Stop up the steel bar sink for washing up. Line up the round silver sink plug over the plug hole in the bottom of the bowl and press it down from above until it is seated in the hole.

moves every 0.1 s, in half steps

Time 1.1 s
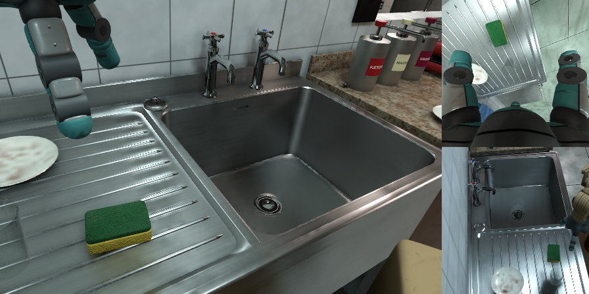C534 R463525315500600500462500408133t500420620i570540620m430540620e569465293

hold
R503504510499510502500t500504500i497498500m503498500
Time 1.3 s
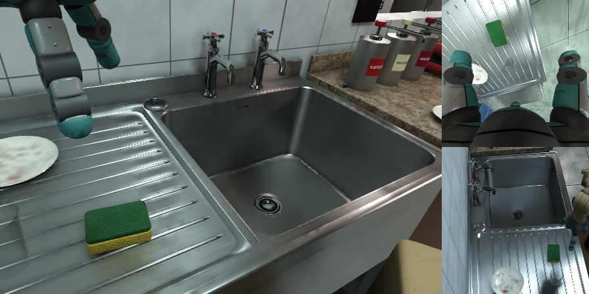C534 R463525316500600500461500408133t500420620i569540620m431540620e569465293

R508510526499524504500t500507500i494496500m506496500
R515518543501534504500t500510500i491495500m509495500
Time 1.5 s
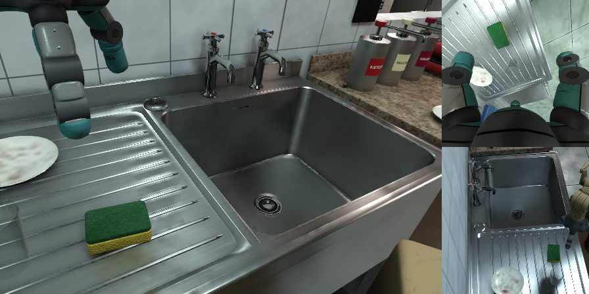C534 R464526319498600500451499413130t500425620i565538620m435538620e570465293

R518524557500536506500t500511499i491495499m509495499
R518526563500536506500t500511499i491495499m509495499
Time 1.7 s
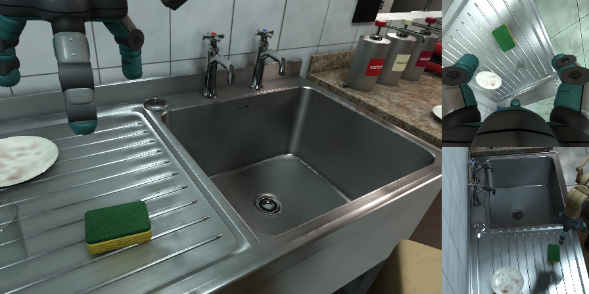C534 R465529326496600500439497420116t500431620i559534620m441534620e571465294

R520526566500536506500t500511499i491495499m509495499
R520526564501536504500t500511500i491495500m509495500
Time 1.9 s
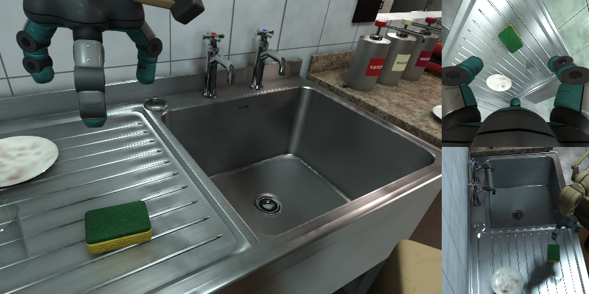C534 R467532331494600500432496427108t500436619i556532620m444532620e572465295

R520526564501536504500t500511500i490494500m510494500
R520528566500536506500t500512500i489494500m511494500
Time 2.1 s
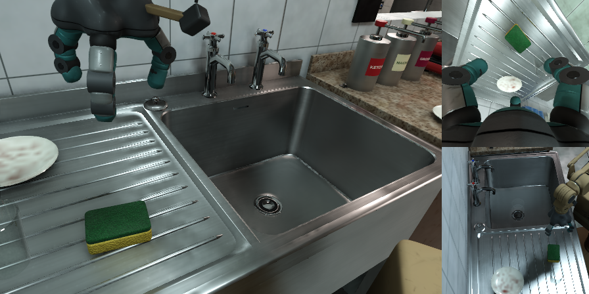C534 R470535340492600501420494440093t500444619i549529620m451529620e573465297

R520528566500536506500t500512500i490494500m510494500
R520526564501536504500t500512500i490494500m510494500
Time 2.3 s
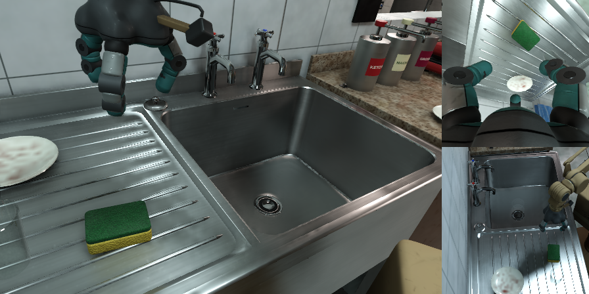C534 R472539347490599502413492452079t500451619i544525620m456525620e573465298

R520526564501536504500t500512500i490494500m510494500
R520526564500536506500t500512500i490494500m510494500
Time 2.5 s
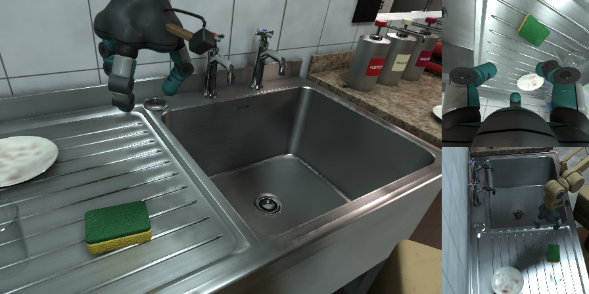C534 R474542354488599504407490464067t500458619i539522620m461522620e573465300

R520528564500536506500t500512500i489494500m511494500
R520528564501536504500t500512500i489494500m511494500
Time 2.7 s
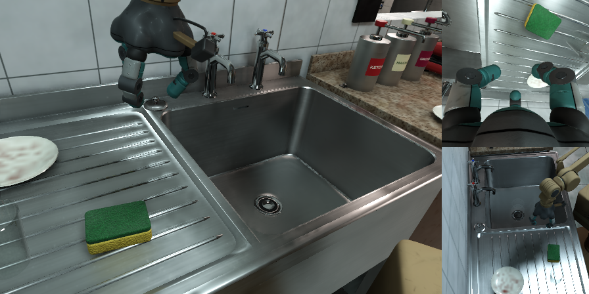C534 R475544360487599505404488474057t500463620i535520620m465520620e573466302

R520526566501536504500t500508500i489494500m511494500
R520526566500536506500t500505500i495497500m505497500
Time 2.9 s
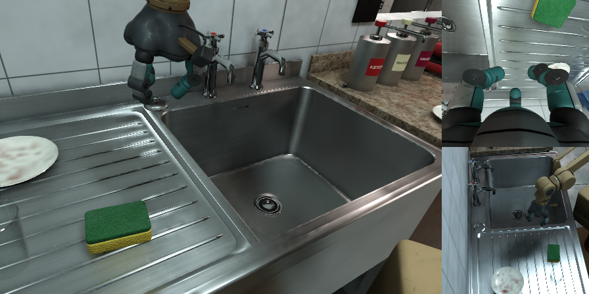C534 R478548369485599507401486491042t500470620i528516620m472516620e572466305

R518528563500536506500t500503500i495497500m505497500
R518528563501536504500t500503499i496498498m504498498
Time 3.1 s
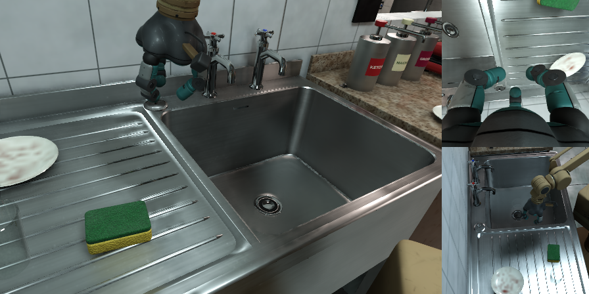C534 R480551376484598509401484505038t500472620i526515620m474515620e571467307

R516526565501536504500t500506497i492495495m508495495
R513526566500536506500t500501500i498499499m502499499
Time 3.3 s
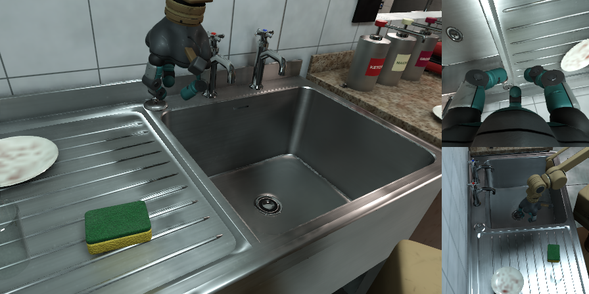C534 R481554383484598511403482518030t500475618i522513618m478513618e569468310

R510528565500536506500t500502499i496498498m504498498
R507528566501536504500t500504499i495497498m505497498
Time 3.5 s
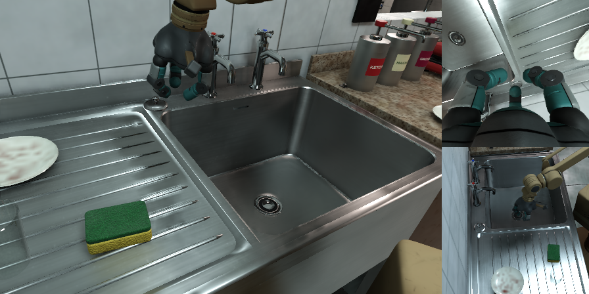C534 R482557390483598513407480531029t500475618i521512618m479512618e568470314

R502528568501536504500t500498501i502501502m498501502
R498528567500536506500
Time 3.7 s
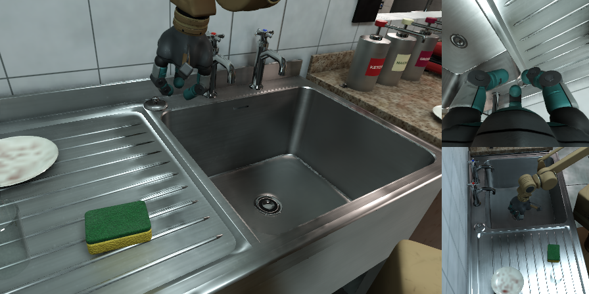C534 R482560398483597515413478544027t500476618i520512618m480512618e565473318

R496526566500536506500
R491526564501536504500
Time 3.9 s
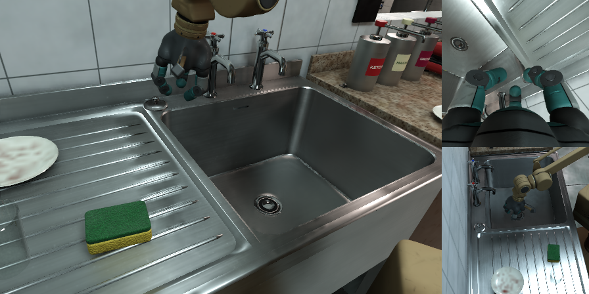C534 R482563405483597517420477555032t500473619i523513619m477513619e563476322

R486526565501536504500
R482528566500536506500
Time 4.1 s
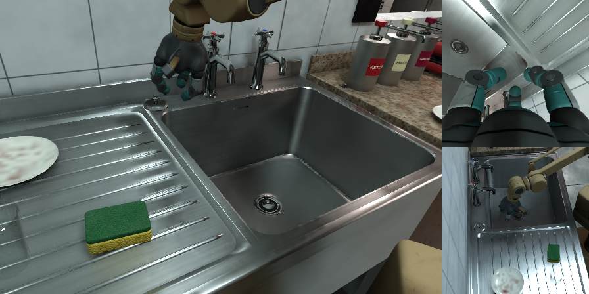C534 R480567412484597519429475566033t500473619i523513620m477513620e560480327

R480526565500536506500
R476524564500538506500
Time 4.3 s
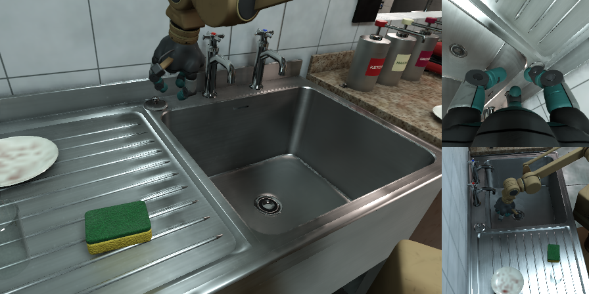C534 R477569420485597521440474575033t500473619i523513620m477513620e557484331

R473524560500536506500
R471526560501526504500
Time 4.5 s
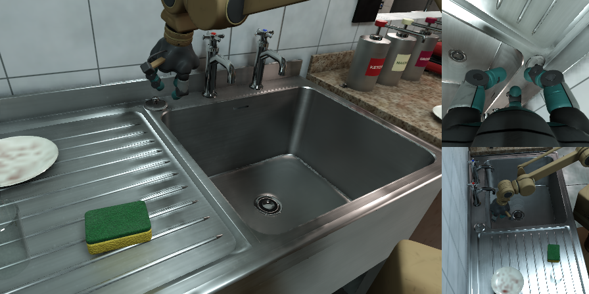C534 R474572426486596522450473583033t500473619i523513620m477513620e553490336

R468524561
R468522557502502501500
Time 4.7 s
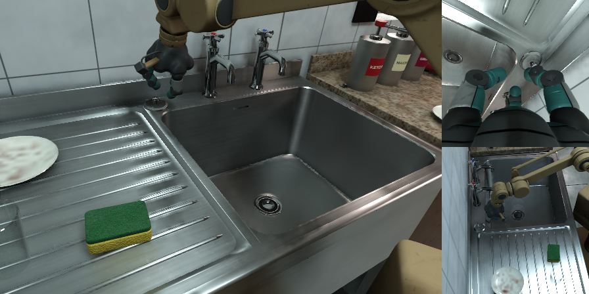C534 R471575433486596523453473584033t500473619i523513620m477513620e550497341

R471520547
R478514535
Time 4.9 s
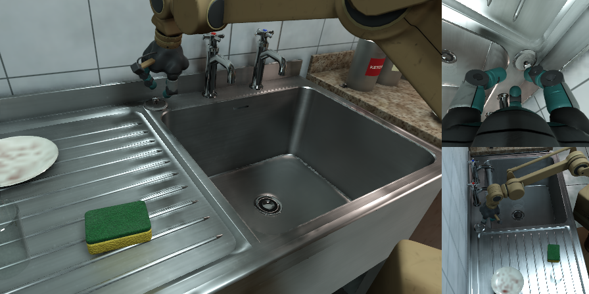C534 R467577438486596523453473584033t500473619i523513620m477513620e547504344

R486508523
R494504511
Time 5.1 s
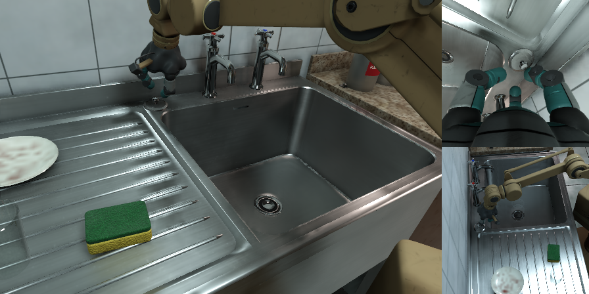C534 R466578440486596523453473584033t500473619i523513620m477513620e545508346

hold
hold
hold
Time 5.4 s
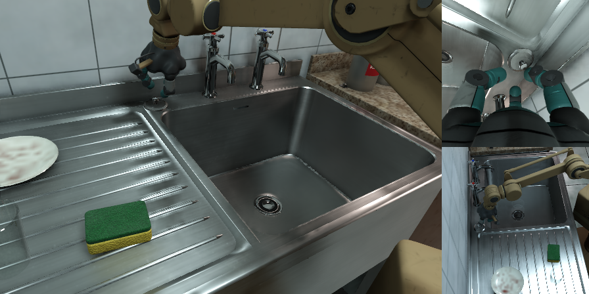C534 R466578440486596524453472584033t500473619i523513620m477513620e545509347

R499500502
R492506510
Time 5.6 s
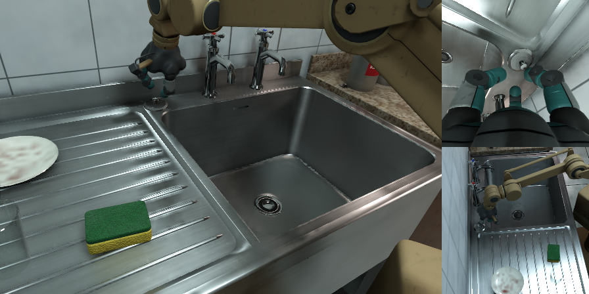C534 R466578440486596524453472584033t500473619i523513620m477513620e545509347

R485516520
R481528525
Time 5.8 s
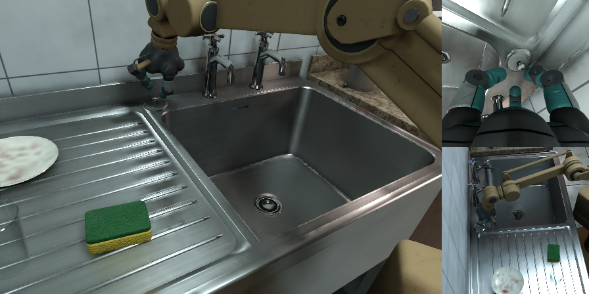C534 R464580442486596524453473584033t500473619i523513620m477513620e543514348

R483536526
R487536519
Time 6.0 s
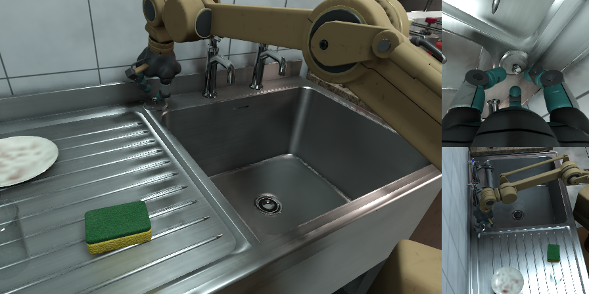C534 R462584445486596523453473584033t500473619i523513620m477513620e542521351

R494534511
R498524506
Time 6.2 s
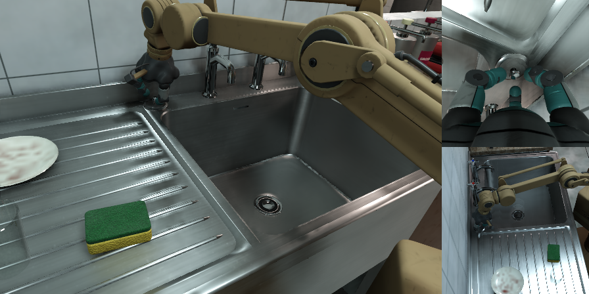C534 R461587446486596523453473584033t500473619i523513620m477513620e541526352

R499514504
R499506502
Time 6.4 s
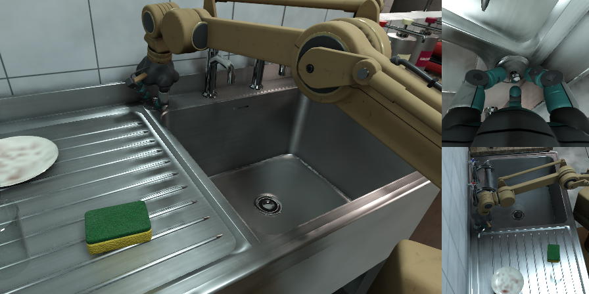C534 R461590447486596524453472584033t500473619i523513620m477513620e540527352

R500502500
hold
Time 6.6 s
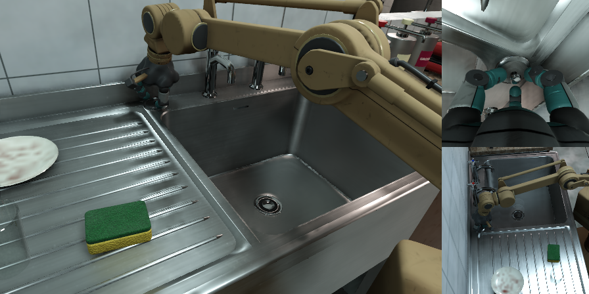C534 R461590447486596524453472584033t500473619i523513620m477513620e540528352

hold
Rt500502501i497498500m503498500
Rt500504501i496498500m504498500
Ri495497500m505497500
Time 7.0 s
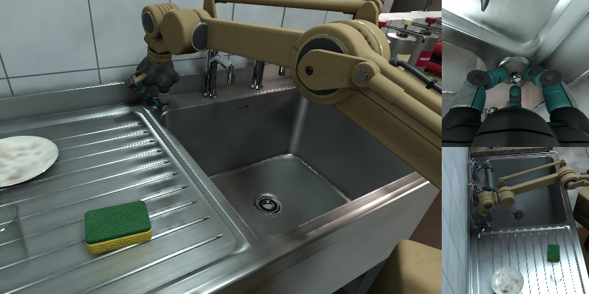C534 R461590447486596524453473584030t500475620i522513620m478513620e540528352

Rt500505500i495497502m505497502
Rt500505500i494497503m506497503
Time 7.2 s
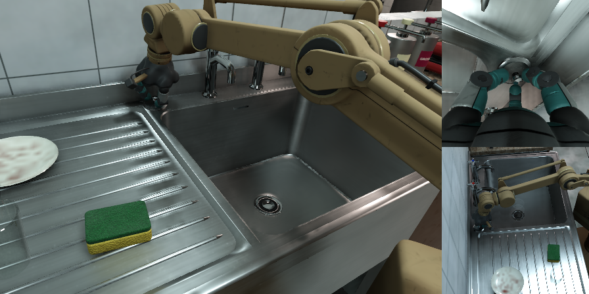C534 R461590447486596524453473584025t500478620i520511621m480511620e540528352

Rt500505500i493496501m507496501
Rt500505500i493496499m507496499
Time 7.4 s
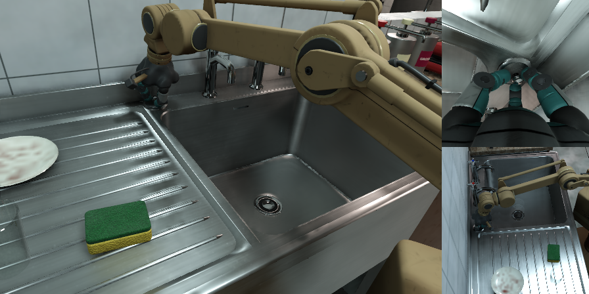C534 R461590447486596524453472584022t500480620i519511624m481511623e540528352

Rt500506500i497498499m504498499
Rt500506500m502499499
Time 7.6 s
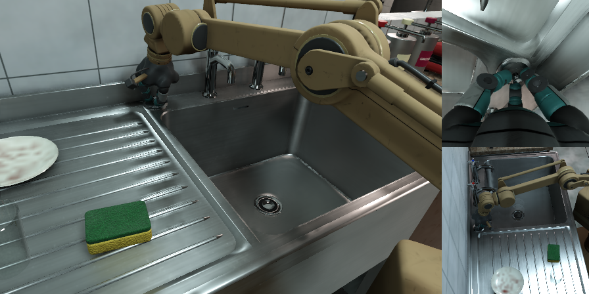C534 R461590447486596524453472584017t500483620i518510624m483510624e540528352

Rt500506500
Rt500506497i491495495m509495495
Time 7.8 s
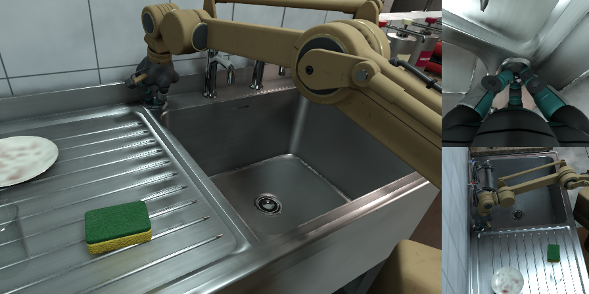C534 R461590447486596524453472584016t500485621i518510624m483510624e540527352

Rt500511491i479488487m520489487
Rt500517484i470483475m529484476
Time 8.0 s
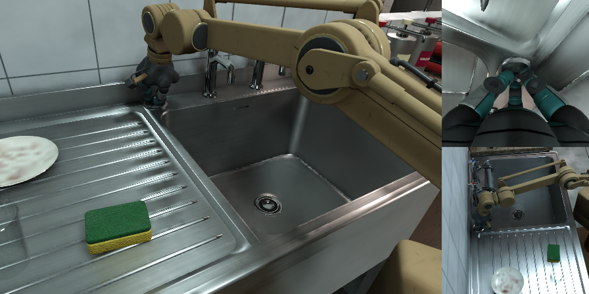C534 R461590447486596524453472584014t500486621i517510623m484509623e540528352

Rt500516485i472484477m527485477
Rt500515487i473485478
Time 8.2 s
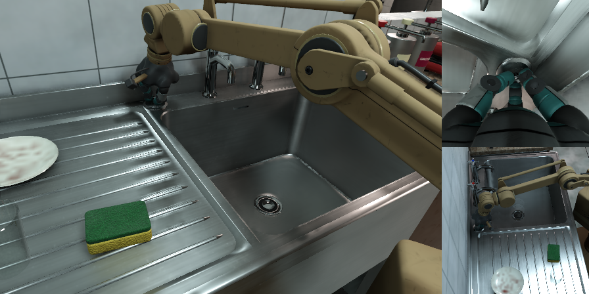C534 R461590447486596524453472584013t500487619i516509623m484509623e540528352

Rm526485478
Rt500514489
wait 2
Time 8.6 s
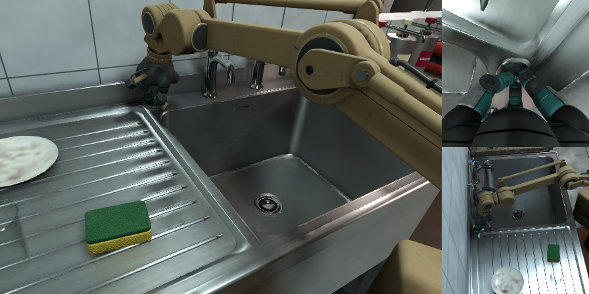C534 R461590447486596524453472584012t500487618i516509623m484509623e540527352

R504482493
R511464487
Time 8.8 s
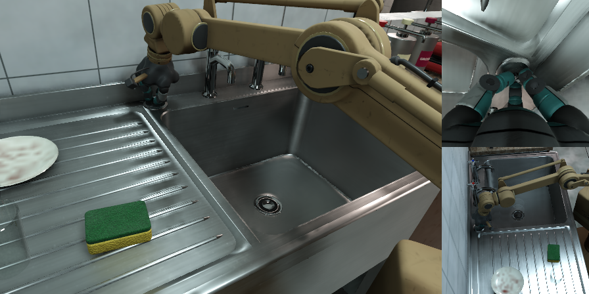C534 R461589447486596524453472584012t500487618i516509623m484509623e541526352

R531456471
R552462454
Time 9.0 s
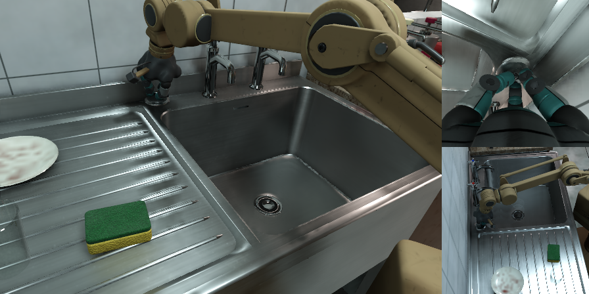C534 R464584444486596524453472584012t500487618i516509623m484509623e543517350

R573474442t500515488i472484476m528485476
R585490436t500516487i470483473m530484473
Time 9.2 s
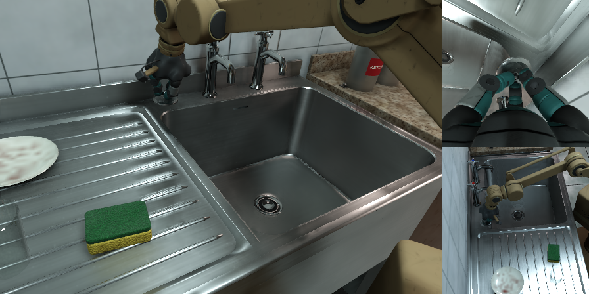C534 R472581438485596524453472584012t500487618i516509623m484509623e548503345

R590498436i470483473m530484473
R590502436i470483473m530484473
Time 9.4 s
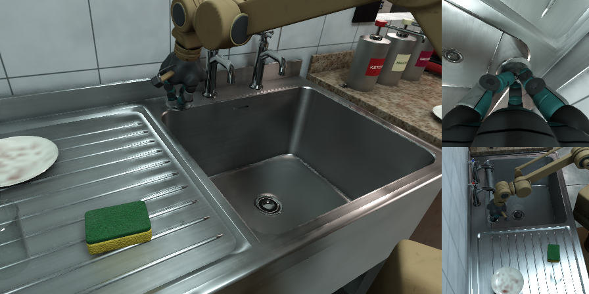C534 R482581431485596524453472583012t500487618i516509623m484509623e554493340

R592510441i470483472m530484473
R594520448
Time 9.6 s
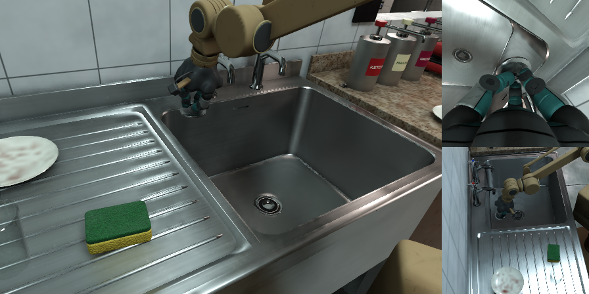C534 R492582424485596524453471583012t500487618i516509623m484509623e559485336

R592532460
R592544472
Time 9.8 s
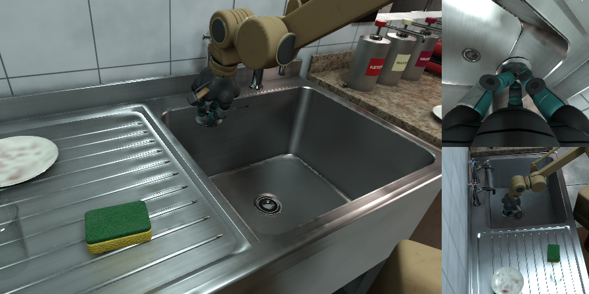C534 R502586419485596524453471583012t500487618i516509623m484509623e564481333

R589558486
R585568498
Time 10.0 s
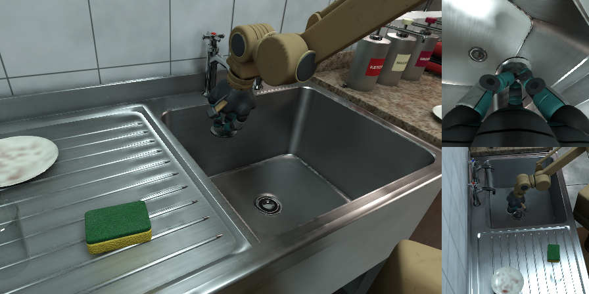C534 R512592418485596524453472583012t500487618i516509623m484509623e567481334

R578576508i469484472m530484472
R571580516i469484472m530484472
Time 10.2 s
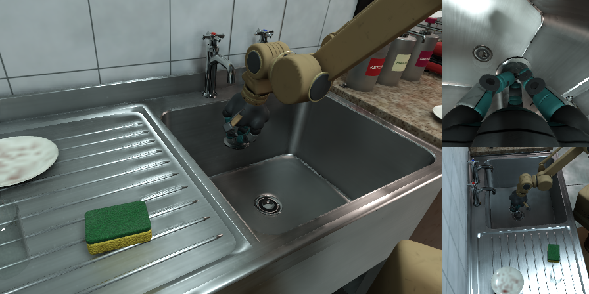C534 R520600418485596524453472583012t500487618i516509623m484509623e568483338

R568582519i469484472m530484472
R567582521i469484472m530484472
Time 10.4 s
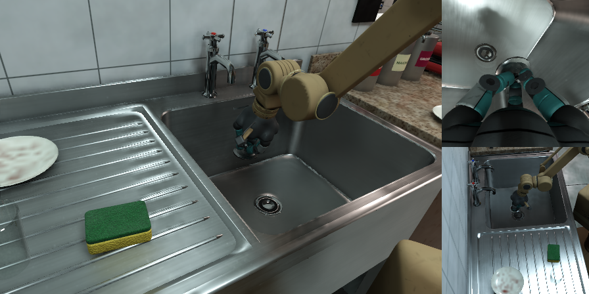C534 R528609421485596524453472583012t500487618i516509623m484509623e569487344

R567582521i469484472m530484472
R567580521i469484472m530484472
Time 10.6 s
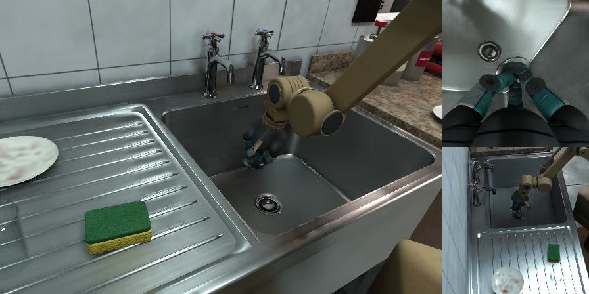C534 R535619423485596524453472583012t500487618i516509623m484509623e570493350

R567578521i469484472m530484472
R563574520i469484472m530484472
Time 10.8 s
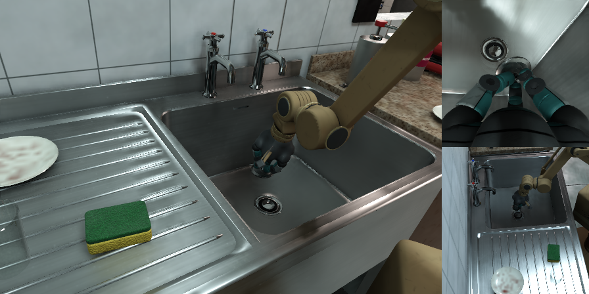C534 R542627425485596524453472584012t500487618i516509623m484509623e572499356

R550560515i469484472m530484473
R537544510i469484472m530484472
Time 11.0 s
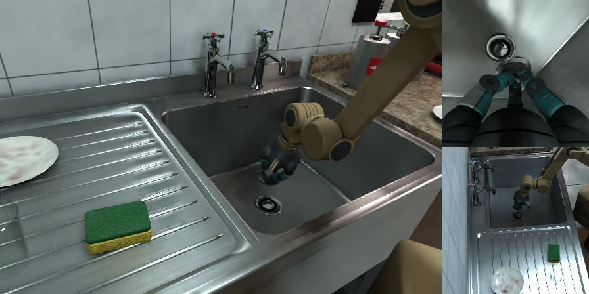C534 R548635427485596524453472584012t500487618i516509623m484509623e574504360

R523528506i469484472m530484472
R514516503i469484472m530484472
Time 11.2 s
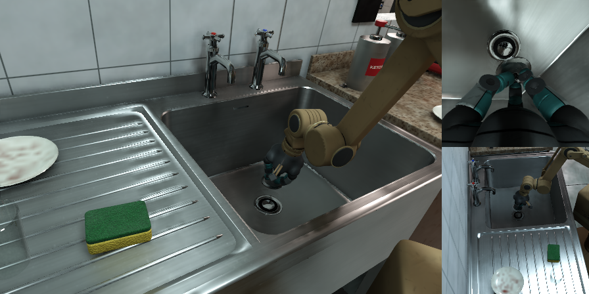C534 R551638428485596524453472584012t500487618i516509623m484509623e575507363

R506506502t500515488i469484472m530484472
Ri469484472m530484472
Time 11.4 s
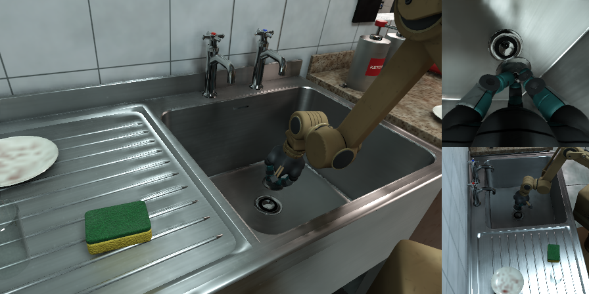C534 R552639428486596524453472584012t500487618i516509623m484509623e575508363

Ri469484472m530484472
Ri469484472m530484472
Ri469484472m530484472
Ri469484472m530484472
R500500500i469484472m530484472
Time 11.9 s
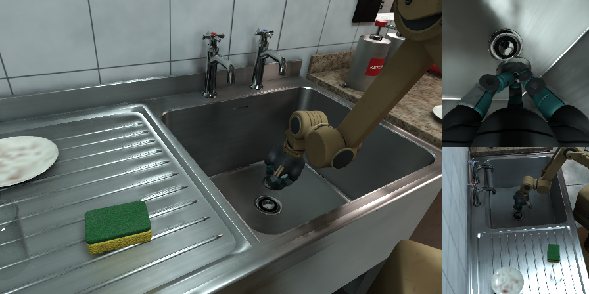C534 R552639428486596524453472584012t500487618i516509623m485509623e575508363

R499512497i469484471m530484472
R499530496i469484471m531484472
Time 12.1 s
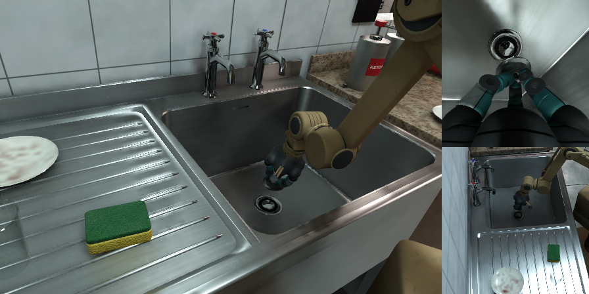C534 R552640428486596524453472584012t500487618i516509623m485509623e575509363

R498548495i469484471m531485472
R496560492i469484471m531485472
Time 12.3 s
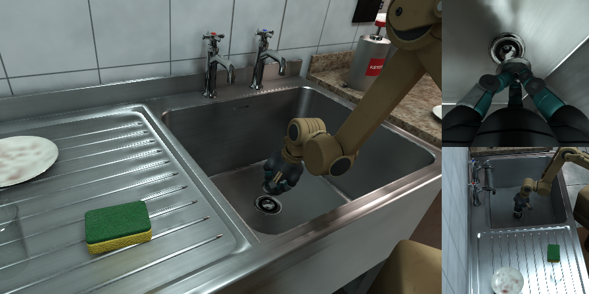C534 R551645427486596524453472584012t500487618i516509623m485509623e574513365

R496562494i469484471m531485472
R499556496i469484471m531485472
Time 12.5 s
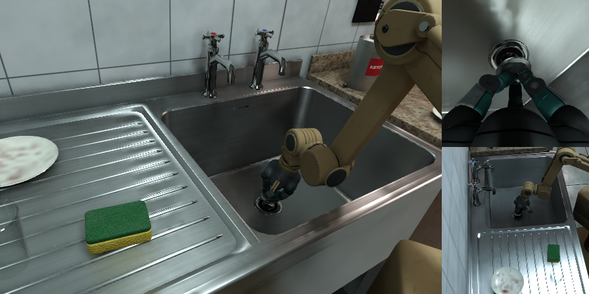C534 R551652427486596524453472584012t500487618i516509623m484509623e573519368

R501540498i469484471m531485471
R500526500i469484471m531485471
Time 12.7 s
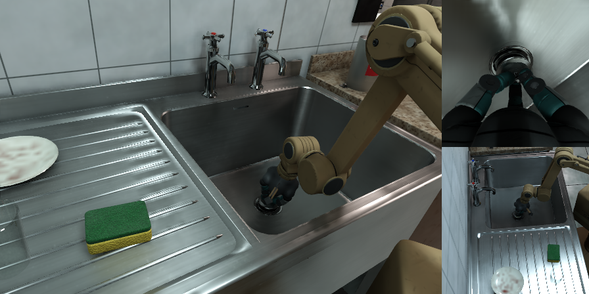C534 R551657427486596524453472584012t500487618i516509623m485509623e573524369

R500518500i469484471m531485471
R500516500i469484471m531485471
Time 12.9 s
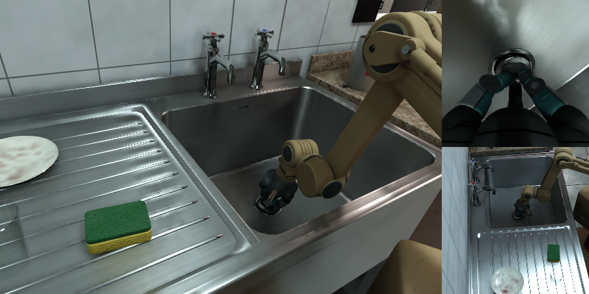C534 R551660427486596524453472584012t500487618i516509623m485509623e572526370

R500516500i468484471m531485471
R501514498i468484471m531485471
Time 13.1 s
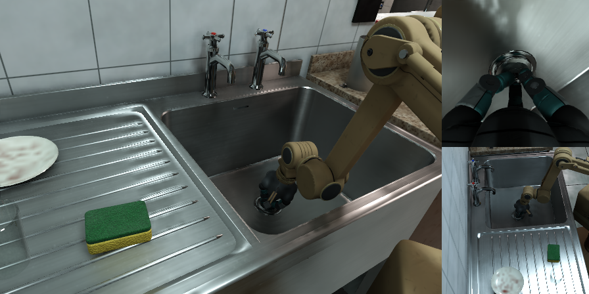C534 R551661427486596524453472584012t500487618i516509623m485509623e572527370

R500514500t500515489i468484471m531485472
Rt500514490i468484471m531485472
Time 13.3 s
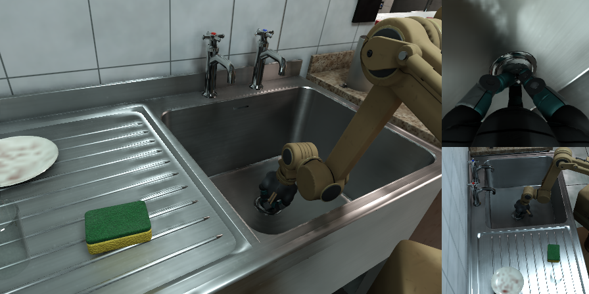C534 R551661427485596524453472583012t500488618i516509623m484509623e572527370

Rt500516487i470483473m529483473
hold
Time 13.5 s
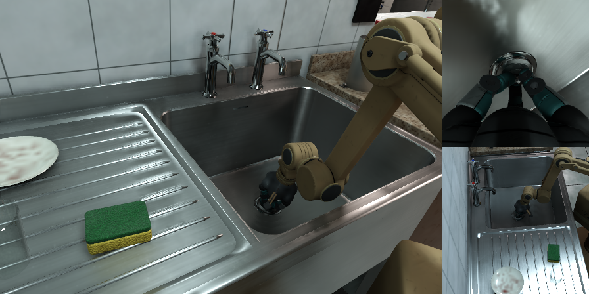C534 R551661427485596524453472583012t500488618i516509623m484509623e572528370

R500512500
R500516500
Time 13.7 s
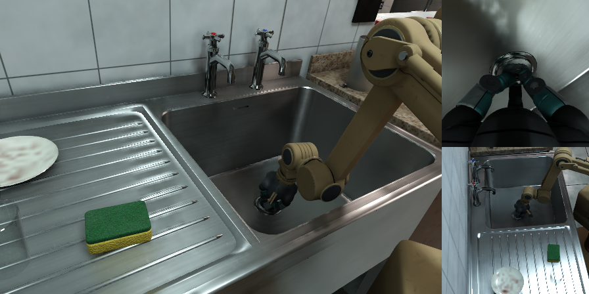C534 R551661426485596524453472583012t500489617i516509623m484509623e572528370

R499520502
R499520502
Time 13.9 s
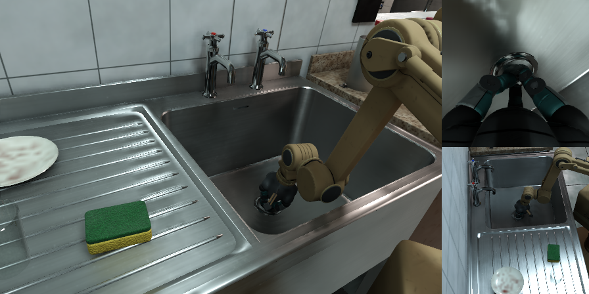C534 R551662426485596524453472583011t500490616i516509623m484509623e572528370

hold
hold
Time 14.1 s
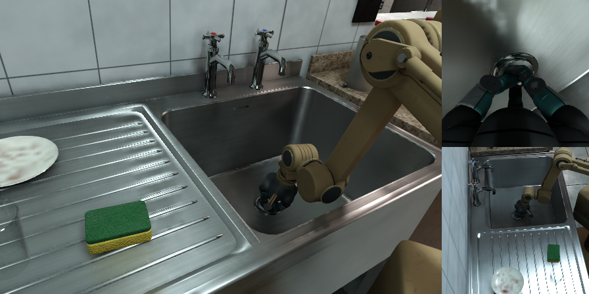C534 R551662426485596524453472583011t500490616i516509623m484509623e572528370

R499506504t500507495i483490489m517490489
R499496504t500499500i501500500m499500500
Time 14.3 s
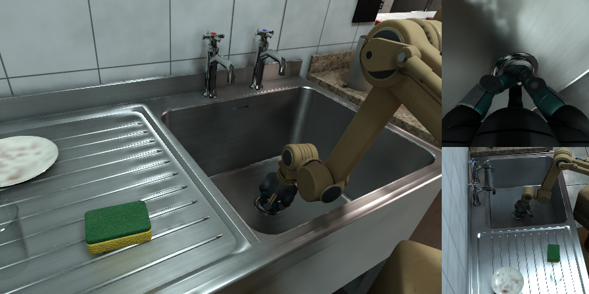C534 R551662426486596524453472583012t500490616i517510623m483510623e572528370

R499494502
Ri503502500m497502500
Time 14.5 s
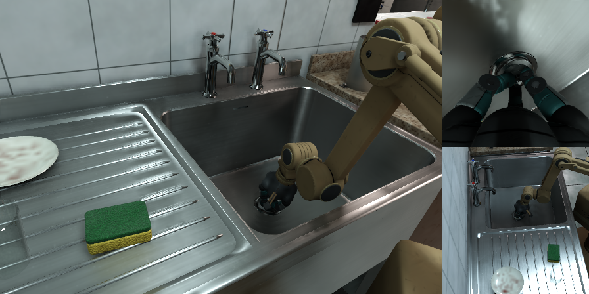C534 R551661427486596524453472584014t500488617i518510624m482510624e572528370

Rt500500499i502501497m498501497
Rt500499500i502501497m498501497
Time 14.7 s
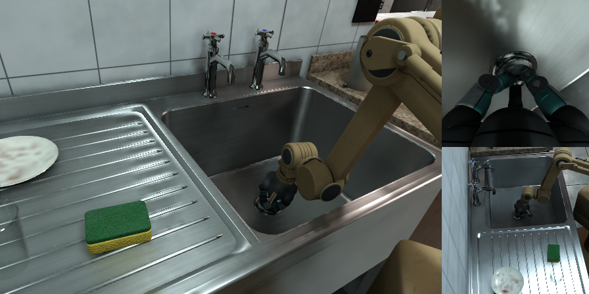C534 R551661427486596524453472584016t500488616i519511624m482511624e572527370

Rt500494500i506503495m494504495
Rt500486502i510506494m490506494
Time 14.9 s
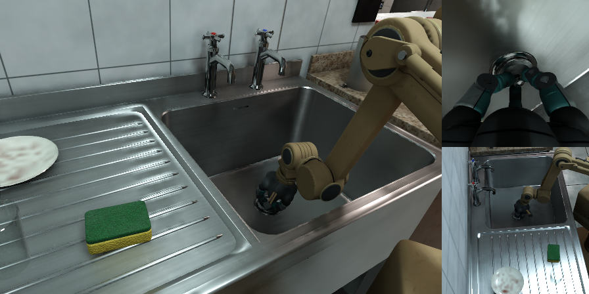C534 R551661427486596524453472584020t500486616i520512621m480512621e572527370

Rt500482502i513508493m486508493
R500500500t500487503i507504499m493504499
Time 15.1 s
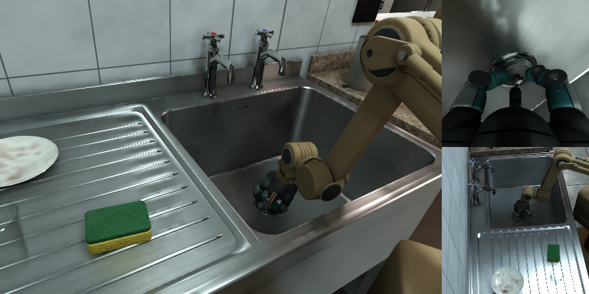C534 R551661427486596524453472584036t500476617i527515617m473515617e572527370

Rt500491502i502501502m498501502
Rt500493503
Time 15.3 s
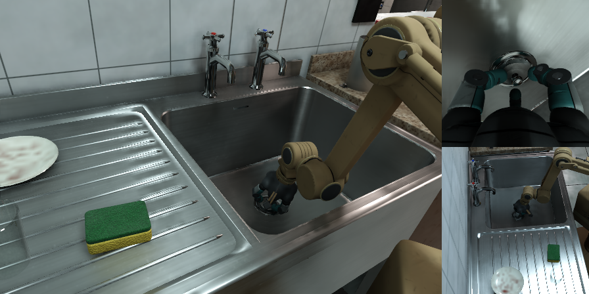C534 R551661427486596524453472584040t500474617i528516619m471516619e572527370

Rt500492503
Rt500492503
Rt500491503
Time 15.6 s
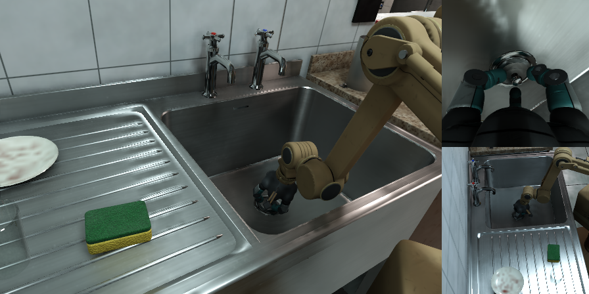C534 R551661427486596524453472584039t500473618i527516620m473516620e572527370

R501500498t500488504i501501500m499501500
R502488494t500483503i504503500m496503500
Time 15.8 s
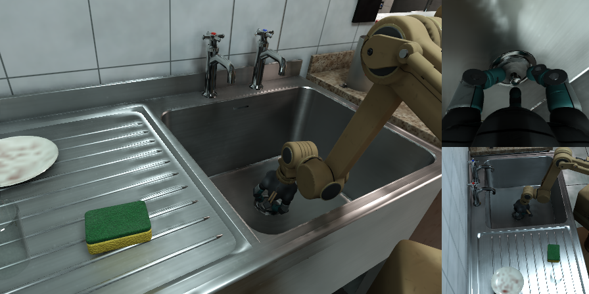C534 R551660426486596524453473584041t500470619i527516620m473516620e572527370

R505470491t500479502i507504500m492504500
R509448486t500480500i510506500m490506500
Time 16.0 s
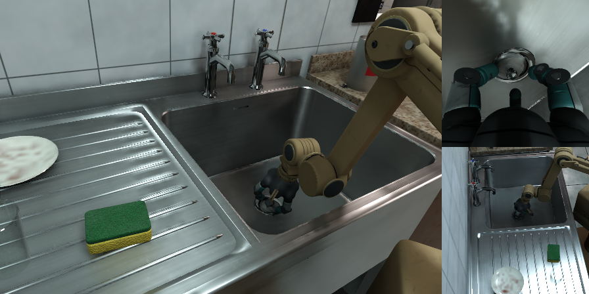C534 R552656425486596524453473584056t500456620i531518620m469518620e573524369

R510428482t500491499i511506500m489506500
R512414479t500495499i511507500m489506500
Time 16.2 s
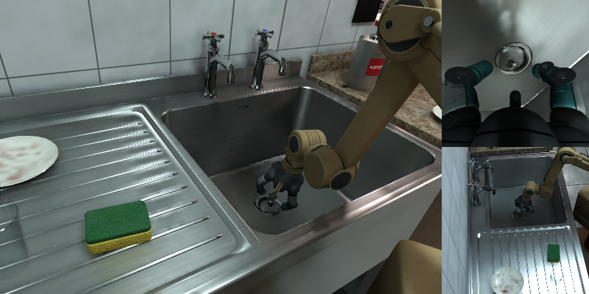C534 R553648423486596524453472584069t500450620i537521620m463521620e574516367

R514406477t500499500
R515402475
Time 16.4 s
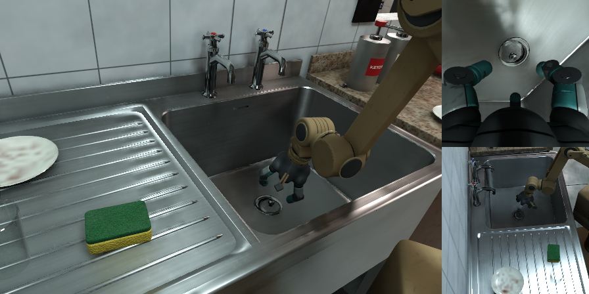C534 R554640421486596524453473584076t500449620i541524620m459524620e576507362

R515404475
R513412479t500501500
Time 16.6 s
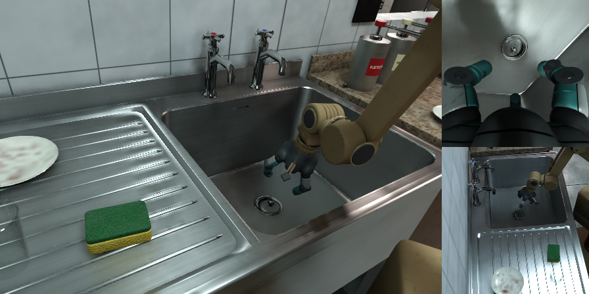C534 R556627418486596523453473584079t500449620i543525620m457525620e578497356

R510424482
R509444486
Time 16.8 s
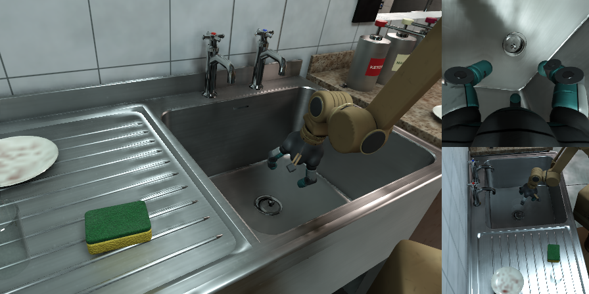C534 R557621417486596523453473584079t500449620i543525620m457525620e580490351

R506462489
R503480497
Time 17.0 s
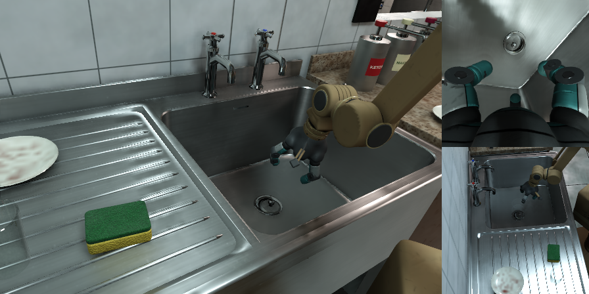C534 R558616415486596524453473584079t500450620i543525620m457525620e581486348

hold
R500500500
hold
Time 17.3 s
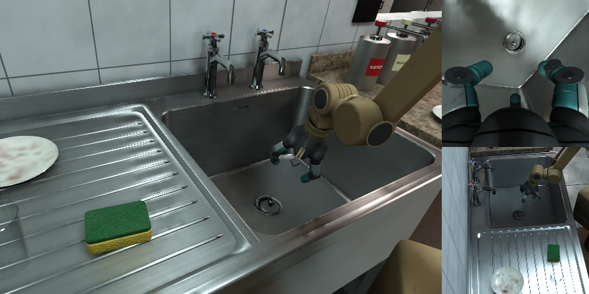C534 R558616415486596524453472584079t500450620i543525620m457525620e581486347

R500502500t500502500i498499500m501499500
R498516506496500499500t500506500i495497500m505497500
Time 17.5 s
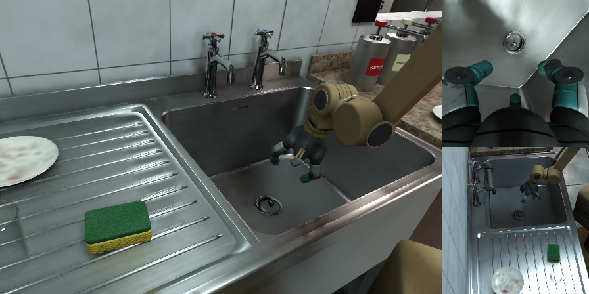C534 R558616415486596523453473584078t500451620i543525620m457525620e581486347

R494532511493500496500t500509500i492496500m508496500
R490550518491500495500t500511500i490495500m510494500
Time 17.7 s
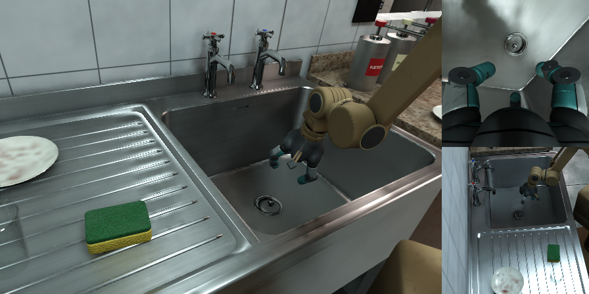C534 R557621417488597520452476584068t500456620i539522620m461522620e580489350

R487566521489502494500t500512500i490494500m510494500
R485578525489502494500t500512500i489494500m511494500
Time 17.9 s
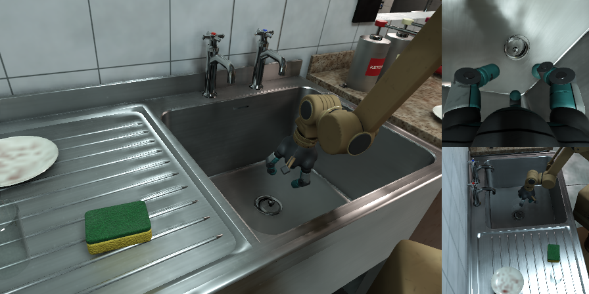C534 R555629419490598517452481586055t500463620i533519620m467519620e578495355

R485582526491500495500t500504499i496497499m504498499
R485582525491498495500t500510496i487493494m513493494
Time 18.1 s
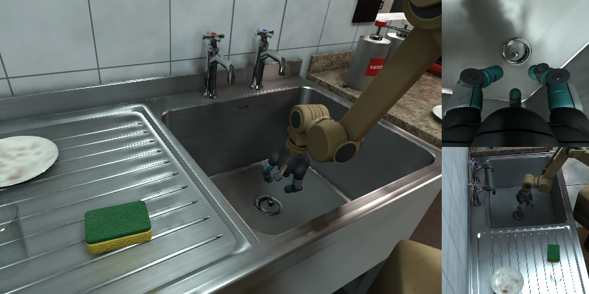C534 R553638422492599513452484586047t500467620i529517619m471517619e575504360

R488582523491500495500t500503500i498499500m502499500
R490580518491500495500t500501500i499499500m501499500
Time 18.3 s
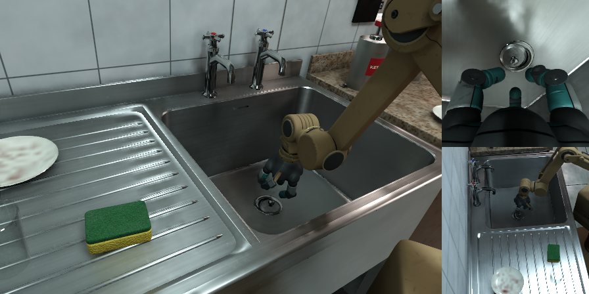C534 R552645424493599511451487586037t500471618i525514617m475514617e573513365

R494576511491500495500t500505498i493496497m507496497
R496560505491500495500t500499501i501501501m499501501
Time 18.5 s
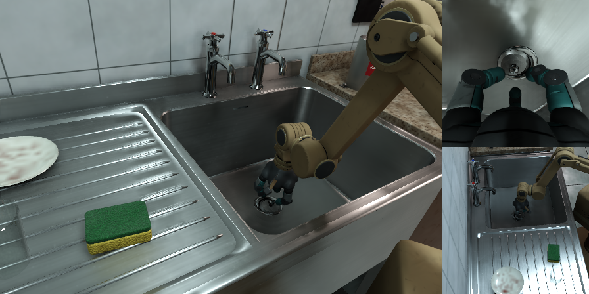C534 R552655426496600507451492587035t500472618i524514617m476514617e572521368

R499542502491500495500t500501500i498499500m502499500
R500526500491500495500t500505498i495497497m505497497
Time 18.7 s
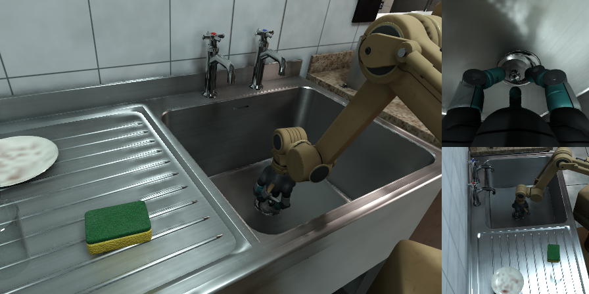C534 R552659426498600503451496587036t500471619i524514618m476514618e571526369

R500516500491500495500t500498501i502501502m498501502
Rt500498501
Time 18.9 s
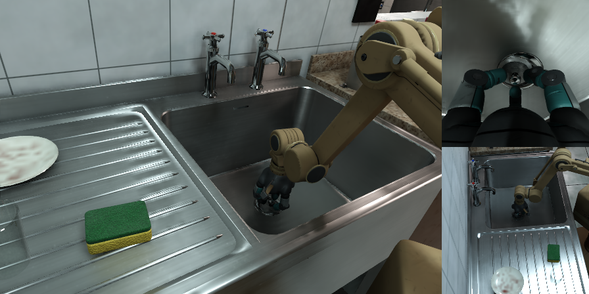C534 R551661426500600500451499587032t500473618i523513618m477513618e570529370

Rt500496502
hold
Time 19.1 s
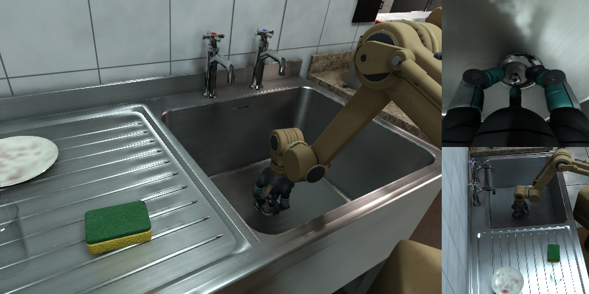C534 R551661426500600500451500587039t500470619i526515620m474515620e570529370

hold
Rt500501500i498499500m502499500
Rt500505500i495497500m505497500
hold
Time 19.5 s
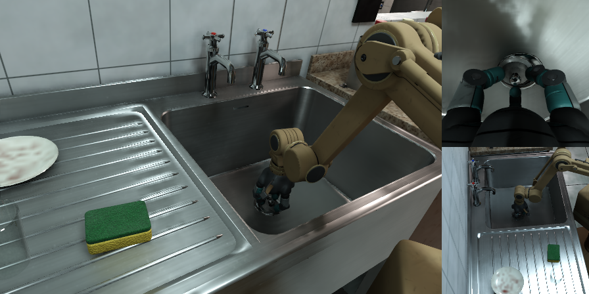C534 R551661426500600500451499587036t500471620i525514620m475514620e570529370

Rt500505500i495497500m505497500
Rt500505500i495497500m505497500
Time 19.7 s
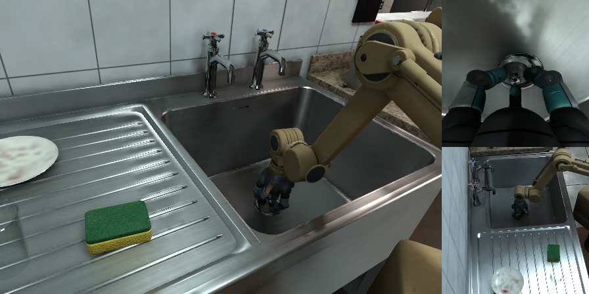C534 R551661426500600500451499587030t500474620i522513620m478513620e570529370

Rt500505500i494496503m506496503
R500500500t500505500i493496502m506496502
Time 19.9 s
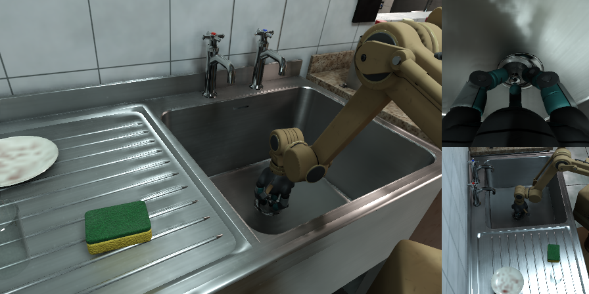C534 R551661426500600500451499587026t500476620i520512620m480512620e570529370

Rt500505500i493496500m507496500
Rt500505500i493496497m507496498
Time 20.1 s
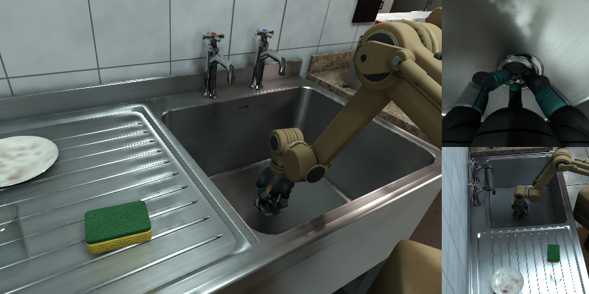C534 R551661426500600500451499587021t500479620i518510624m482510623e570529370

Rt500503500i497498499m504498499
Rt500507495i488493492m512493492
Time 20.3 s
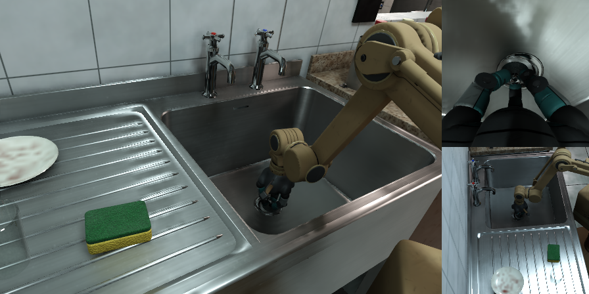C534 R551661426500600500451499587017t500481621i516509623m484509623e570529370

Rt500514489i477487483m522487482
Rt500519484i471483472m528484472
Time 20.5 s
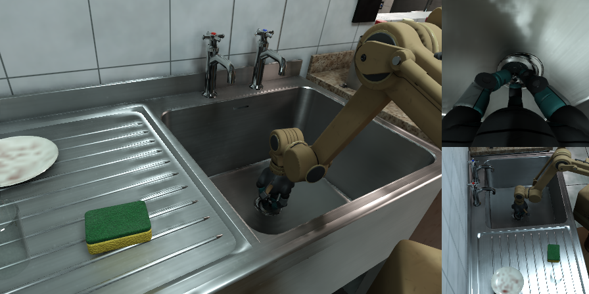C534 R551661426500600500451499587015t500482619i516509623m485508623e570529370

Rm526485474
Rt500517487m526485473
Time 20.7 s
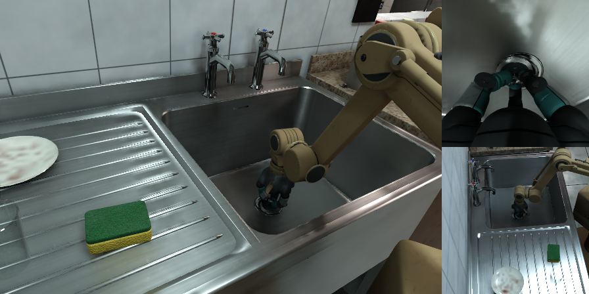C534 R551661426499600500451499587014t500483618i515509623m485508622e570529370

Rt500516487i472484473
hold
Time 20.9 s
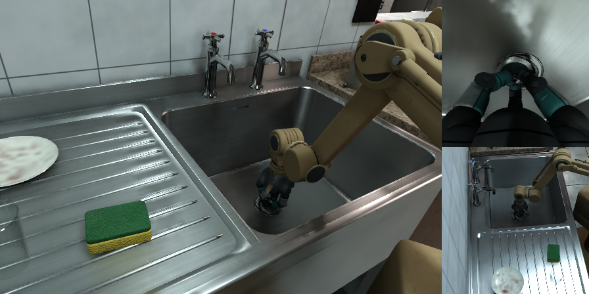C534 R551661426499600500451499587014t500483618i515509623m485509622e570529370

R500498500
R498492506
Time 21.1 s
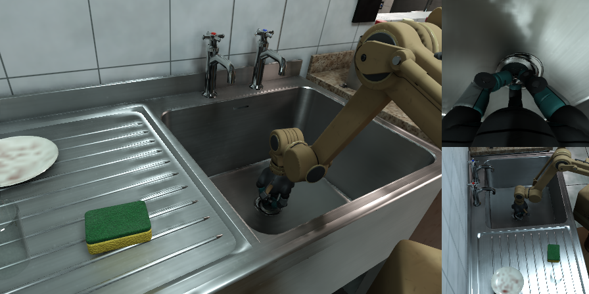C534 R551660426499600500451499587014t500483618i515509623m485509622e570529370

R494486511
R494496511
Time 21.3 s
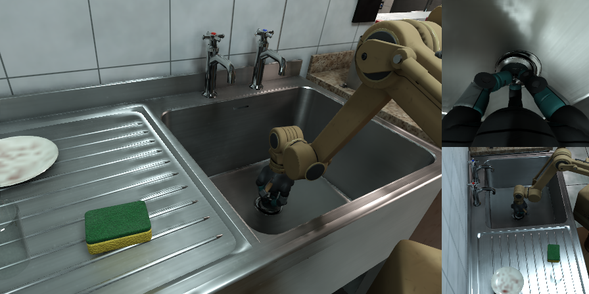C534 R551659427499600500451499587013t500484617i515509623m485509622e570528370

R496510507t500514489m527485474
R497516503
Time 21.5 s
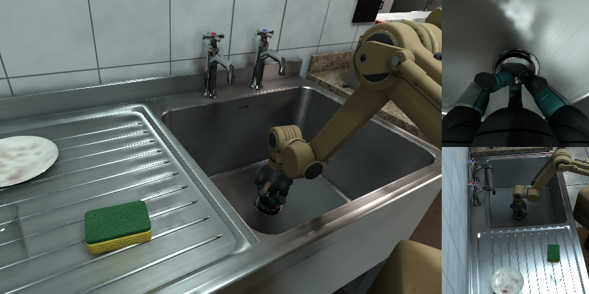C534 R550660428500600500451500587013t500484617i515509623m485509622e570530370

R500516500
R500520500
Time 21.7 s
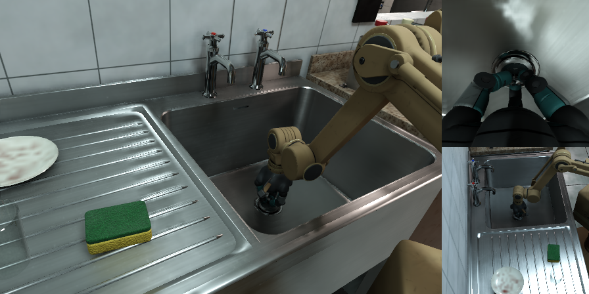C534 R550661428499600501451499587014t500483618i515509623m485509622e570531370

R499522502
R499522502
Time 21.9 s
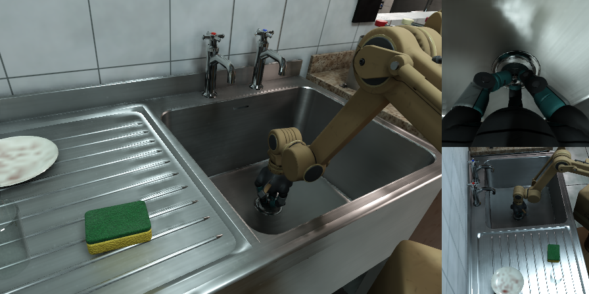C534 R550661428499600501451499587014t500483618i515509623m485509622e570531370

hold
hold
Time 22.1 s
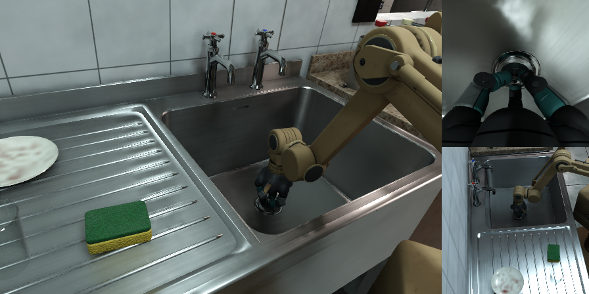C534 R550661428499600501451498587014t500483618i515509623m485509622e570531370

R499512502497500497500t500509494i484491489m515491489
R499504502t500499500i499500500m501500500
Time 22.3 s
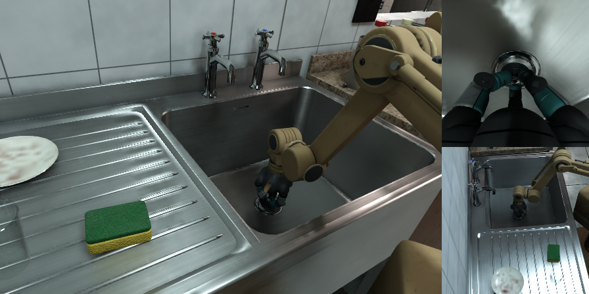C534 R550661428499600501451499587014t500482618i515509623m485509622e570531370

R499502502i501500499m499500499
Ri502501498m498501497
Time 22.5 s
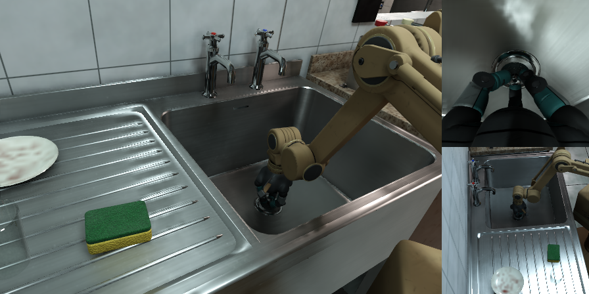C534 R550661428500600500451500587016t500481619i516509623m484509623e570531370

Rt500500499i502501496m498501497
Rt500500499i504502497m498501497
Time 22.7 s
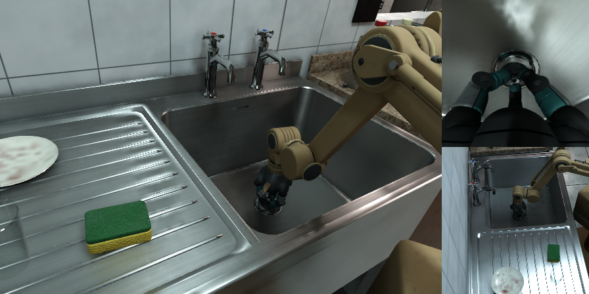C534 R550661428500600500451500587018t500480619i516509622m483510621e570531370

Rt500496499i508505497m495503497
Rt500490500i512507496m490505498
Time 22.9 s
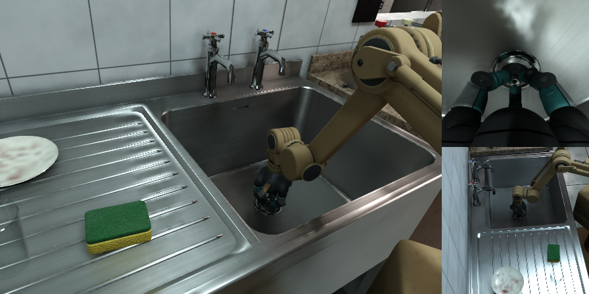C534 R550662428500600500451500587021t500479618i519511620m482510619e570531370

Rt500487501i509505499m491505500
Rt500492501i505503500
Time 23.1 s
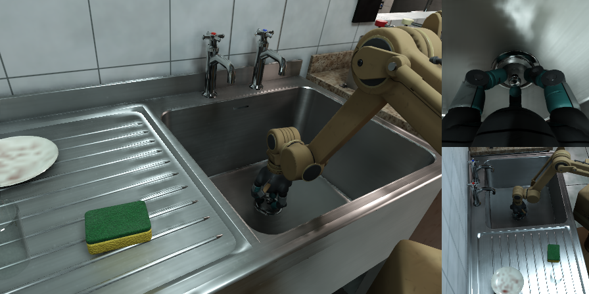C534 R550662428500600500451500587034t500472618i524514618m477513618e570531370

Rt500497501
R500496500t500497501i503502501m496502501
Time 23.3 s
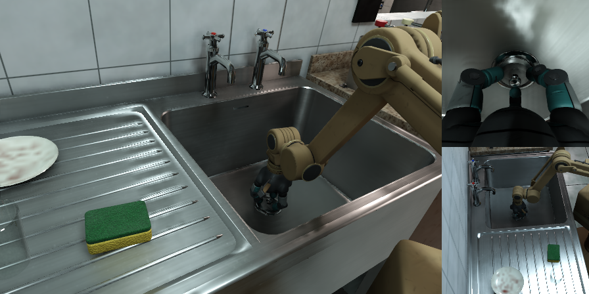C534 R550662428500600500451500587040t500469619i526515619m474515619e570531370

R500484500t500494501i506503501m494504501
R500466500t500491501i509505501m491505501
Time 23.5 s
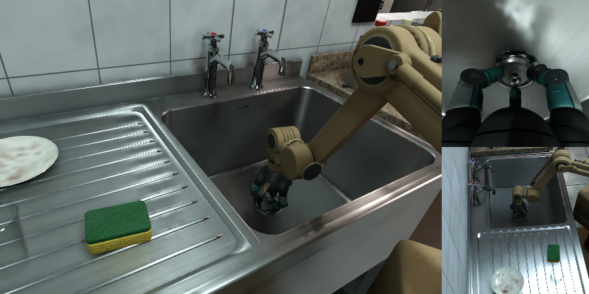C534 R550661428500600500451500587042t500468619i527516619m473516619e570530370

R501444498t500489500i510506500m490506500
R501424498t500488500i511506500m489506500
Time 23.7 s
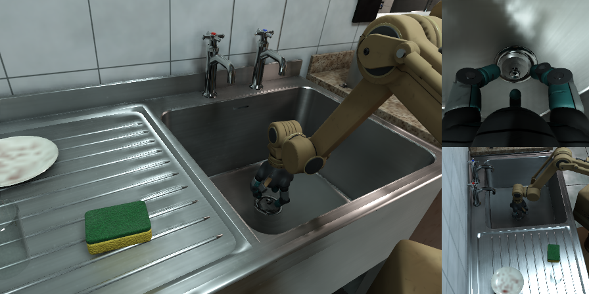C534 R550654428500600500451500587056t500461620i533519620m467519620e570525369

R500410500t500489500i510506500m489506500
R500402500
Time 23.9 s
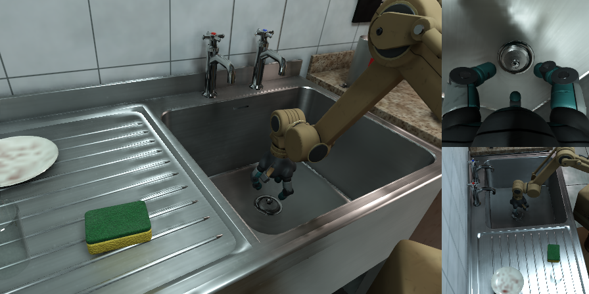C534 R550647428500600500451500587066t500456620i537522620m463521620e571517366

R500400500i505503500
R500402500
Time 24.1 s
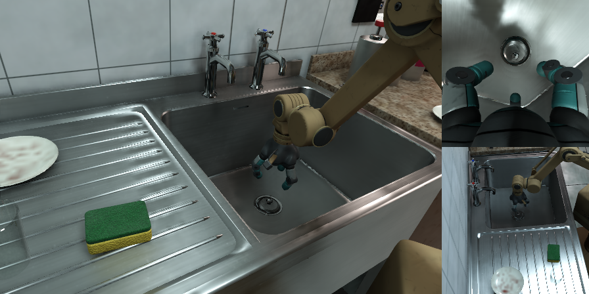C534 R550634428500600500451500587077t500451620i542524620m458524620e573508362

R500410500
R500420500
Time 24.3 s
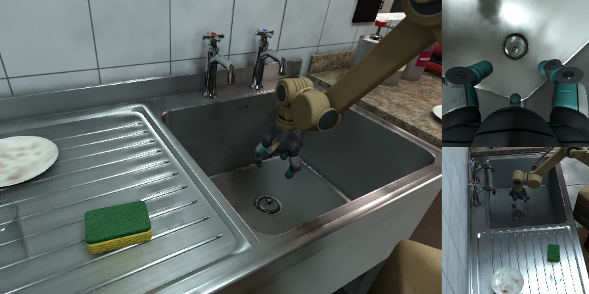C534 R550624428500600500451500587079t500450620i543525620m457525620e574501358

R500440500
R500460500
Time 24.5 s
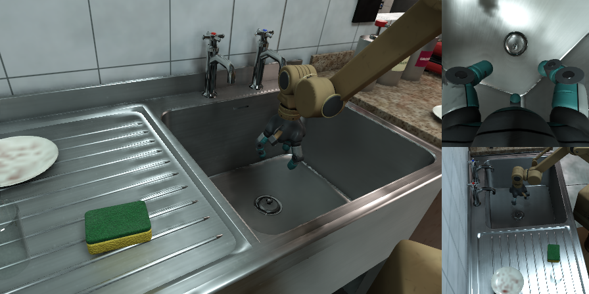C534 R550617428500600500451500587079t500450620i543525620m457525620e575496355

R500480500
hold
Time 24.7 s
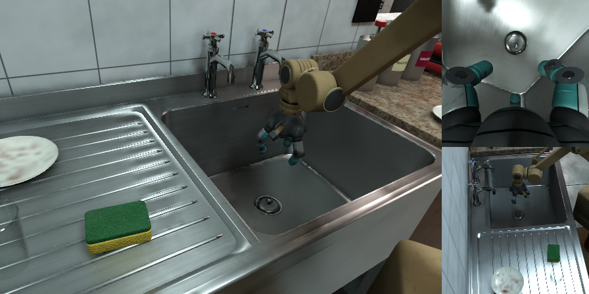C534 R550614428500600500451500587079t500450620i543525620m457525620e575495354

hold
hold
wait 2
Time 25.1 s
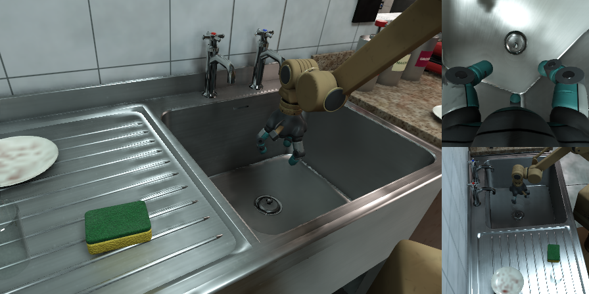C534 R550614428500600500451500587079t500450620i543525620m457525620e575495354

hold
hold
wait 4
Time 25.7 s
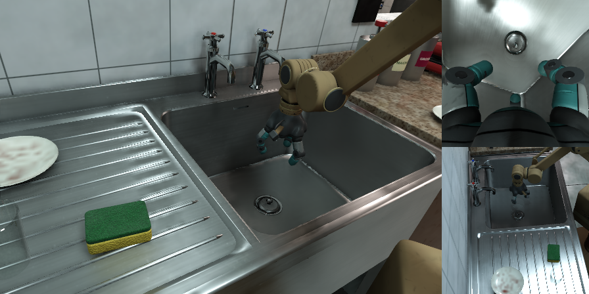C534 R550614428500600500451500587079t500450620i543525620m457525620e575495354

hold
hold
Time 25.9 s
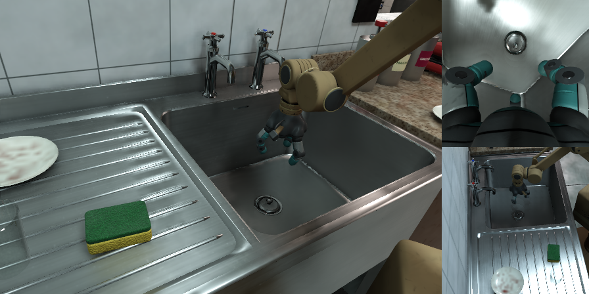C534 R550614428500600500451500587079t500450620i543525620m457525620e575495354

hold
hold
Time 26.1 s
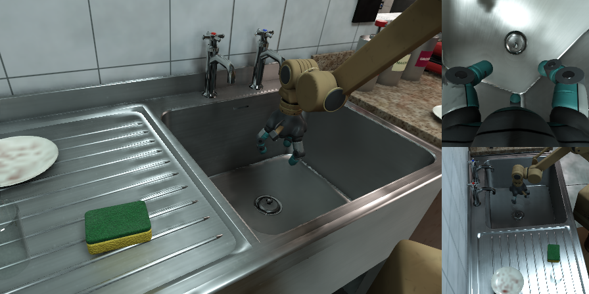C534 R550614428500600500451500587079t500450620i543525620m457525620e575495354

done
